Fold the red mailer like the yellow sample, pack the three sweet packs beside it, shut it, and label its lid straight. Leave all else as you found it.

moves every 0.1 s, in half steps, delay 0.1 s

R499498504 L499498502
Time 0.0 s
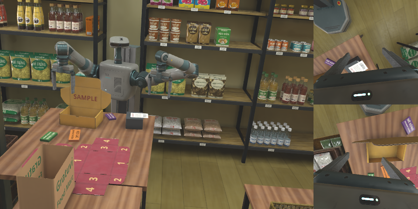C520 R358668733500600500594500465128e339616815 L512672754500600500594500465128e569637808

R499496504 L498494503
R499488504e505496494 L498488503e498490499
R499478502e505484494 L499476504e498478499
R499464502e505470494 L500462503e500464497
R499452502e505456494 L500450503e500452497
R499440504e506448495 L499438502e497442498
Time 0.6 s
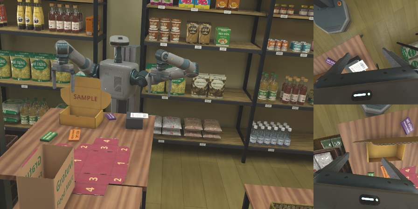C520 R358665733500600500594500465128e339614815 L512669754500600500594500465128e569634809

R499428504e511444496 L498428503e494434498
R499430504e509446494 L498430503e496436499
R498434503e509448494 L499434504e497438498
R498438503e506448495 L500438503e498440499
R498440503e506448495 L499440502e498440499
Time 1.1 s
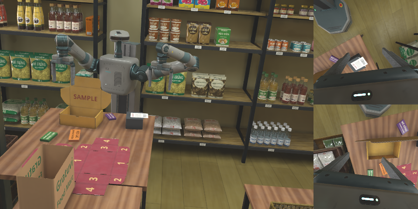C520 R358653733500600500594500465128e339603815 L512657754500600500594500465128e569623808

R499442504e504448495 L499442502e500442497
R499442504e504448495 L498440503e498442496
R499440504e505448494 L499438504e498442496
R499440502e505448494 L499440504e498442499
R499440502e505446494 L499440504e498440499
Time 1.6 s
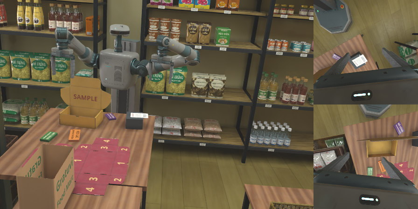C520 R358642733500600500594500465128e339591815 L512646754500600500594500465128e569611808

R499436504e506444495 L499436502e498436499
R499438504e505444496 L499438502e497438498
R499438504e505446496 L498438503e497440498
R499440504e506446495 L498438503e497440498
R498440503e505448494 L498440503e497440498
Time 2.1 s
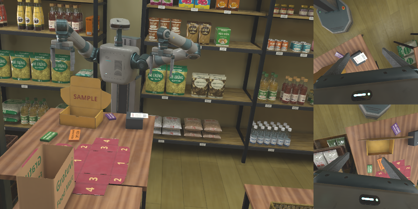C520 R358631733500600500594500465128e339580815 L513635754500600500594500465128e569600808

R498440503e505448494 L500440503e498440499
R498440503e505446494 L499440504e498440499
R499438504e506446495 L499436504e497438498
R499440504e506446495 L498438503e498440496
R499446504e504448495 L498444503e500444497
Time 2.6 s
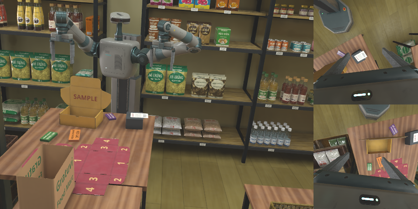C520 R358619733500600500594500465128e339568815 L513623754500600500594500465128e569588809

R499456504e499452494 L499456502e501450496
R498470503e499466494 L500468503e501464498
hold
hold
L498494503
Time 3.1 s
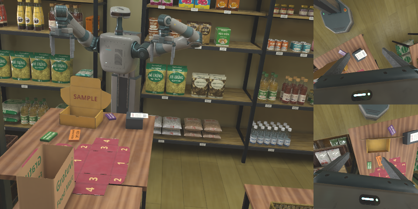C520 R358611733500600500594500465128e338559815 L513615754500600500594500465128e569580809

R499496504 L498496503
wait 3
R499496504
R499492504 L498490503
R499482504e506490495 L498480503e497482498
R499468504e505476494 L498466503e497468498
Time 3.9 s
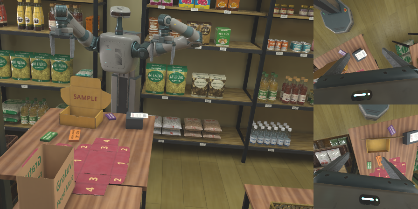C520 R358610733500600500594500465128e338558815 L512615754500600500594500465128e569579809

R499454504e505460494 L499454504e500454497
R499442504e505452494 L499442504e500444497
R499432504e510446493 L499432504e497436498
R498426503e513444492 L499424504e494430498
R498428503e513444492 L498428503e495432496
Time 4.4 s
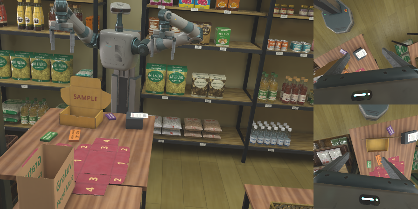C520 R358602733500600500594500465128e338550815 L512606754500600500594500465128e569571809

R498434503e509446494 L498432503e497436498
R499438504e508446493 L498436503e497438498
R499438504e506448495 L500438503e497440498
R499440504e505448494 L500440503e497440498
R499440504e505448494 L499440504e498440496
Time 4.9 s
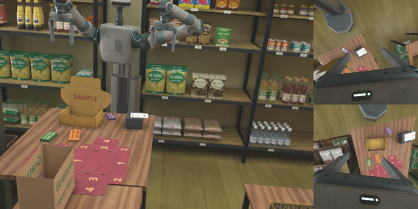C520 R358589733500600500594500465128e339539815 L512593754500600500594500465128e569559809

R499440504e505446494 L498438503e498438496
R498438503e506444495 L498436503e498438496
R496436505e506444495 L498436503e497436498
R496436505e508446493 L499436504e497438498
R499438504e508448493 L499438504e497438498
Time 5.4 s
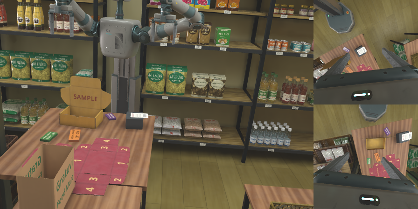C520 R358577733500600500594500465128e339527815 L512581754500600500594500465128e569547808

R499440504e506448495 L499438504e497440498
R499440504e508448493 L498438503e497440498
R499440504e508448493 L498440503e497440498
R499438504e508448493 L498438503e497440498
R499440504e505448494 L499440504e497440498
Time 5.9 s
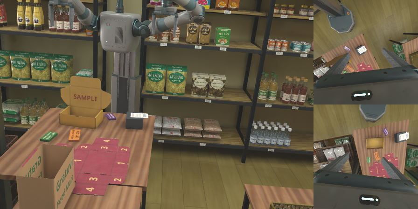C520 R358566733500600500594500465128e339515815 L513570754500600500594500465128e569536808

R498442506e505446494 L499440504e500440497
R498448506e502446494 L499446504e500442497
R498456506e501452496 L498454503e500450497
R499468504e502468494 L498466503e500462497
R498480503
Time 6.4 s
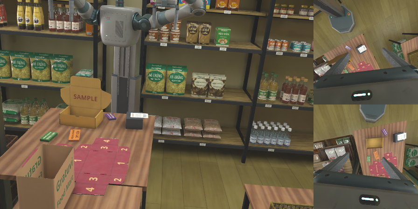C520 R358555733500600500594500465128e339504815 L513559754500600500594500465128e569525809

hold
hold
R499496504
hold
hold
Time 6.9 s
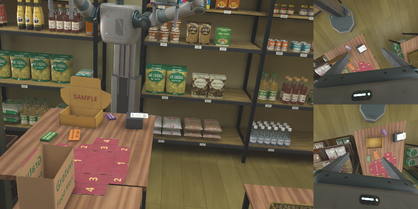C520 R358553732500600500594500465128e338501815 L513557754500600500594500465128e569522808

L498496506 B500501500
B499505499
B498511497
B498517496
B497523495
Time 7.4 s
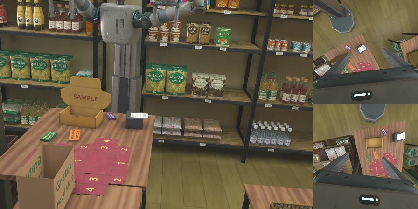C520 R359553733500600500593500465128e340501815 L514557753500600500594500465128e571522808

B496529494
B495535493
B495539492
B495544490
B494548489
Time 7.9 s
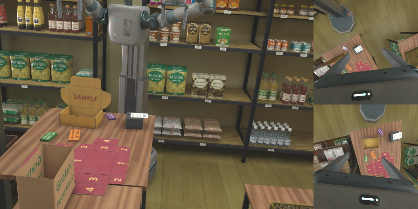C520 R373553730500600500593500462128e354501813 L528557747500600500593500463128e584522801

B493552488
B493556488
R501498506 B493559487
B493562487
B492564486
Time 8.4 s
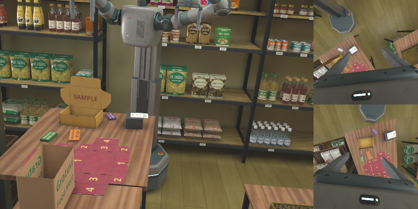C520 R393553726500600500591500458128e377501810 L548557736500600500591500458128e607522788

B492565486
B492566485
B492566486
B491567486
B491566486
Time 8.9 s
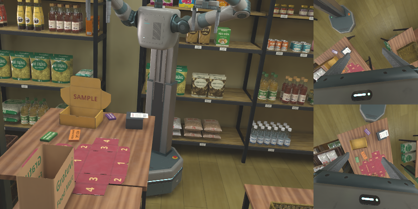C520 R417553720500600500589500454128e405501805 L573557722500600500589500454128e634522771

B492565485
B493563486
B492561487
B492558488
B493554488
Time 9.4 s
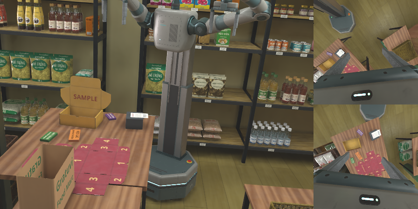C520 R441553713500600500586500449128e433501798 L597557707500600500586500450128e660522753

B494550489
B494546489
B495542490
B496538492
B496532494
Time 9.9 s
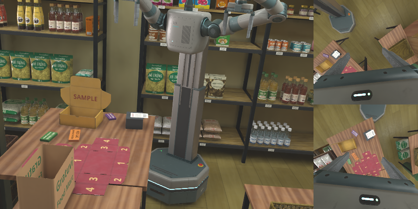C520 R458553707500600500584500446128e454501793 L613557696500600500584500446128e678522738

B496526494
B497521495
B498515497
B499509498
B500504499
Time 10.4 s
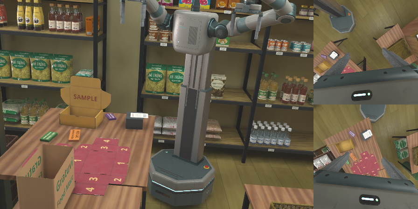C520 R466553704500600500583500445128e464501789 L621557690500600500583500445128e688522730

B502507498
B505514496
B508524492
B511533489
B514542487
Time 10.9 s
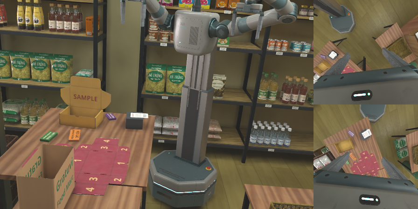C520 R467553701500600500582500443128e468501785 L622556684500600500583499443128e691522724

B517549485
B519554484
B521558482
B521560481
B521561481
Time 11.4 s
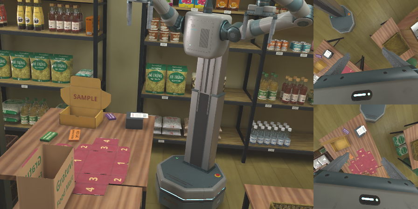C520 R477553683500600500579500439128e481501769 L631557658500600500579500439128e700522696

B521560481
B521558482
B519554483
B517549485
B515543486
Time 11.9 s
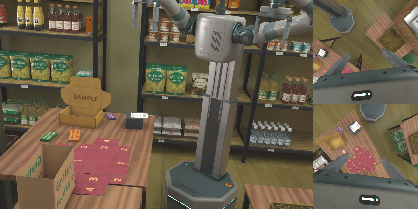C520 R485553664500600500575500434128e495501750 L637557629500600500575500434128e709522662

B512535489
B509527492
B506517495
B503508497
B503502498
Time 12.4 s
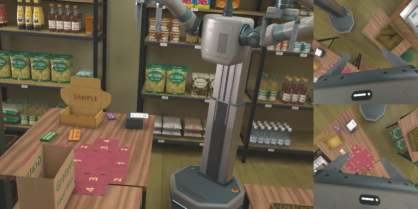C520 R489553655500600500573500431128e502501740 L639557614500600500573500432128e713522643

B507503498
B514506496
B521509493
B527511491
B532514490
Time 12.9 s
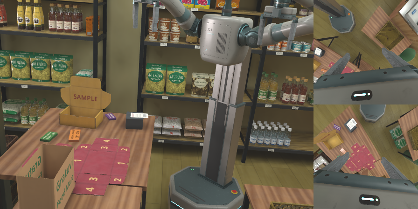C520 R484553652500600500572500430128e500502735 L634557609500600500572500430128e709522637

B537516488
B542518486
B546519484
B549520484
B552521483
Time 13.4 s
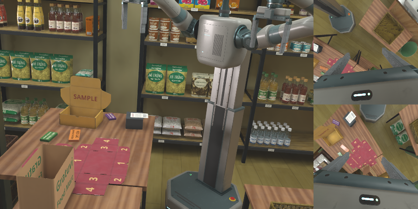C520 R470553637500600500568500427128e491501720 L618557587500600500568500427128e695522613

B555523482
B557524481
B558524481
B558523481
B557523481
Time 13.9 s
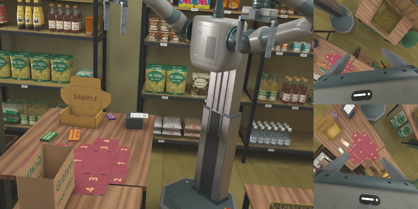C520 R450553617500600500563500423128e476501700 L594557558500600500563500423128e673522580

B556523481
B554523482
B552521483
B548520484
B545519485
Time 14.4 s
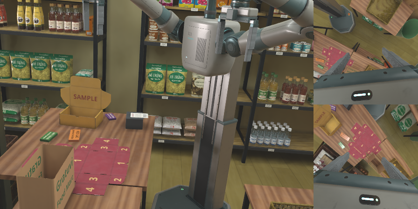C520 R428553601500600500558500419128e460501682 L568557532500600500558500419128e648522548

B540517487
B536515489
B530512490
B525510491
B518508494
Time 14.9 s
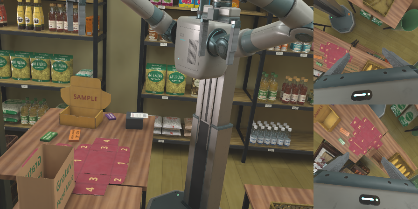C520 R413553590500600500555500416128e447501669 L550557515500600500555500416128e630522527

B512506496
B506503498
hold
hold
hold
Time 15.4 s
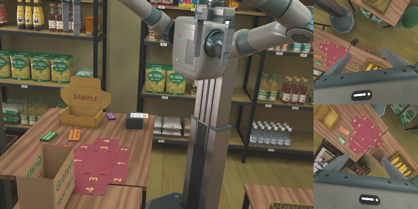C520 R410553588500600500554500416128e444501666 L546557512500600500554500416128e625522521

hold
hold
hold
hold
hold
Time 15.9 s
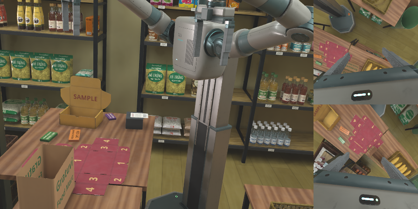C520 R410553588500600500554500416128e444501665 L546557512500600500554500416128e624522521

hold
hold
hold
hold
hold
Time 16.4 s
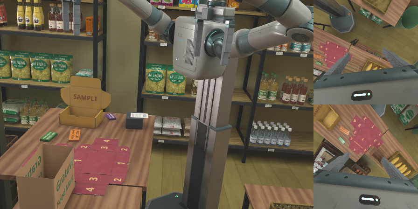C520 R410553588500600500554500416128e444501665 L546557512500600500554500416128e624522521

R485530497480530483500 L477538521500504500500e482522484
R471558489461562466500 L455576541500510500500e466534475
R453578486448588449500 L432614559500514500500
R441580482444598441460 L416626567500516500460
R436570485449600435460 L413634570500516500460
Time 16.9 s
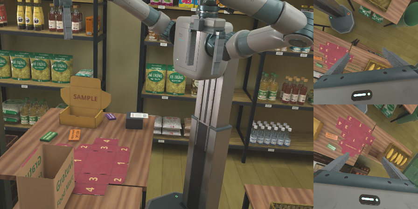C520 R406561585514597480525478406128e436506673 L540569517500600500550500413127e621526518

R438558486454602431460e426588604 L416638570499516502460e433496483
R437548491459602425476e436588600 L419642569500516503480e419490482
R434540496461602421500 L419644569500516503500e404490482
R424536506465600417500 L415648571500516503500e384490482
R415534514467600413500 L411648573502516501500e369496483
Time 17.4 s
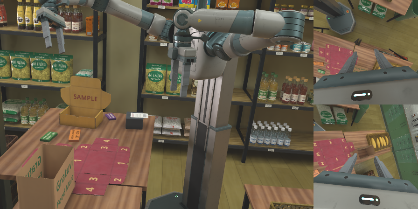C520 R394573582528575440447459425068e421522694 L523596529501600499540499409068e608525514

R412532522470594413500 L408650574502516501500e353504486
R413532527471588414500 L408650574500516503500e346518490
R411532533473586413500 L409650572500516503500e338528497
R410534541473586408500 L412648572500516503500e333540504
R408540547472584403500 L413646570500516503500e333552511
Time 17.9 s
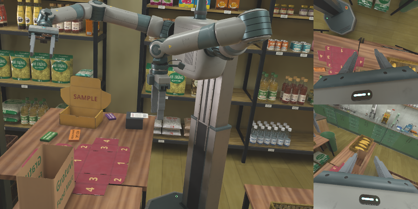C520 R376579586517547413402497480068e415537712 L504625542501600500530499405068e580526512

R408546554472582400500 L413644570500516503500e339570516
R412554555472578403500 L415642569500516503500e358610514
R418558557473574405500 L414640566500516503500e378634514
R426566557474572404500 L416638563500514503500
R434574559471572401500 L420634561500514503500
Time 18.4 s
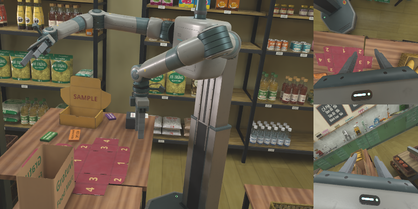C520 R360588594494529404419554522068e414550727 L489650554501600500521500402068e551541513

R440586560470572399500 L423630557500516503500
R449598562469572397500 L426624557500516503500
R460608560468572399500 L428618554500516503500e402586559
R474616555468570399500 L430612551499516504500e409580562
R489628552468570399500 L440606545498516503500e423580560
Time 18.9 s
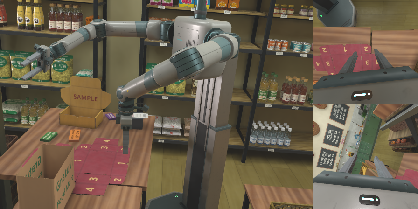C520 R347607606463526411495595529068e415564736 L473678566501600501510501400068e530562521

R506634546466570401500 L450604538499516502500e438582556
R528648543468574399500 L464600528499514502500e453580550
R548660540467576396500 L477596518500510503500e465576544
R568664535470576399500 L487588510
R585664530472576403500 L495578504
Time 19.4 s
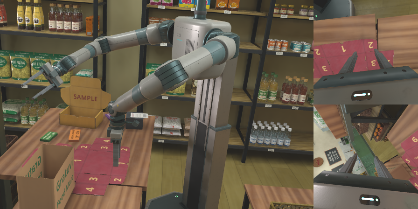C520 R350635615446541427565576495068e421590741 L464698573501600500501500400068e518577532

R611668525476576405500 L499554502499502502500
R633670521480578406500
R649660518484576411500 L502510501
R657646516489572420500
R671634517494570424500e554590458
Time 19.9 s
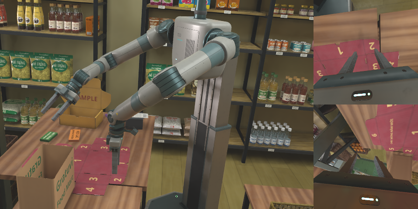C520 R372668620448567447582522447068e431614737 L463707573500600500499500400068e516584535

R687626516500570426500e556586454
R697614519505568429500e558582451
R703602521509566434500e561580451
R705586525512562440500
R707574529516560445500
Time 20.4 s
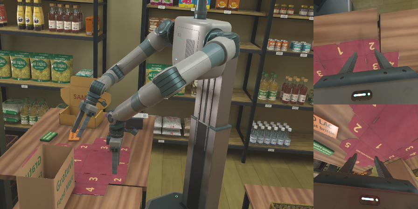C520 R408691624467589468552489415068e443631730 L463707573500600500499500400068e516585535

R709560533521558448500
R711548537524556451500
R715532539529552454500e578564448
R708522539530548460500e578558448
R652522530524534471500
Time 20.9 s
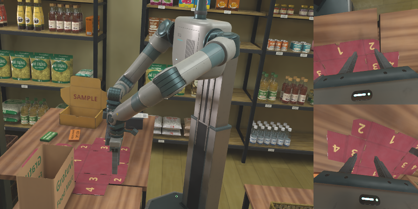C520 R448702631491599490512492401068e458646722 L463707573500600500499500400068e516585535

R590528519
R536526509
hold
hold
hold
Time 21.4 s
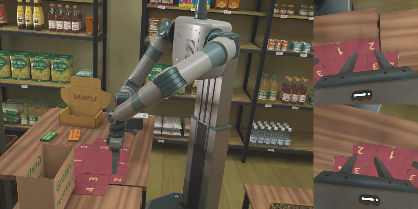C520 R463707634500600500500500400068e466652718 L463707573500600500499500400068e516585535

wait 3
R502496501
L504496501
hold
hold
L502498501
hold
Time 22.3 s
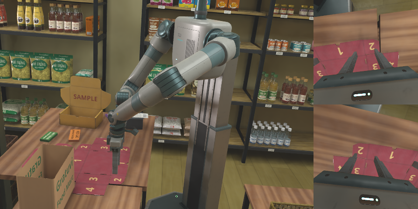C520 R463706634500600500500500400068e466652718 L463707573500600500499500400068e516584535

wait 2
R502524501 L502522501
R503548500502502501500 L502544501
R504562501 L502558501
R503556502 L502554501
R504536505500498500500 L505536504502498501500e511542508
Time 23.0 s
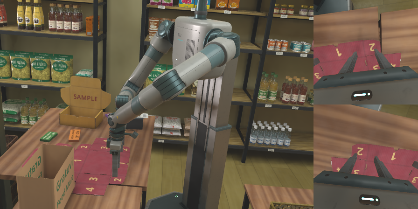C520 R463712634500600500499500400068e468652718 L463712573500600500499500400068e516589537

R504518511 L510518510500496500500e516534502
R508506526499492502500 L527506527500492500500e517526497
R514502545500486500500 L544502545500486500500e512518497
R521502565500480500500 L566502566500480500500
R527504582500474500500 L581502582500474500500
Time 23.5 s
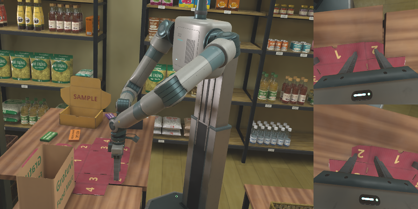C520 R464716636499600500503500400067e469653721 L465716576500600500503500400068e518594537

R528504590500472500500 L589502595501472498500
R529504591501472498500 L589502598500472500500e512534507
R525502581503474500500 L580504587501476498500e510534510
R520500567503480500500 L562498571500480500500e504526511
R514486545503486500500 L543486546
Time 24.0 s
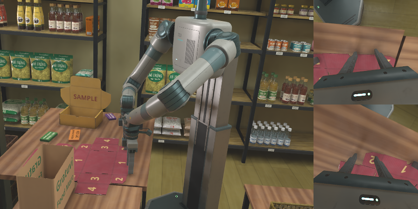C520 R468716651500600499519499402068e468650737 L480716592499600500520500402068e521599537

R507470530501492498500 L525468521503494500500
R492448541490496497500e478464561 L512446474512498501500
R479436562481498496500 L511436438522500504500
R480448560481500496500 L510448436521500505500
R489466539
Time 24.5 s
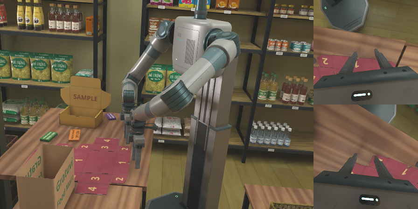C520 R468711660501600496525496403068e466645748 L486711594499600504526504403068e526597532

R498484516
hold
hold
hold
R457506484500506500500 L467508463
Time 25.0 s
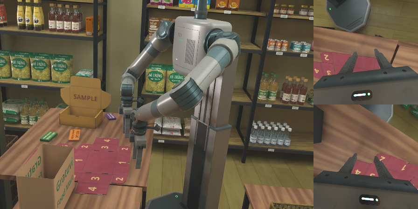C520 R466707665502599490525490404068e464640757 L486707589497599510525511404068e532593526

R415512464500512500500 L432518427e482490507
R369516445500516500500 L400528394e472492514
R349518436500518500500 L387530384e467498521
R343518434500520500500 L398528395
R346518436499520502500 L417522414
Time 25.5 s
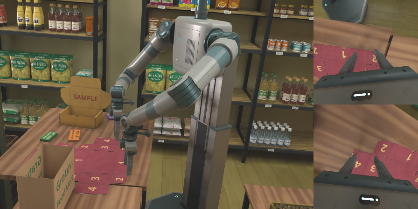C520 R450709658502600490519490402068e459640749 L474710576498599510525511404068e529591528

R357516441499520502500 L450522446
R370512447499520502500 L477524471
R392510458499518502500 L493520490
R418510467499514502500
R448516479
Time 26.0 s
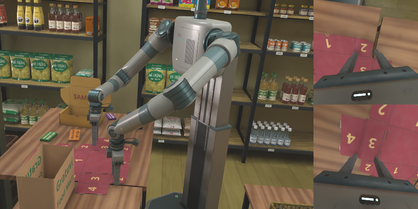C520 R423713647501599490505490401068e452639733 L464715565497599511525511404068e527595531

R476522489 L503500502
R499518494 L506500509500500500500
R514512495 L510500520
R519504501500494500500 L525500533
R520500513500490500500 L543500546e502498497
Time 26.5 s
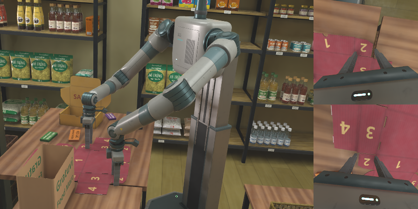C520 R417716643500599490502490401068e451639728 L464716565497599510525510404068e526595531

R522500524500484500500 L562500561
R523500532500480500500 L577500574
R523500537500476500500e494488535 L587500587
R523500537500476500500 L591500589
R521500533500478500500 L583500583
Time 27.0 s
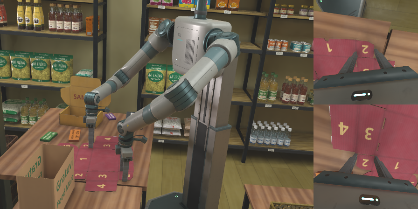C520 R420716647501599490512490401068e451639733 L474716576497600509525510404068e528595530

R517500527498480499500 L571500572e510520503
R515500521500486497500 L553500556
R511498516500490497500 L538496540
R506482512 L522480521
R509464512500498500500 L511462506
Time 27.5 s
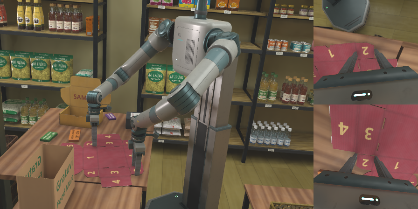C520 R423716652503599490524490404068e450637738 L487716589497600509525510404068e531598529

R544458518 L500448493
R590466527 L494446488
R633478536 L494460488
R652482540
R656484541 L500490497
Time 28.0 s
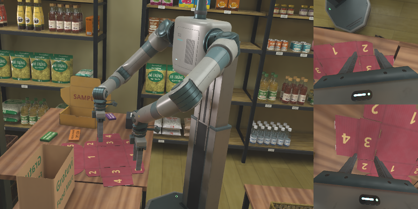C520 R433710656502599490525490404068e453637745 L487708589497599510526511404068e532593527

R652484540
R637486537e543514539
R616488531
R579492521
hold
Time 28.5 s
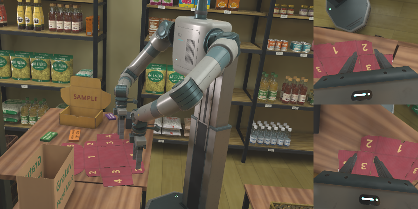C520 R461708664502599490525490404068e463640756 L487707589497599510526511404068e532593526

hold
R507498500
hold
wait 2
R502498501
R502512501 L500512500
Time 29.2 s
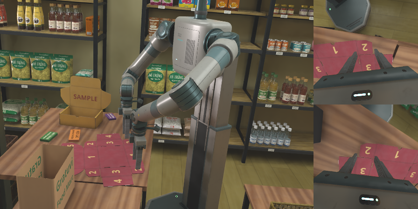C520 R466707665503599490525490404068e465640757 L487707589497599510525511404068e532593526

R504534501500502500500 L497534498498502499500e487516515
R507552500500504500500 L495552496498504499500e485526521
R507554500 L497554498e487528520
R504542501 L497542500e493526517
R502524497 L501526506e494516511
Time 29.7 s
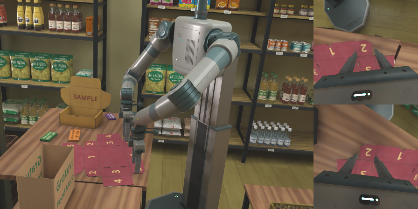C520 R467714665503599490524490403068e467642757 L486713588498599510524510403068e530596529

R504510488 L499510512
R507504480 L499504519
R509504472 L495504526
R509502467 L495502531
R507494470 L496494529
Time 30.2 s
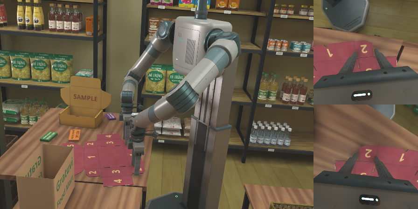C520 R467716664502600492524492403068e468644754 L485716589498600508524508403069e529598531

R508484476 L497484525
R507468473 L497468528
R510452470 L496452532
R510444473 L497444530
R507444480 L499444522
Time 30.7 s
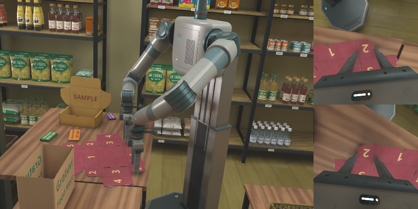C520 R467713663502600494523494403070e467644752 L485713591499600506524506403070e527596531

R503462502 L503464500e515474479
R495492534 L511494468e530484473
R492526548 L514526453e533502479
R495552536 L512554464e524524495
R502556507 L505556496e503534512
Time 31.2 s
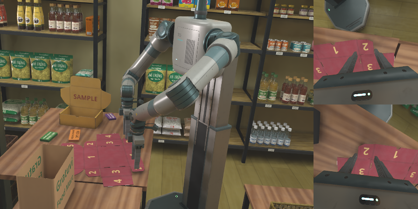C520 R467708665502600491524490403068e466642756 L485708589498600509524509403068e530592528

R507540478 L496542522e488534523
R508514466 L493514532502500501500e483518520
R507490473497500500500 L494490528503500502500
R508466476491500498500 L497464525508500503500
R509442467482500497500 L495442534518500506500
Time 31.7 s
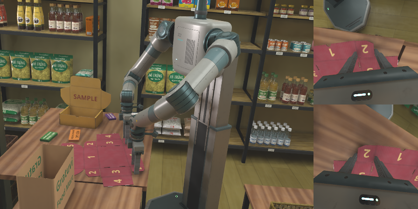C520 R467715663503599490524490403068e468644754 L485715590498599510524510403068e529597530

R516430445474500495482 L490430557525500506482
R522430417468500493500 L483432584531500508500
R527452393463500493500e502516474 L478454611536502509500e496506505
R524484393466500492500 L476484604534500508500e494526515
R522514407470500493500 L480514595530500507500e489540524
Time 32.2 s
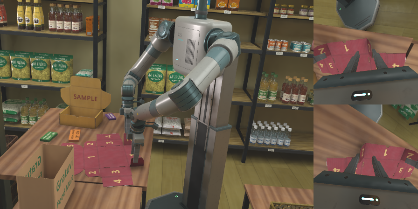C520 R470704653506597476523475406050e468644754 L483704601494597524523524406051e531594528

R519540427 L486540577
R514550453 L492550551
R509544474 L497544528
R506532489 L499530514
L501516506
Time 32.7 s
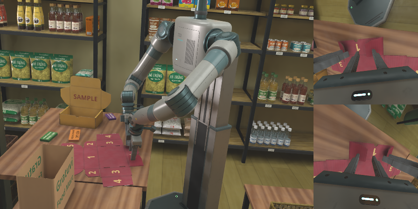C520 R473709639509593464522463410050e471648748 L479709614491593536522537410051e529602533

R499496512506500502500 L504494491494500498500
R495468534519500504500 L508468469481500496500
R489458559534500508500 L516460442466500492500
R482470581546500512500 L519470417454500491500
R478488598549500511518 L525490402451500489517e468456503
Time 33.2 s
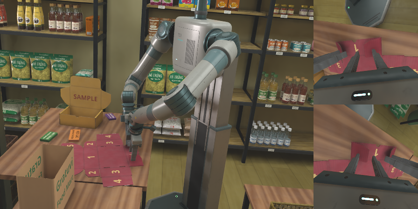C520 R473709642507595471523470407050e470648747 L480709611493595529523530407051e527600533

R474502613544500510500 L528502389456500490500e478462499
R478504601534500508500 L524504401466500492500
R486502569 L517502433479500495500
R494500535
R500500513504500501500
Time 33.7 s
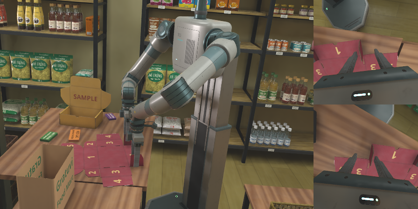C520 R468708661501600496524496403068e466645748 L484708593499600503524503403068e524594532

hold
hold
hold
hold
hold
R462500487498500499500 L462502491502500501500
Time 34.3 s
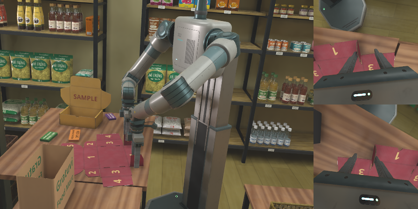C520 R468708662500600498524498403068e466645748 L485708591500600501524501403068e524593532

R419504475496500499500 L420506483504500501500
R379506468494500498500 L380508471506500502500
R358512470494500498500e443470476 L360512464508500503500e453500540
R353514476493500500500 L358514457508500503500
R354514482493500500500 L362514455508500503500
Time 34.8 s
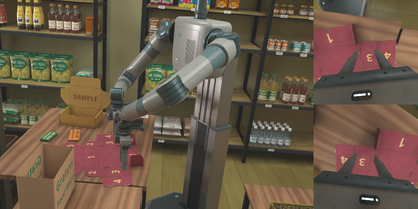C520 R453710658502600496524496403068e460642745 L470710588500600504524504403068e520593536

R366512486493500500500 L373512456508500503500
R377510489493500500500 L386512458
R400510491493500500500 L406510466505500504500
R422510492 L426510473
R452518494 L455518484e480524540
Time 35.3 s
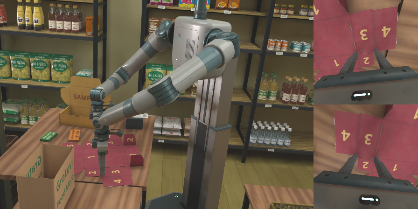C520 R425713654503600491524491403068e452637741 L444713578499600509524509403068e512597545

R475524497 L477524491500500503500e486524532
R494522495 L493522500e491518523
R503514492 L499514504
R506504485499500502500 L499504514
R508504476 L498504523
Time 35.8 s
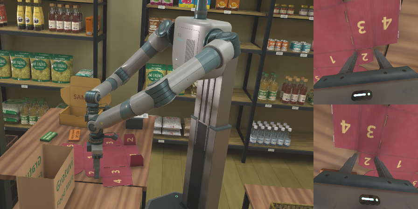C520 R421716654502600491524491403069e450637738 L439716577498600509524510403068e509601550

R510502470 L496502529
R511498468 L497500530
R510488473 L499490524
R510476473 L499476524
R511460471 L499460529
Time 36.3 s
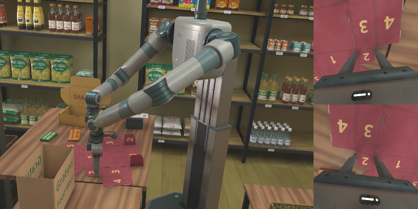C520 R421716652502600493523493403070e450638735 L439716579498600507524507403069e507601552

R513446470 L498446533
R511442476 L500444527
R508450489 L502452514
R500478517 L509482484e513492480
R494510545 L515512456e521510481
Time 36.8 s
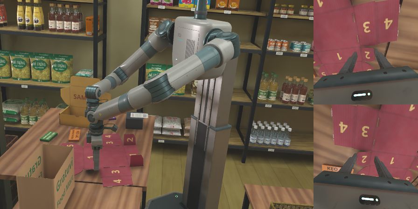C520 R422707649502600492524491403068e448636735 L438707581498600508523508403068e507595549

R493540547 L515540456e517528497
R499558524 L509558477e507544520
R506550489 L502550511
R509528467 L495530531
R509500467497500500500 L495500531502500501500
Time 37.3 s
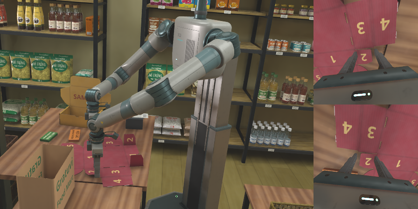C520 R421715654503599490524490403068e451637740 L440715577498599510523510403068e509599549

R508476476496500499500 L498476523506500502500
R508452476487500498500e491490506 L498452526512500504500
R512434457478500496481e488488509 L494432545522500507482
R519428430472500494500 L488428570530500507500
R528436391463500493500 L479440609536500509500
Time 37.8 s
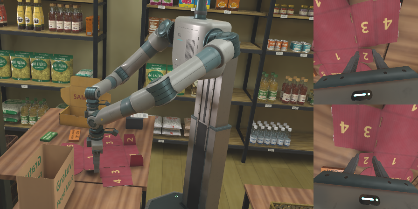C520 R421708650504599485523484404050e450636739 L438708581496599515524516404050e510598547

R528472391466500492500 L478472603532500507500e499522514
R524498396468500493500 L476498599531500508500e497538528
R522528417476500495500 L483526584524500505500
R520548440 L490546564
R512550464 L496550539506500502500
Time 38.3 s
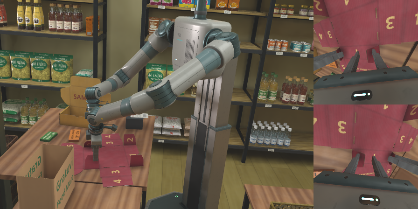C520 R426706630509593465522464409050e452639734 L434706600492593535522536409050e510601549

R509544482 L500544520
R503528492 L501528508
R502510501502500501500 L504510498497500500500
R497480520512500504500 L507482478487500498500
R492458544525500506500 L513460455475500494500
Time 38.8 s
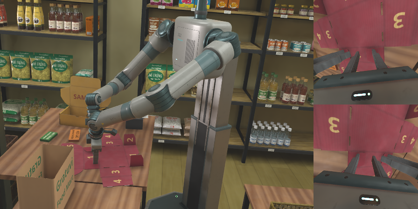C520 R427712627509593464522463410050e454642730 L433712603491593536522537410050e509607555

R484460573540500510500 L519460427460500490500e472426484
R479476586548500508518 L523474408451500489518e468430496
R468502571549498491500 L528494391453500490500e472446501
R457516545542496474500 L530502388458500494500e486466495
R456518520532496464500 L539504420468498509500e512470467
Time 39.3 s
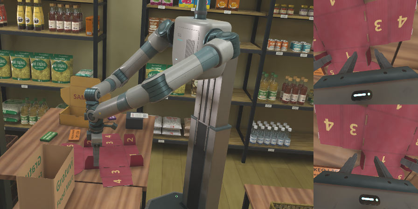C520 R423708640507599489523488403068e449638728 L437708589497599510523511403068e505596552

R466514505525498463500 L551504461478498526500
R476510502521498468500 L564502498485498541500e543472435
R483506503517498473483 L572498521487500548500e550488440
L576498531489500549500
R493500502507500490500 L575498536489500552500
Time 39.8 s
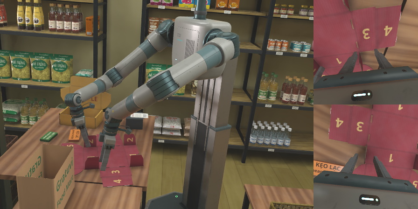C520 R416712641529595506524499403051e442632710 L447709582478597495524500403068e511590542

R499500502502500497500 L574498535491500553500
L572496533490500554482
L575496533488500560500e609610481
L581496535485500564500e615622496
L587496537483500570500e620630512
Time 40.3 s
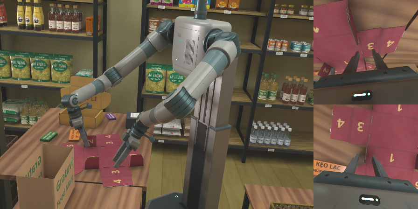C520 R416712641532594508524500403051e441631706 L462709589446583487523500403050e528604534

L588496535483498574500e617630530
L591496535482498579500e604624547
L587496534480498585500e595624567
L584496535478500591500e586626589
L571496532479502582500e569608588
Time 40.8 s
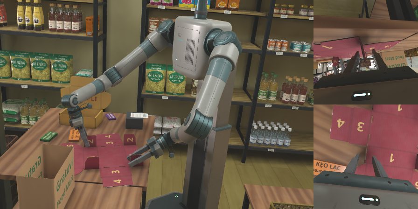C520 R416712641532595508524500403051e441630706 L478709595414546478524500403050e549628540

L549496524486502557500
L527494515
hold
hold
hold
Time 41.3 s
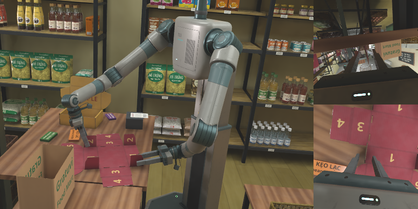C520 R416712641532595508524500403051e441630705 L485708599404516476524500403050e558642551

hold
R501496498
L501500498e512502497
hold
R501498498500500500460 L501500498500500500460
R501496498500500500460 L501498498502500501460
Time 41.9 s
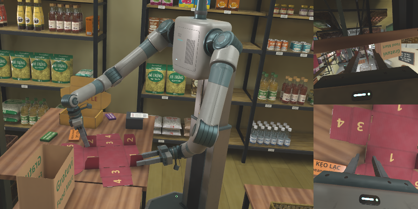C520 R416712641532595508524500403045e441630705 L485709599404516476524499403050e559642551

R500498500500500500471 L500498500502500501460
R502498501
hold
hold
L500498500499498494500
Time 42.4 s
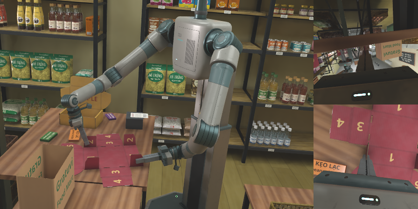C520 R415712641532594508524500403002e441630705 L485709599404516477523500403002e560642551

L491494496505496469500e522476464
L482488491512496437500e539456434
L474484491518496419500e540448425
L471488489520498415500e524452438
R502498501502500501500 L472490491519498420500e498462459
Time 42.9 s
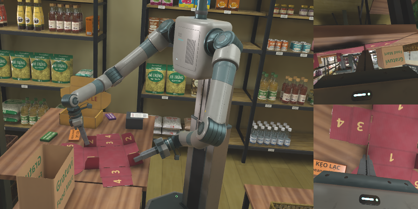C520 R416712641531595507523500403002e441630705 L482706598413545479523500403002e564637543

R503494502499500514500 L473496493517498426500e465462474
R508486503493498532500 L475500494514498431500
R511478506489498549500 L476502495514498433500
R515474506485498561500 L478504493513498435500e409454495
R520474507483498570500 L476508492514498431500e414470511
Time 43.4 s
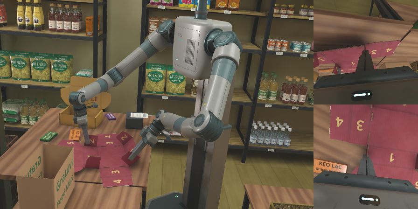C520 R416710641519598506523501403002e442632712 L478705597442580487523501403002e558627536

R524474508483498577500 L474512491514498423500e419494532
R528474509481498583500e541524590 L474516491516498417500e420514555
R532478511480498585500e549528578 L476520492517498416500e410522575
R533482512480498585500e560536564 L478524493517500416500e394514586
R536486512480500585500e573546549 L485522497513500435500
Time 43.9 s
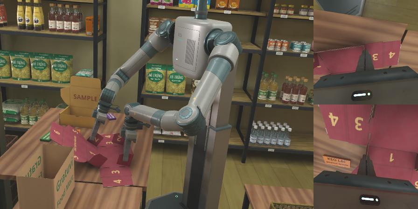C520 R422704642464593492524500403002e449638731 L471707595495600499524501403002e541624541

R538492513481500586500e584554535 L494518498507500460500
R539496514480500587500e591558522 L500514500
R540502512481500590500e594558510
R542506514481500590500e595558496 L506510499498500499500
R536510509484500573500e578546485
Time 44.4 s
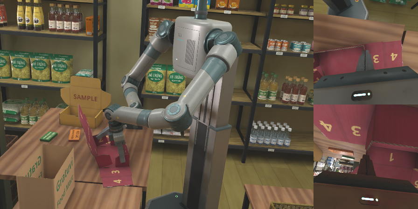C520 R429703644419555480523500403002e465648739 L469709595518598505524500403002e529625550

R524514508490500547500e551530485
R512514504
hold
hold
R503512502499500504500
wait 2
L500500500500500500500
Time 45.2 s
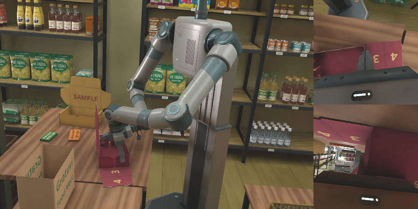C520 R432703645408533477524500403002e474653737 L469709595518598505524500403002e529625550

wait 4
L501500498500500500523
hold
hold
L502498501
L503484502498500503500
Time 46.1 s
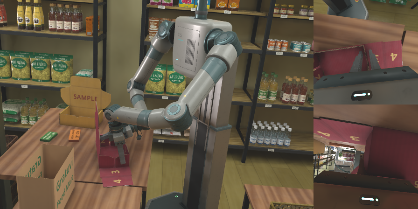C520 R432703645408533477524500403002e474653737 L469709595518598505524500403025e529625550

L504454505497500508500
L508422503495500521500
L513396500490500540500
L529402484487500555500
L552430459484500565500
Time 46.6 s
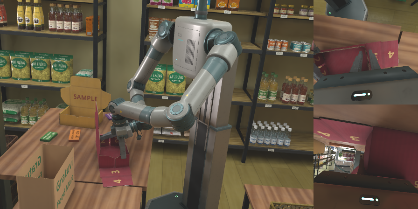C520 R432703645408533477524500403002e474653737 L470700595509600502524500403025e532623545

R505510504496500505500 L575466436485500568500
R502510507489500502500 L590496422485500571500
R503508510480500500500 L588520421485500571476e720508441
R500506513474500498500 L575544431486500569500
R501506516471500499500 L555564449485500568500
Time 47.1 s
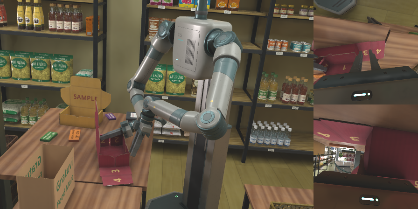C520 R432703645408533476524496403002e474653739 L482693584465593491525500403019e565623530

R501504516471500499500 L534578468483500567500
R502504514474500498500 L519586484485502561500
L512584494489502542500e578550550
R502504507 L498574496e531536538
L464550491e481524523
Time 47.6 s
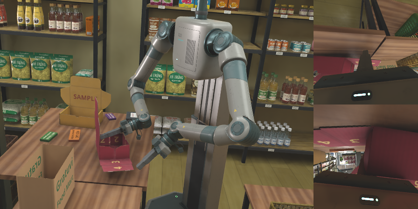C520 R432703647410532471523480405002e474651744 L489705576433572483525500403000e595631535

L438524486500502503500e456512510
L441496489505504504500e460498493
R504504501499500504500 L463474503510506503500
R506504499505500506500 L483458523515506503500
R506504495514500508500 L488446543516508502500
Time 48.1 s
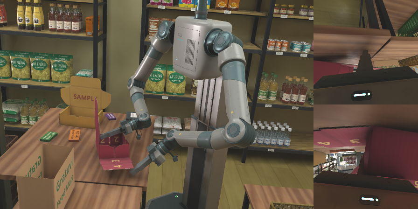C520 R432703648410532471523478405002e475651744 L481712574427567484523502403000e591633536

R507506490523500509500 L488446560520508497500
R507508488527500510500e504512461 L482448569523510492500
R508510486527500510500e504512458 L477452572528512486500
R510512487524498511500 L467454565530512480500
R507512490517498510500 L453450540528512476500
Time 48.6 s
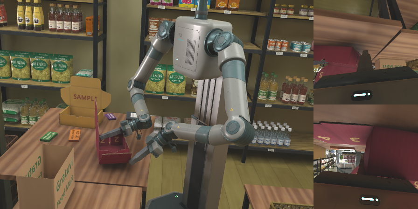C520 R432703646409534476523492403002e475652740 L479703584429570497518515403000e587629533

R506512495 L443444520527512470500e390422451
L432438502522510467500
L432438495517510467500
L449454495511506476500
hold
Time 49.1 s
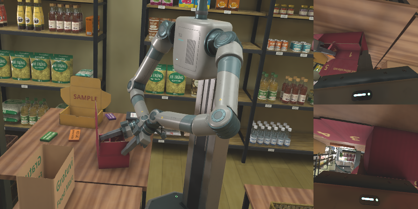C520 R432703645408533478523500403002e475653737 L468693588443581514516528405000e568616524

L490488500
hold
hold
hold
hold
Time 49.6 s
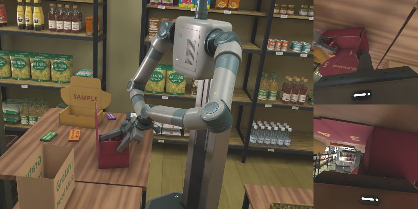C520 R432703645408533478523500403002e475653737 L465689588448584517516529406000e562611523

hold
L498500503
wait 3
L492494497510506487500
L484488491521510475520
L482490494525512466500
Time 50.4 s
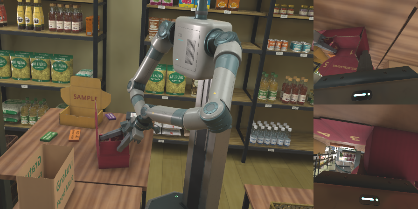C520 R432703645408533478523500403002e475653737 L464689588449584518516530406000e561611523

L484502505525512466540
L490520517522510467536e430468511
L491532526520510470535e435488521
L492536534512506474500e433500530
L490536547505504476500
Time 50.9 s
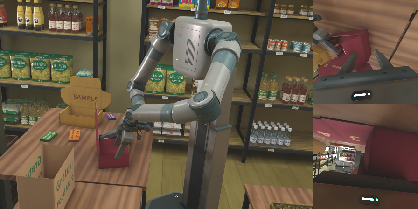C520 R432703645408533478523500403002e475653737 L462691588470589535517541410084e549601522

L489536549495502479500
L490538547489502482486
L495542534483502485500
L499546519478500489486
L502548507470500490500
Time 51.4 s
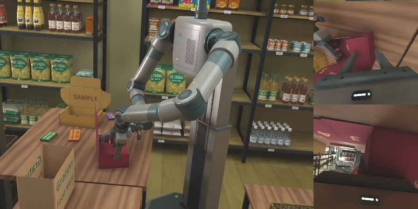C520 R432703645408533478523500403002e475653737 L459698596484592535520537409070e536603529

L504548498458498489497
L504548495456498490500
L501548496454498491491
L502548494457498491500
L502544491459498492497e439512562
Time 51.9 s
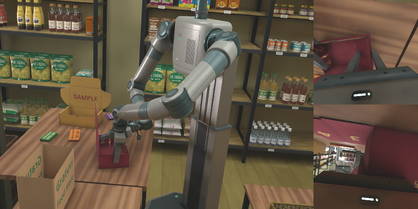C520 R432703645408533478523500403002e475653737 L460707596491599512523514404046e525606538

L502534491465498494500
L502522491472500494497
L503510490482500497500
L503506490
L504502488496500499497
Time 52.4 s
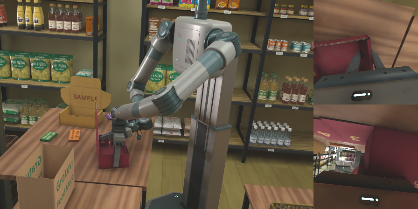C520 R432703645408533478523500403002e475653737 L460714595495599490523491403041e516608547

L503500485497500500468
L505498484
R506512499501498506500 L505502484
L502502494493500500500
L501496496496500499500
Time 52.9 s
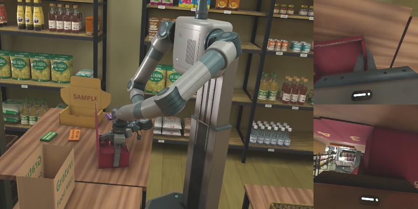C520 R432703645408533478523500403002e475653737 L461713592494600493523495403011e518607545

L501494498503500500497
L500496500509500502500
hold
L500500500504500501500
L498506499
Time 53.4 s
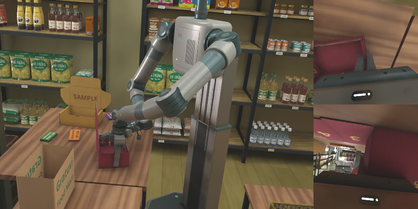C520 R432703645408533478523500403002e475653737 L461713593493600498523499403009e520607543

L498518499
L500526497502500487500
L500530497505500476500
L500532497503500490500e485508521
L498528496497500515500
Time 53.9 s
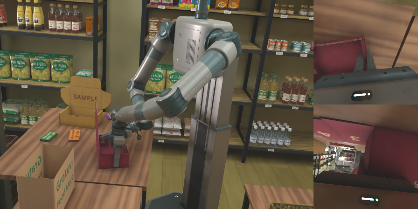C520 R432703645408533478523500403002e474653737 L461714593497600499523500403009e519608544

L497514498
L501502498497500510500
L506498499
hold
hold
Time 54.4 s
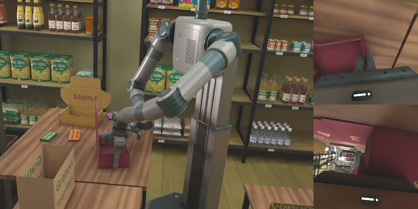C520 R432703645408533478523500403002e475653737 L460715592492600498523500403009e520608543

hold
R502498501500500500500
hold
hold
R503498500
R503498500499500502510
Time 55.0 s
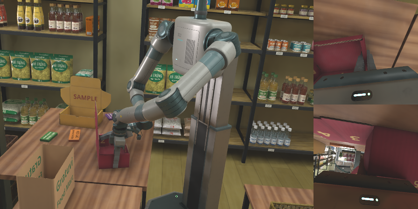C520 R432703645408533478523500403002e475653737 L460715592492600498523500403009e521608543

R502498501499500502507 L504498501
R502498501
R504472498500500503500
R509438494502500501500 L502498501501500498500
R530418513502500494500e486488522
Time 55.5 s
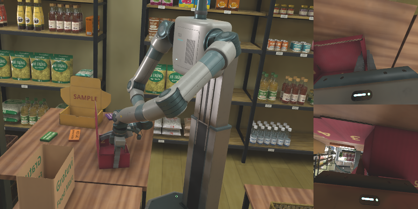C520 R433703645408533478523500403008e475653738 L460715592492600498523500403009e521607543

R558420540503500485500e494484545
R587448571505500476500e509484566 L502500501
R604476594506500475500e526486579
R613498603507500473500e535486583 L503500502504500501500
R615510607507500473492e540484584 L502498501513500502500
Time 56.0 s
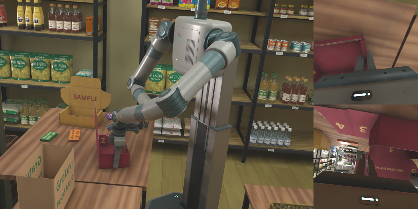C520 R443690653412542479524500403008e475651747 L460715592493600498523500403009e521607543

R608526602506502472500e539482579 L503494500522500504500
R597542594506502472500e537482572 L503494500528500506500
R574566572506502472500e525484553 L504492495528500506500
R546588549507502473500e512488534 L502492497528500506500
R521598528505502479500e503494512 L501494496521500505500
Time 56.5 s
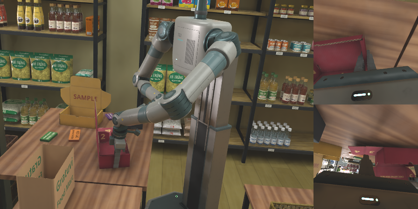C520 R463696672422559481524500403000e482647762 L461714592490599511523513404009e526608538

R504598515
R478574503
R444544491 L502496501503500502500
R438510486497498498500
R454484488492496497500
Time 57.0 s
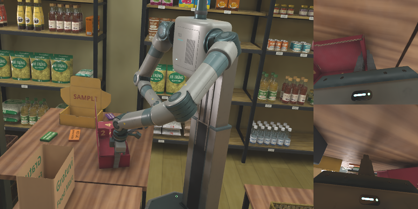C520 R462712675427566483523500403000e482647763 L460714592488597520523522405009e530608536

R483464480488492496500e468478513 L502500501496500499500
R503450465484492495500 L503502502488500496500
R512444447483490493500 L502502504479500495500
R516446435482490487500 L501502506474500495500
R512450430483490480500 L499502504472500494500
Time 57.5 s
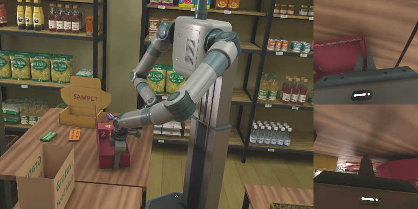C520 R457707670430567475526492404000e477643764 L461714592490598515523517404009e528608537

R509452424480488473500e455484484 L502504504472502494500
R491448431482488467500 L504506508474502495500
R467446451487488463500
R446440465491488461500
R434436471496490462500
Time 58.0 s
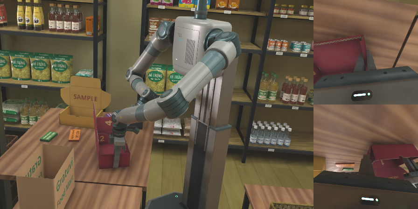C520 R458699659443574465530479407000e468640762 L460714592493600502524504403009e522608542

R445446480498492469500
R465462487
hold
hold
hold
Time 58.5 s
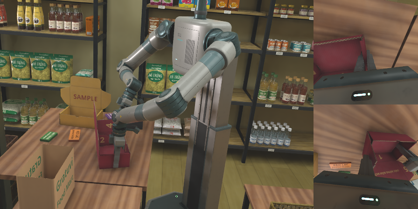C520 R448689654462584461529471409000e455629763 L460715592493600499524501403009e521608542

hold
R492492501496494485500
R483486503493488470520e453428530
R482492497491486458500
R490504490492488457540 L502500501
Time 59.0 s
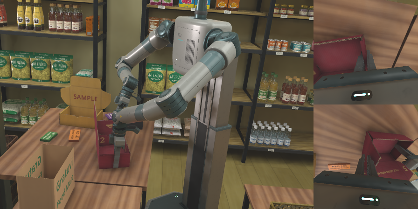C520 R446689654471586458530467411020e452625765 L460715592493600499524500403009e521608542

R500522483494490458536
R506532475495492464535
R509536464501494471500
R513534452507494478500
R514536451515496483500
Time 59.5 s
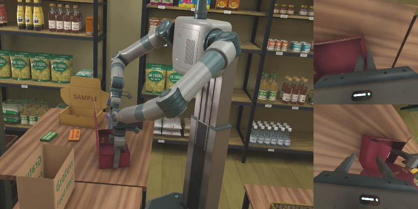C520 R446693651496589455526458413084e445617765 L460715592493600499524500403009e521608542

R513538455518498489486
R511542468521500495500
R506546485524500501488
R504546495531500505500
R502546504540502510497
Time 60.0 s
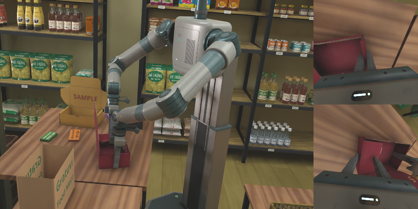C520 R448701644501594467525467409058e442623751 L460715592492600498524500403009e521608543

R501548506546502512500
R500548507546502512491
R500548507542502511500
R500542510540502510497e496520408
R500530510533502509500
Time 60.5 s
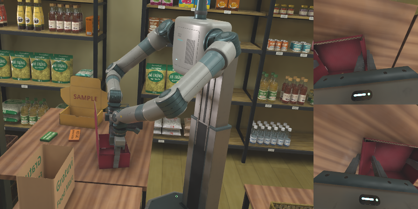C520 R448710645495600493525495403043e442629734 L460715592492600498523500403009e521608543

R498518509527500507497
R498510509516500505500
R498504509510500503497
R499502512504500501490
R498498513502500501490
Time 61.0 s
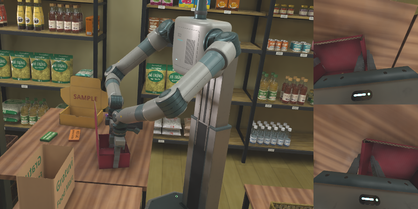C520 R447714646491599508524510403034e441631724 L460715592492600498523500403009e521608543

R498498516502500501490
R498496516503500502490
R499498514504498501490
R500496510500498500490
R501498506496498499491
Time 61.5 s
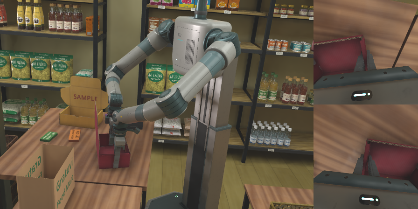C520 R446713648492600504524506403015e441630728 L460715593492600499524501403009e521608542

R503498500490500497500
R503500500491500498500
R503500500
R501508498
R501518498500498500500
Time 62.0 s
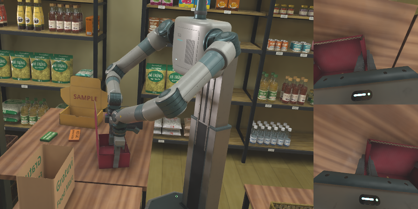C520 R447713648494600498524500403009e442630732 L460715593493600499523500403009e521608543

R500526500503498485500
R500530500505498476500
R500530500503498492500
R497524500497498518500
R497510500495498521500e508508506
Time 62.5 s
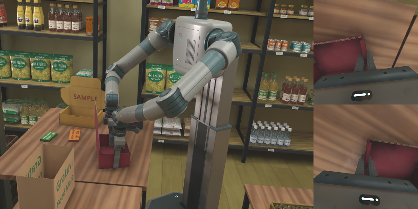C520 R447715648499600500524500403010e441630731 L460715592493600498523500403009e520608543

R502498501496498509500e499498504
R506494502498498499500
hold
hold
hold
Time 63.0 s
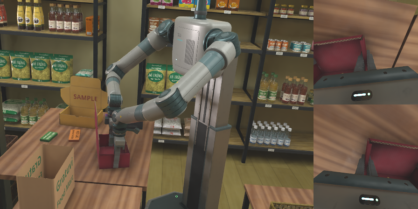C520 R446715648493600498524500403009e442630732 L460715592493600499523500403009e521608543

hold
hold
R503498500500498500523 L503500500499500502523
hold
hold
L503498500
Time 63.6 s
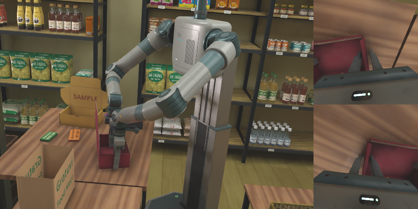C520 R447715648493600498525500403032e442630732 L460715592493600499523500403032e521608543

R503488500 L502488501
R502438501 L502438501e493464482
R500382500 L502382501e489432467
R499348502 L501348498e489410457
R500354507 L505354494
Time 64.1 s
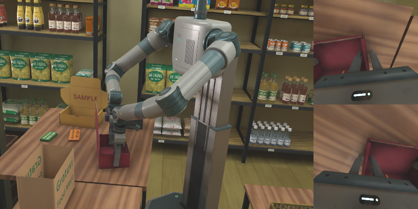C520 R446708648493600498525500403032e440628733 L460708593492600498523500403032e520604540

R500412520 L509412482500500497500
R497474530 L510474473
R496522529 L510522473
R497542520 L507542480
R499546512 L506546489
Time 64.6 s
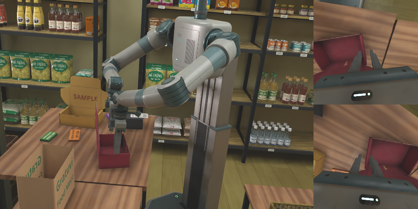C520 R446692651493600498525500403032e436621736 L461693589493600498523500403032e521594534

R501544506 L504544495
R503530502 L501530498
R502514504 L502514497499502502500
R500482510 L502468497500516500500e500474487
R500446520 L503412500502534501500e501438471
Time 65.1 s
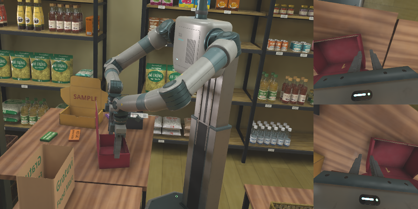C520 R445697653493600497525499403032e437623738 L461697588493600499523501403032e522597535

R496416542 L502356511508568506500e505398456
R496398566500500500500 L501316523514596508518e508374452
R502414598500500497500 L502308534517618510500e508372459
R507436619500500493500 L497312535516628512500
R513462627500500490500 L479334512512628514500
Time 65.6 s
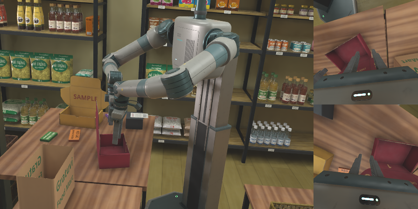C520 R444685661493600498525499403032e435615747 L461674590491599508479506402050e524580528

R519480629501500486500 L460364483505626516500
R526492626499500484500 L446420455501618516500
R530498621497500483500e538418617 L436478438499614514500
R533502621499500482500 L434526431499596512500
R535504628499500482500 L437554434498566509500
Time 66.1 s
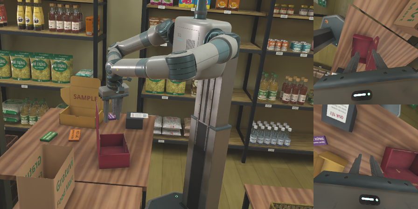C520 R447680686502600497525497403032e440601772 L454651587493598519414504450050e525566525

R536504633499500482500 L447558444e476538522
R538504640497500483500 L469542462499514504500e484526515
R539504643494488488540 L485522479e491512508
R539504643486460495540
R538504637476430502535
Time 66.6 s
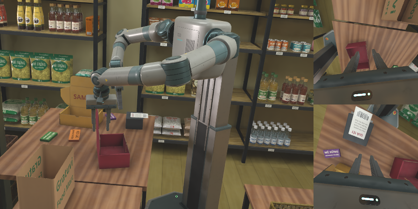C520 R453682712513599495525492404044e450581793 L444659577496598520403501476050e522572528

R535502628471408509500
R532502618468398513500
R525502608468398516500
R521502600471402519500
R516504593473406520500
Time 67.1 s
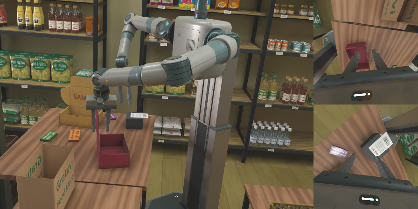C520 R459683737515598485572479434079e462556805 L444660577495598520403500476050e522572528

R502506578477412521500
R484510565481418519500e491466488
R471512553484422518500e484478488
R461514543484422518500e482496487
R447516528484418518500
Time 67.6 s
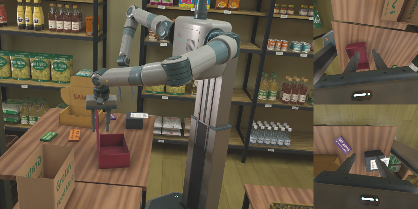C520 R458684752514597478598483488079e464545805 L444660577495598520403500476050e522572528

R437518515486412519500
R428520504487418520500
R420524498493442517500
R415532494497468515500
R419540492
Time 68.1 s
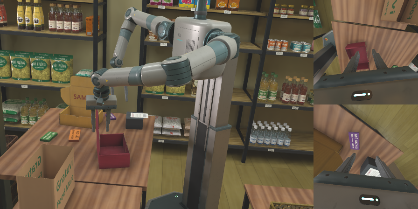C520 R446688755515596477591496541079e462549804 L444660577495598520403500476050e522572528

R430548493
R446556495
R462560497
R477562498
R490552500
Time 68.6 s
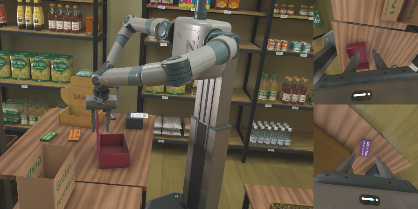C520 R432698754513596477589499546079e459563803 L444660577495598520403500476050e522572528

R497534500
hold
hold
hold
hold
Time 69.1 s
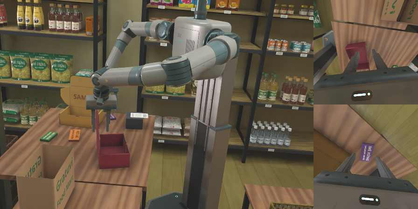C520 R431705754512597477589500546079e458570802 L444660577495598520403500476050e522572528

hold
hold
R504498498 L504498498
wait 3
R505520496
R508542496
R510556493499502502500
R509554494
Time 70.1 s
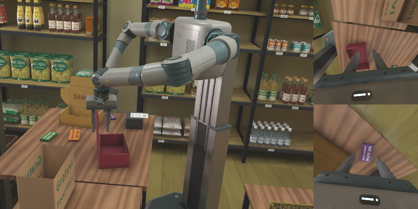C520 R431708753512597477589500546079e458572801 L444660577495598520403500476050e522572528

R506538495
R504520498502500501468
hold
hold
hold
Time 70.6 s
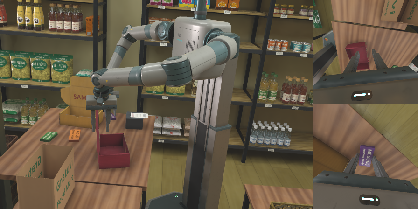C520 R432715753512597477589500545050e458578800 L444660577495598520403500476050e522572527

R504490501
R510452507500500500497
R518408516
R535372533
R554360548
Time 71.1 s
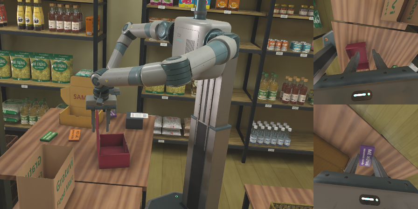C520 R433708754511597477589500545050e458573801 L444660577495598520403500476050e522572528

R571360562498500499500
R582364563498500496500
R592372533498500493500 L503498500
R595384486497500488500
R587414420495500484500
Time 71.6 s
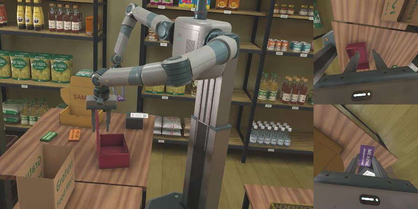C520 R447682764513596476589499545050e463541804 L444660577495598520403500476050e522572527

R575442369494500478500
R561466334492500474500
R556478320490500473500
R552480315490500473500
R553480313490500473500
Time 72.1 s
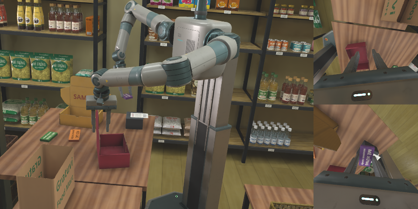C520 R460672738527592472588488545050e461538802 L444660577495598520403500476050e522572528

R555480312492500474500
R551480309491500476500
R541480309493500480500e472720454
R525480307494504481500e464722424
R504482309502516484500e454706397
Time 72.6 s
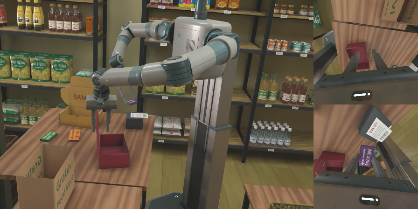C520 R470669702542585468585475546050e457572801 L444660577495598520403500476050e522572528

R483482311510534487500e448684375
R467482316520556490500
R459482323528576493500
R453484328535588496500
R450484332537596500500
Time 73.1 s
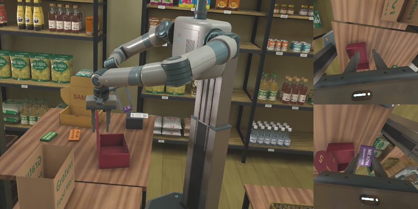C520 R466666666539585464592465517050e448607778 L444660577495598520403500476050e522572528

R449484333538600506500
R451484334537602510500
R453496341535604516500
R456512351533606519500
R465548379529606521500
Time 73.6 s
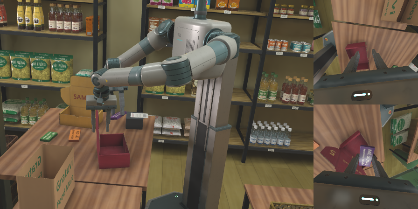C520 R456664634512595471582474448050e439625739 L444660577495598520403500476050e522572528

R475582412526606522500e530546341
R487608450522600524500e546548387
R494622478518590523500e555552422
R501624496512564521500e559552457
R503622502507536518500
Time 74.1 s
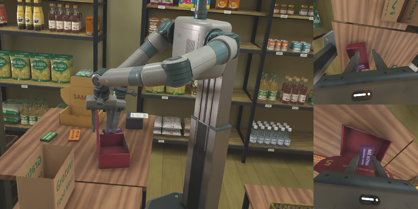C520 R452681619483598489533495406050e445635708 L444660577495598520403500476050e522572527

R502614507505514514500
R501604506503504510500
R501592506
R502582504
R502572504
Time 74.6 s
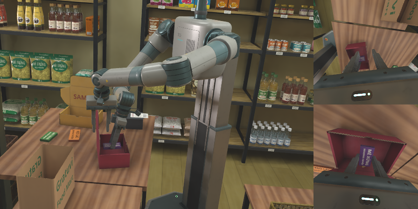C520 R452702619475597494523500403050e454643706 L444660577495598520403500476050e522572528

R503560502e512510504
R503548502
R502536501
R500522503
hold
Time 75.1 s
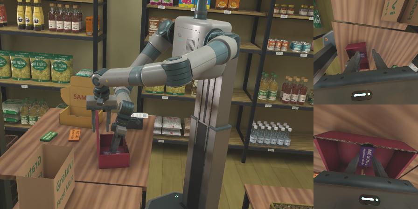C520 R452713619475597494523500403050e457645708 L444660577495598520403500476050e522572528

hold
hold
R502498501
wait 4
R500498503
hold
hold
R500498500500500500515
hold
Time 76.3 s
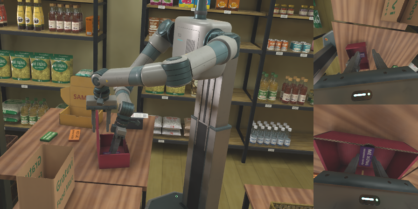C520 R452714620475597494523500403050e457646708 L444660577495598520403500476050e522572528

hold
R502498501
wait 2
R502476504
R500432507
R495388521e463472510
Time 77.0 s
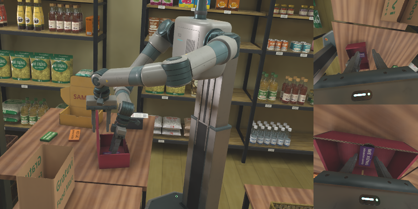C520 R452713620475597494523500403065e457646708 L444660577495598520403500476050e522572528

R487364545e453462527
R477368578503500500500e447456555
R464390613e447454588
R449420639508486499500e445442621
R436452657514458495500
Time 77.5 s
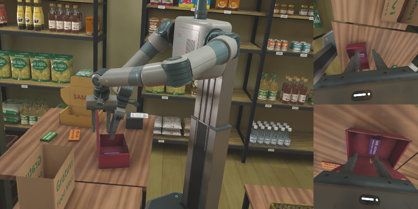C520 R448690631475597494523500403065e449639715 L444660577495598520403500476050e522572528

R424480660517428490523
R415506659521408485500
R408522648519400484500
R400534635516396485500
R391536614513396485500
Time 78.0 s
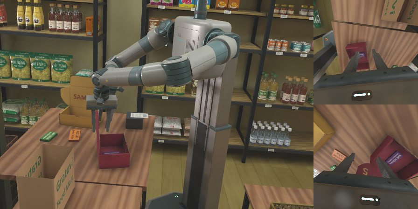C520 R432689661484599495568507427088e439621746 L444660577495598520403500476050e522572528

R380536585512396487500
R372536555511396488500
R369534525511396488500
R375534505510404490500
R384532492508424493500
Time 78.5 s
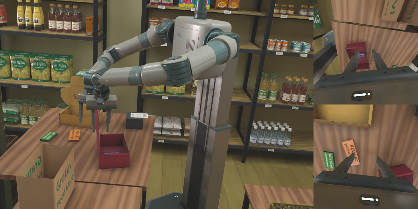C520 R408696674497600497599503488088e434607756 L444660577495598520403500476050e522572528

R400536491507448498500
R422542492
R446542492
R471532496
hold
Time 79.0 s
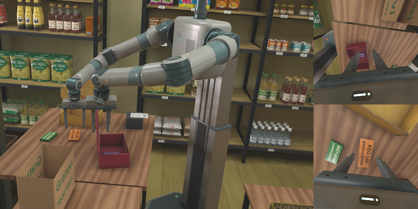C520 R390704672500600500599500517088e429608744 L444660577495598520403500476050e522572527

hold
hold
hold
hold
hold
R506520499
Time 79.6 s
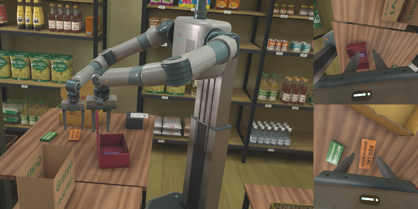C520 R389706672500600500599500517088e429609742 L444660577495598520403500476050e522572527

R507542498500502500500e502518477
R510556497
R507554498
R505536496
R504520498500500500468
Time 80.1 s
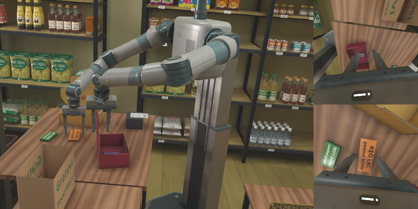C520 R390714672500600500599500516088e430612740 L444660577495598520403500476050e522572527

hold
hold
hold
R504492501
R515454506
R530412513
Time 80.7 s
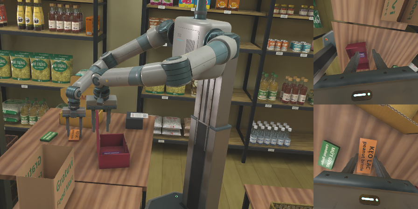C520 R390716672500600500599500516058e431613738 L444660577495598520403500476050e522572527

R561384525
R593380536500500503500
R622390550501500506500
R640400553500498510500
R656410548502498514500
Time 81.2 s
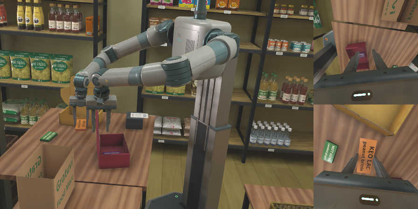C520 R401698677498600500599502516058e431605753 L444660577495598520403500476050e522572527

R666422531501496516500e524476562
R672444495503496517500e512508514
R670468459503496517500
R654490412502496514500
R630504377502496511500
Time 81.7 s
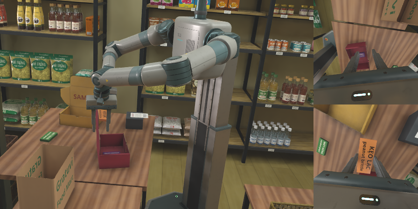C520 R432684681487599501597513518058e435602764 L444659577495598520403500476050e522572528

R592508349
R561510336501498498500
R533508331500496493500
R520508331500496487500
R513512338499496484500
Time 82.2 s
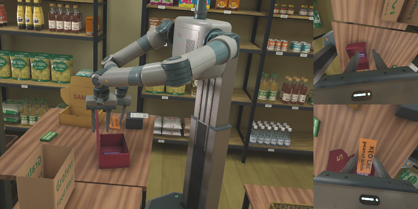C520 R450686654484599502597516520058e434620734 L444660577495598520403500476050e522572528

R510518348499496482500
R507538369497496480500
R505558392496498482500
R505578426496498485500e521522441
R503588455
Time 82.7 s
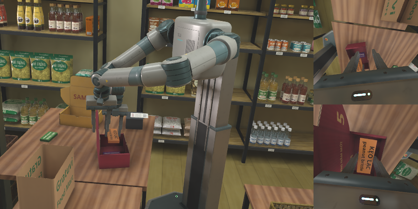C520 R452692626495600501597504523058e436625708 L444660577495598520403500476050e522572528

R503586480496500495500
R502578494497500498500
R500562500
R500546503
R500528503
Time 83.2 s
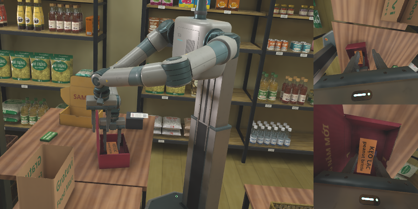C520 R452708620500600500597500523058e440630703 L444660577495598520403500476050e522572527

R502514501
hold
hold
hold
R502498501500500500515
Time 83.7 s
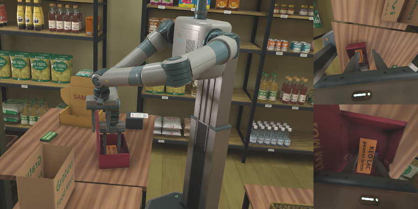C520 R452712620500600500597500523058e441631703 L444660577495598520403500476050e522572527

hold
hold
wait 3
R502490501
R502448501
R502400501
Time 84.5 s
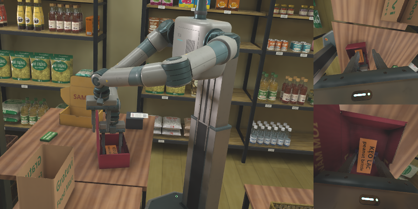C520 R452711620500600500597500523073e441631703 L444660577495598520403500476050e522572527

R502358501
R502340504
R500330503502500501500
R502324501e448424476
R502320501502500501500e431386469
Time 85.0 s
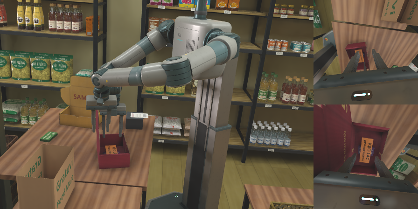C520 R452684620500600499597500523073e435623703 L444660577495598520403500476050e522572527

R503318502502500501500e421352466
R502314504503500502500e419328468
R499316512503500502500e428316477
R478330536503500502500e441330509
R456354567503502502500e450338555
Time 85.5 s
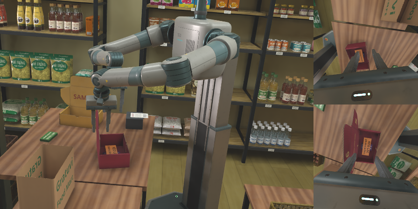C520 R451649620498600500597502523073e421597698 L444660577495598520403500476050e522572527

R427396603500514503500e464378610
R406438627498528506500e478420651
R393476642494552508500
R384498643490570510540
R378524629487584510540
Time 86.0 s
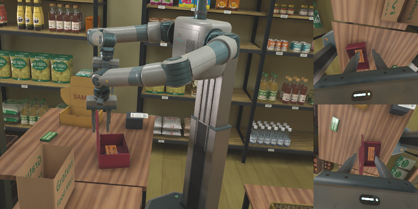C520 R435633640494600499600506507073e414574718 L444660577495598520403500476050e522572527

R372546609487590510540
R367570586487594510540
R366586567487594510540
R368596551486594512540
R370600545486592512537e520544530
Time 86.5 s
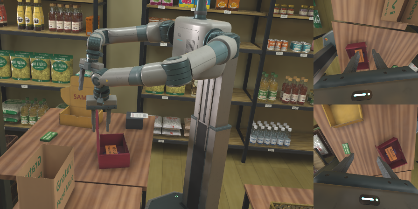C520 R410644659486599496585510448107e419578745 L444660577495598520403500476050e522572527

R373600541486592512500e514542511
R377600536487594510500
R384600526486594509500
R388602517486594509500
R396602506487592510500
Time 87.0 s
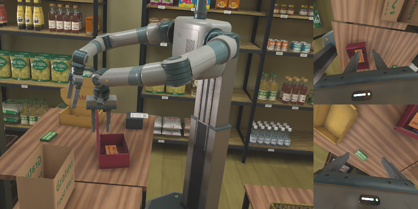C520 R385664666479598499537507407128e422586749 L444660577495598520403500476050e522572527

R405604497487590510500
R414600489490572510500
R422598485492552507500e499552417
R427592484496530505500
R432588485
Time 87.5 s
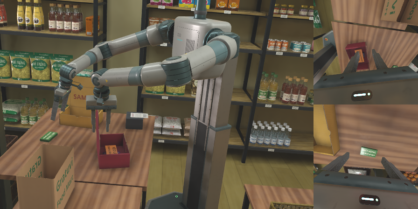C520 R366684666475597504487501401128e423598738 L444660577495598520403500476050e522572528

R439582485
R449578485
R462574487
R474568488
R487548490
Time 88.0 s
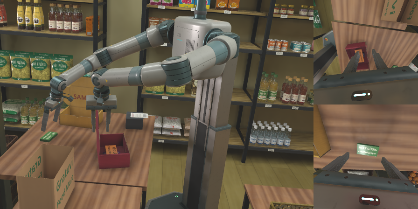C520 R355700664475597505482500402128e424605724 L444660577495598520403500476050e522572527

R495524494
hold
hold
hold
hold
hold
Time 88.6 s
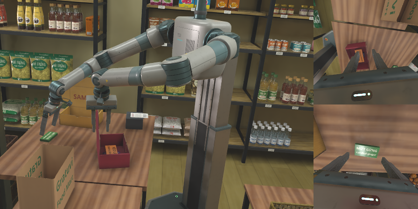C520 R353705663474597505483500402128e425608719 L444660577495598520403500476050e522572527

R504498498
R504496498
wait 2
R506520499
R508542499
R511558498
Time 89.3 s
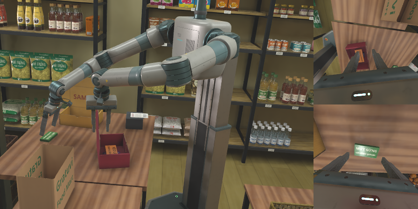C520 R354706663474597505483500402128e425608718 L444660577495598520403500476050e522572527

R511554496
R508536499
R507518498499502502473
hold
hold
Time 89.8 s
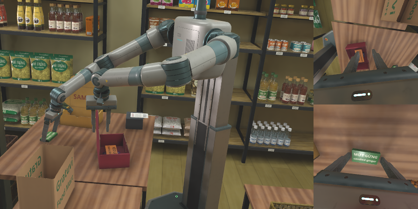C520 R355715662474597505482500402106e428613714 L444660577495598520403500476050e522572527

R503498502500500500500
R504492501
R510454497e487476518
R520410493e478456546
R541374485
R565362476
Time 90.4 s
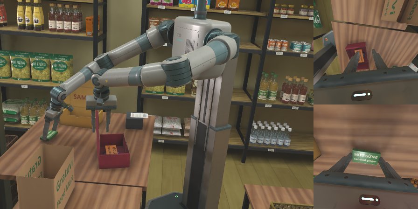C520 R356710662474597505482500402104e426611717 L444660577495598520403500476050e522572527

R584362467
R596362461500498497500
R605364458500494497500e483452533
R612364456501486496500e484452525
R618364455501482496500e484450515
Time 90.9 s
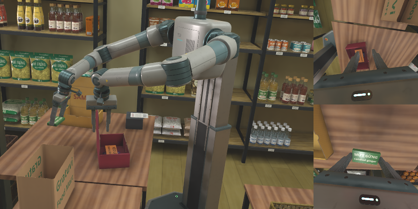C520 R370685656474597504483499401104e422601729 L444660577495598520403500476050e522572527

R622364456499480494500e484454505
R628364455498480493500e484456498
R628364455498478493500e483458485
R629366456499478492500e482456474
R630366455500478493500
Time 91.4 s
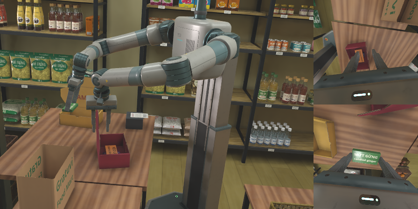C520 R393659648477597500495499400104e419592732 L444660577495598520403500476050e522572527

R636374451499478494500
R640386445499478494500e478450432
R649414433498478496500e480450413
R656444424500478497500e480438393
R659480416500478497500e490462376
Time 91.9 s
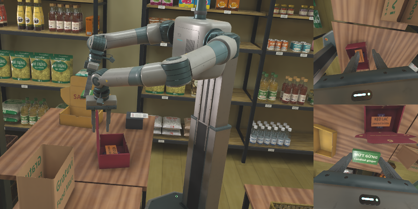C520 R419636638480598496510498401104e416583723 L444660577495598520403500476050e522572527

R654508412498480499500e501490367
R637548422500484500500
R613582434
R576616457500494503500
R546638474
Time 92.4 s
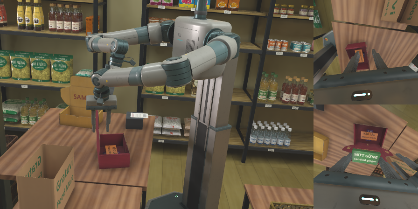C520 R446639623480598493522498402104e416582700 L444660577495598520403500476050e522572528

R522646491499498504500e529586491
R508648499501500506500e528580503
R503642502e528574506
R503636502501500506500e528570506
R503626502
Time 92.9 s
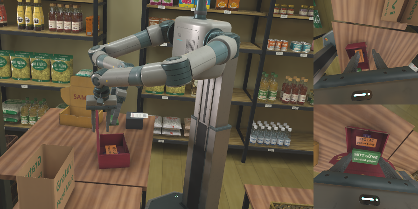C520 R452667620478597494523499403104e422598696 L444660577495598520403500476050e522572527

R502618501500498507500e534572508
R502610501e536570509
R502602501e534562508
R502590504e528550506
R503580502e525540503
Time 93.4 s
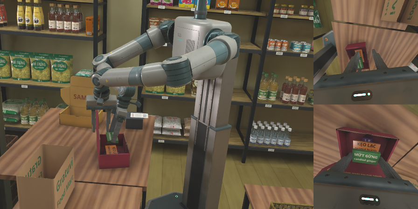C520 R452690620475597494523500403104e429612697 L444660577495598520403500476050e522572527

R502570501e520532503
R502560501e517526500
R502548501
R502534501
R502520501
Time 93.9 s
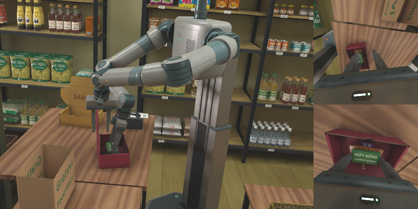C520 R452704620475597494523500403104e433618698 L444660577495598520403500476050e522572528

hold
hold
hold
R502500501500500500515
hold
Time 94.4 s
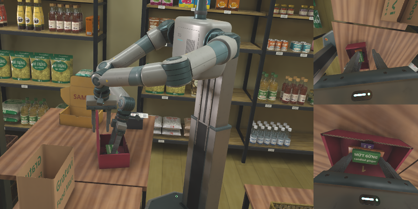C520 R452707620475597494523500403104e434620698 L444660577495598520403500476050e522572528

hold
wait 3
R500490503
R500450510
R497404520e467456518
R494370542497486500500e450432550
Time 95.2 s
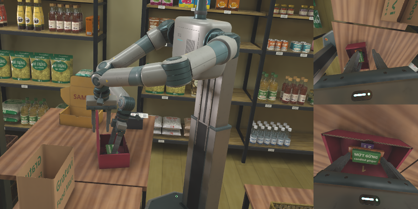C520 R452706620475597494523500403119e433619698 L444660577495598520403500476050e522572528

R490358567492470501500e440412588
R483362590485442504500
R474368605477420508500
R467382612473406510500e464360727
R461394613469402512500e494354747
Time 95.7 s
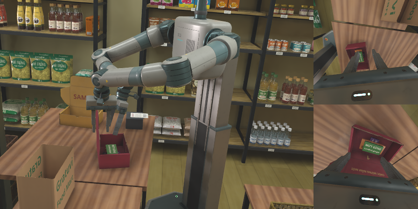C520 R449681632476595481546494411119e423603717 L444660577495598520403500476050e522572527

R460406605469406512460e523358741
R459420592469414515460e549378720
R461428583471422516460
R462442571473430517468
R466456557477442515500e553424606
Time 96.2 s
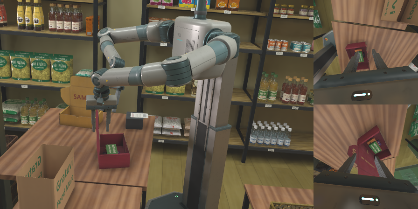C520 R440663652490587451589486456073e425578762 L444659577495598520403500476050e522572527

R469470542480454513500e537440567
R472478534484460511500
R475484531487464510500
R475486531487464510500
R474490528486464512500
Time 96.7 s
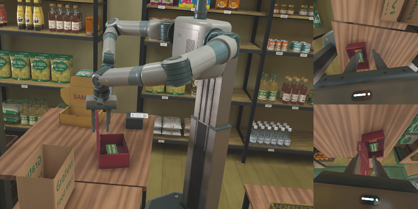C520 R434657661502579439599490490051e434565778 L444660577495598520403500476050e522572528

R471508519486464512500
R469528505486464512500e494522491
R468546496487464510500e488548479
R470560490490470507500e488564476
R473570485492480504500
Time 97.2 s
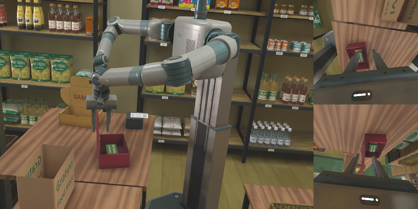C520 R428660664512574434599497514051e435565780 L444660577495598520403500476050e522572528

R482562487
R492542491
hold
hold
hold
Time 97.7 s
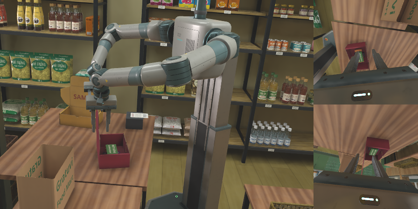C520 R423670662517572432597499523051e433574776 L444660577495598520403500476050e522572528

hold
R504500495 L503504500
R508518476500502500500 L501528506
R512540457 L500558510501498498500
R516554445501504498500 L498574513
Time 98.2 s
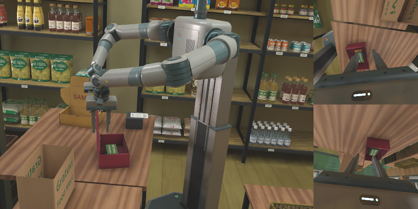C520 R424672661516572432597500523051e433574775 L444661577495598520403500476050e522572528

R515554446501506498500 L496574512501496496500
R511536461 L498552509
R508518479500504500460 L501528506500498500460
R506504492500502500460 L503508502499500502460
R504498498500500500462 L504500501499500502468
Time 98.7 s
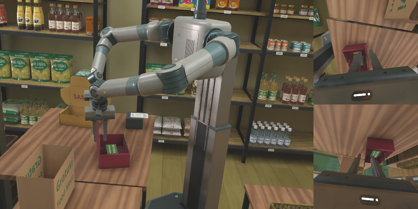C520 R426680653515572432598498520023e428579765 L443673579497598520403502475017e519580531

hold
R504498498502500501500
R504500498502506501500e487486483 L504498501500496500500
R506500499500510503500e481470476 L508498503500490500500e501494498
R514498498500512503500e482472477 L509498504500486503500
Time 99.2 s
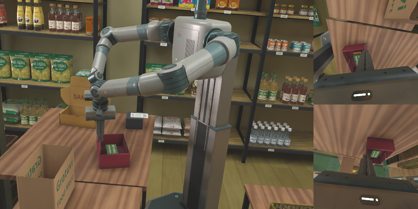C520 R426680653514572432598499519002e427579765 L443673579496598520403501474002e519580531

R521498495500512500500e500502500 L512498504500484503500
R518498496500514500500e521534525 L511498506500484503500
R514498498500516503500e534556538 L511498506500484503500
R514500498500516503500e538558540 L511498506500484503500
R512498497499518504500e533552529 L511498506500484503500
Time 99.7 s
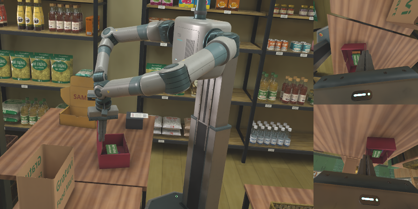C520 R427680653506572431600500509002e429580767 L445673580492598519407500464002e521579529

R512500497500516503500e528544523 L511498506500484503500
R512500497500516503500e526540519 L511498506500482503500
R511498498500516503500e524536515 L511498506500482503500
R513500500500516503500e522534514 L511498506500482503500
R511500498500516503500e520532510 L511498506500484503500e512512494
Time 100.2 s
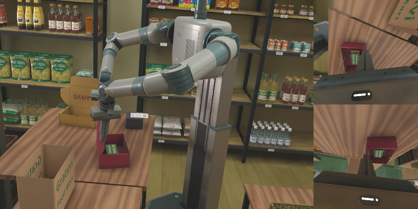C520 R429680653497571430600502498002e435589773 L446673580488598517412498453002e524579528

R514500498499520504500e523538509 L514498505500480503500e518524493
R521502495499532504500e533556509 L517500510501468506500e529540491
R525502493498542506500 L520500513502456507500e536556492
R530502493497550508500 L524500515501448508500e542568494
R532504491495556506500 L525502516503444510500e548584498
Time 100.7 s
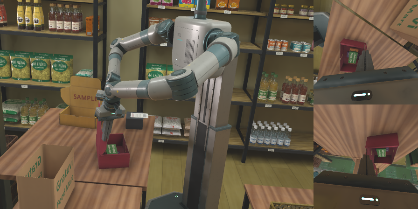C520 R431680653481570431598505479002e442597777 L449673582482597514422495437002e528583526

R535506486493570510500 L528504523504430511500e556610509
R540506480489586512500 L533506529507414515500e562634524
R541508475485598514500 L533508537509400519500e558636536
R541510471480602513500 L533510539512394521500
R538512469477604515500 L526512542515394523500
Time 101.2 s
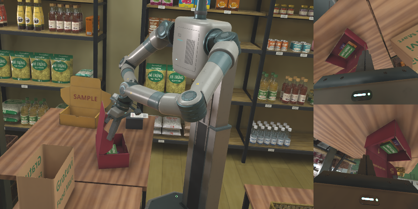C520 R438682650442562447572508431002e458626771 L454675587467594503465491407002e539604528

R537512467474604515500e662670324 L522514544518394526500
R535518473471592523500e650630337 L522520541518408536500
R536524485471564536500e619584386 L531528533513434547500
R535534496478534551500e588546441 L539538521503464557500
R532540507485508561500e555522479 L544546510491490563500
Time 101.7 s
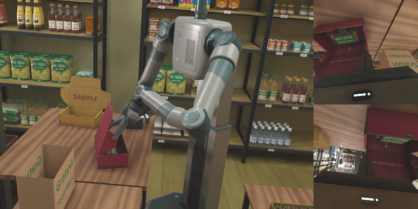C520 R443685645411542482519498402002e487657742 L458678594448584486526501403002e547626539

R528536509491496556500 L542542506486504557500
L532530504
R512512504500498517500
R506506502 L510508500499500504500
L507504500500500500500
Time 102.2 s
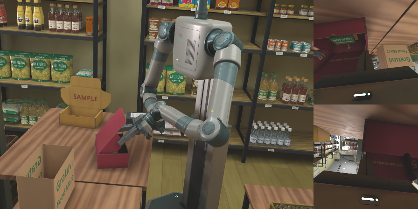C520 R447690646403513479521498402002e495660740 L463684595425564482525502403002e567637542

L507502500
hold
L502498501500500500500
L502498501
hold
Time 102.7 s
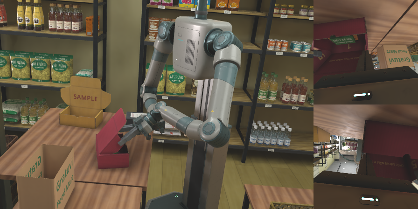C520 R448691646403513479521498402002e495660740 L464685595426564482525502403002e567637542

hold
L502498501500500500500
hold
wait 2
L502498501500500500517
hold
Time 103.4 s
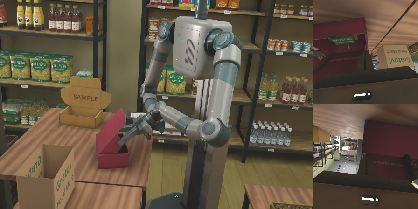C520 R448691646403513479521498402002e495660740 L463685595426564482525502403002e567637542

hold
hold
L506494502
L529474504502500491500
L549452501503500482500
L547438470503510480500
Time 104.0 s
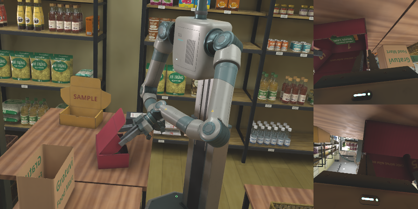C520 R447691646403514479521498402002e495660740 L465683596427566482525502403019e567637542

L529436434497522480500
L492434420491546476500e509386400
L461424429487566470500e484376407
L437416464485584467500e437366424
L425408504485594464500e390358444
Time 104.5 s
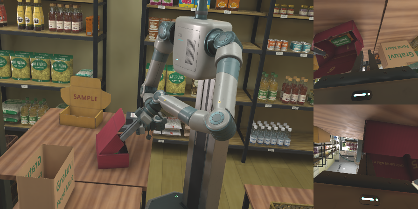C520 R448691646403514480520498402002e495660740 L466671584436577495501495400019e569621528

L422410545484602461500e350358471
L429416582481606461500e324366502
L445426608480610463540e313382534
L466440627478612466540
L482456636477610468527
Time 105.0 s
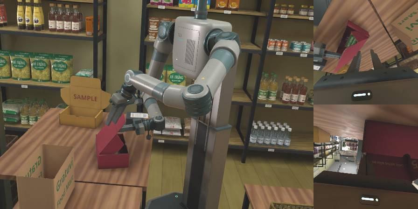C520 R448691646403514480520498402002e495660740 L452655595464591520436491423052e542596522

L495470638477606468500
L501490630480590473500
L504520612487560483500
L514544585
L534558555
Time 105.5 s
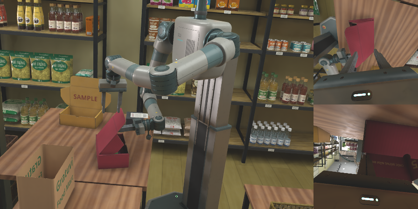C520 R448691646403514479521498402002e495660740 L450653619494598520403500474064e511584540

L545564530500502500500
L545568516
L536574509
L518578506
L502578501
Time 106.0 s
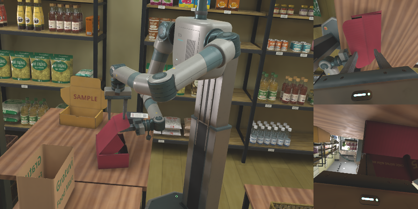C520 R448691646403513479521498402002e495660740 L457665625496598520403501477064e510592544

L487570498
L478560496500500503493
L472548494
L472534494500498503493e495510514
hold
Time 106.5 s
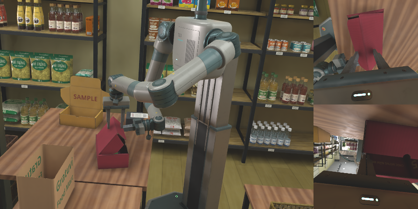C520 R447691646403513479521498402002e495660740 L454677624496598520403501477050e511599546

hold
L497508498499500502500
hold
hold
hold
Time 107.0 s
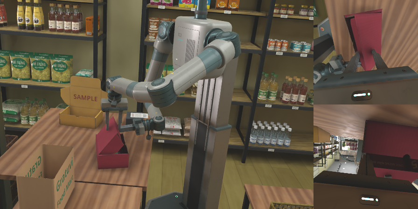C520 R447691646403513479521498402002e495660740 L453679624496598520403501477050e510599547

R502498501500500500517
hold
hold
hold
R521498505
R562496514
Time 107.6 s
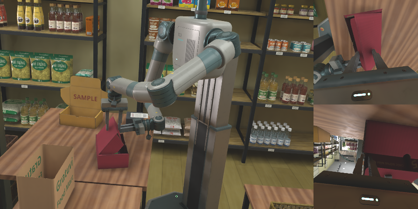C520 R447691646403514479521498402019e495660740 L453679624496598520403500477050e510599548

R595494520
R601492522e554510510
R574488537e535500526
R533482574e505484561
R502472611e484462600 L504508498498500509500
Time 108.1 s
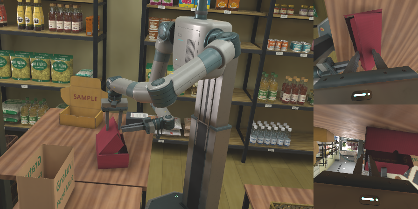C520 R462689651403514479521498402019e503661743 L453679624496598520403500477050e510599548

R488452638498500499500e469444626 L514518498495500521500
R486430647509498502500e463430637 L523532499491502536500
R492414648530494507500e459418639 L528542499490502547500
R507412649551490515500e462410636 L530548500488500553500
R528424650565486520500e483404634 L527548500490500554500
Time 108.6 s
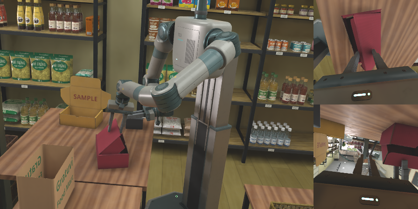C520 R460679677403515478523506403019e498651766 L455683625478596515404481479050e515603545

R557446649572484523511e517404629 L524546501490500550500
R586470643575484526500 L520542500491500546500
R608490637577484527500 L519536501
R618502630579484531500 L522530501499498504500
R622510625581482535500e561442562 L524524501505498476513
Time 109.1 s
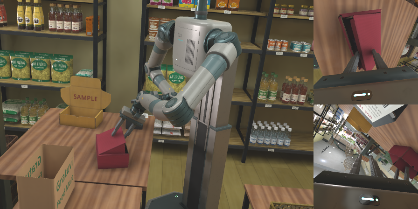C520 R472671705404511474528553420030e499633790 L459691625450586509414452481051e528617543

R619516618586482539500e588442560 L524520501510498453500
R618526610588482540500e614444554 L517514500514500441500
R612544598589484541500e615460536 L516516499514500433500
R604564582586486541500 L513520500515498439500
R589582561580488537500 L507522500510498453500
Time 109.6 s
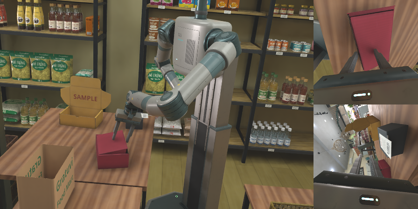C520 R494676727406503466515593466030e516622802 L462695626478596516404481479064e522612544

R572592541563490529500e585526476 L506522499508498469500
R554596525540494517500e578536465
R532590511521498508500
R501572498
R480548490
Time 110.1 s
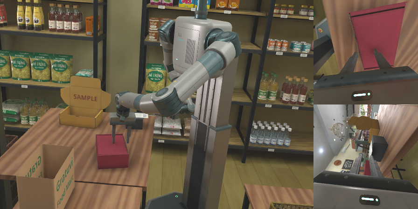C520 R506694734408499461499600499030e532626798 L463698626494598520402499478064e517609548

R477526491
R486510492
hold
R501500498
hold
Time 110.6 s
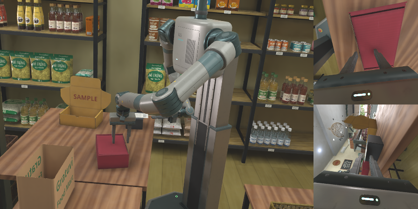C520 R503698733408500461500600500030e532629795 L463698626494598520403499478064e516609548

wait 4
R503500500
hold
hold
hold
R480498490
R459500482
R443500476
R446500475
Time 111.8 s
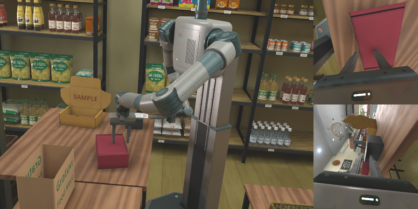C520 R499699732408500461500600500030e531630795 L463698626494598520403499478064e516609548

R464500481
R483498490500500500470
hold
hold
hold
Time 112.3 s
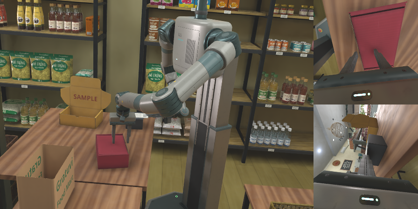C520 R493698729408499462499600500000e527630795 L463698626494598520403499478064e516609548

R503496500
R514456498
R523414489 L502496497
R518392456 L497466488
R502398417498498499500 L489436474500500497500
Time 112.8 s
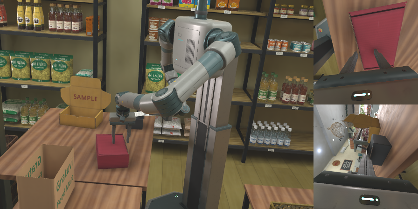C520 R495692728408500462500600500000e527627797 L463698626495598520402499478064e516609548

R474426374500494497500 L472426447494500498500
R457454346499492494500 L458442422488500496500
R444474330500490493500e479556455 L445466400481498496500
R440482322500488493500e478566442 L440482389476498495460
R439484320502488491500e477572431 L440492386474498495460
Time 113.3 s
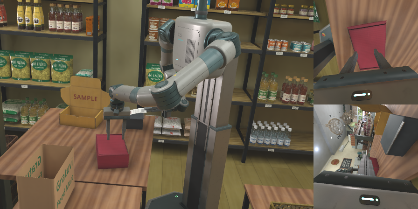C520 R489680703409504459504600501000e525628796 L456687613497599514403500477061e514601544

R438486318502488491500 L442494390474500495460
R440486319502488491500 L458496419481500496476
R439486320502486491500
R441486324500486490500
R443488328500486490500e471574391 L499498494497500500500
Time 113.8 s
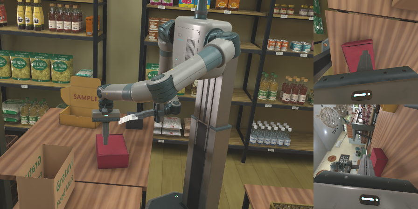C520 R477678668412509453509600502000e522643781 L447687597500600501403500477000e510594545

R444488334500488490500e467570386
R446490341502488491500e462564383
R449494350502490491500e463556381
R455504362
R463530388501494496500
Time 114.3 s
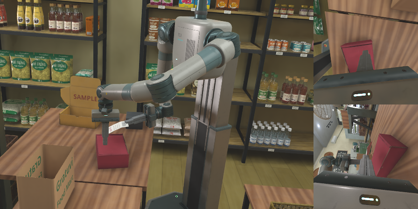C520 R466676637416515447515599504000e517656759 L446687596500600500403500477000e510594545

R475556419
R484576454
R494582478 L502498511
R498574493 L487498558
R501562498 L475502608e444510576
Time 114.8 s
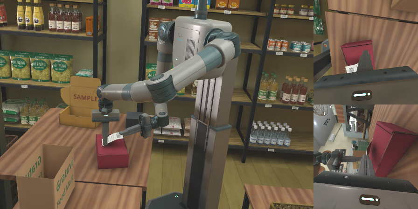C520 R462687624418515446516599504000e514662744 L446687597500600500403500477000e510594545

R502540501 L471518627
R500522503 L474536613
L487550572
L495552536
L500546513
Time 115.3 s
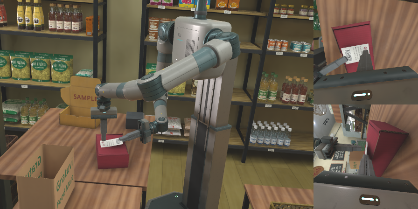C520 R462694624418516445516599504000e514662743 L441692616500600499403500477000e500598560

L503538502
L502524501
hold
hold
hold
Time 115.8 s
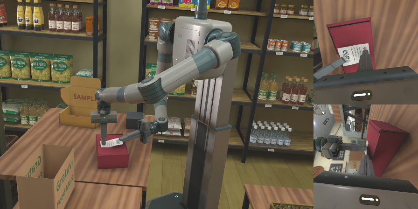C520 R462694624418516445516599504000e514662743 L441698617500600500403500477000e501602563

R504498501500500500510
hold
hold
hold
R508498503
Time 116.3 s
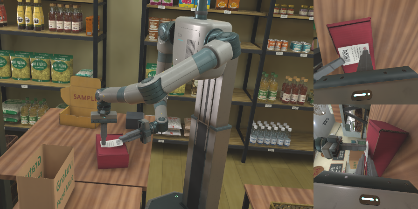C520 R462694624418516445516599504010e514662743 L441698617500600500403500477000e500602563

R532492521e511494518
R559486538e527490535
R572486541e535488536
R566498529e533494522
R542532494e523506482
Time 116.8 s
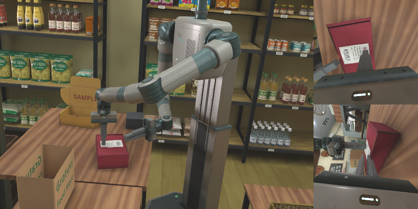C520 R470693629418516445517599504010e518661747 L441698617500600500403500477000e500602563

R522568464e512516444 L504506501
R501576448e499520430 L524506505
R487560453e491516438 L543508509
R486536472501500498500 L565508513
L581510518
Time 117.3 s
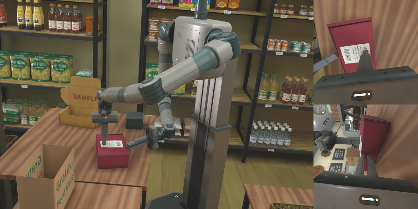C520 R472703623418515445516599504010e520663739 L443698617499600500403499477000e501602562

R499506494 L586510519
L586510519
R498502496 L581510518e520510480
L578510515
L560508512
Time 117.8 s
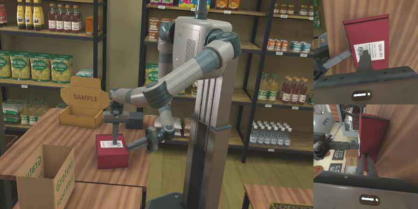C520 R472705622417516446516599504010e520664737 L457698621497600499403497477000e506605557

R500498500 L541504508
R509488514 L525484503
R521476533500500500540 L517458497
R530466550500500500540 L513428472
R537462557500500500540 L516406445500500497540
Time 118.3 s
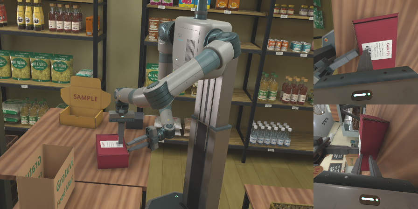C520 R473703624418516446517598504041e520663739 L463696622499600500403499477000e507604554

R539460559500500500520 L520396423500500500540
R537462555 L521400414500500500540
R528472540 L516426435500500500539
L513456462
L505482486
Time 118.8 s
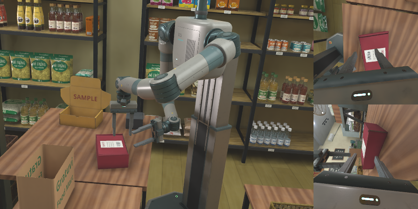C520 R480696634418517446517598504070e524660751 L466678608499600500403499477070e513592541

hold
hold
hold
hold
hold
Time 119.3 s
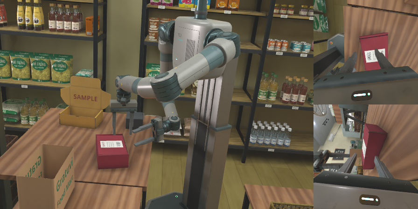C520 R480696635418517446517598504070e524659752 L466677608500600500403500477070e514591540

hold
hold
hold
hold
hold
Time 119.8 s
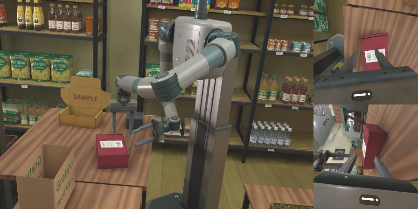C520 R480696635418516446517598504070e524659752 L466677607500600500403500477070e514591540

done
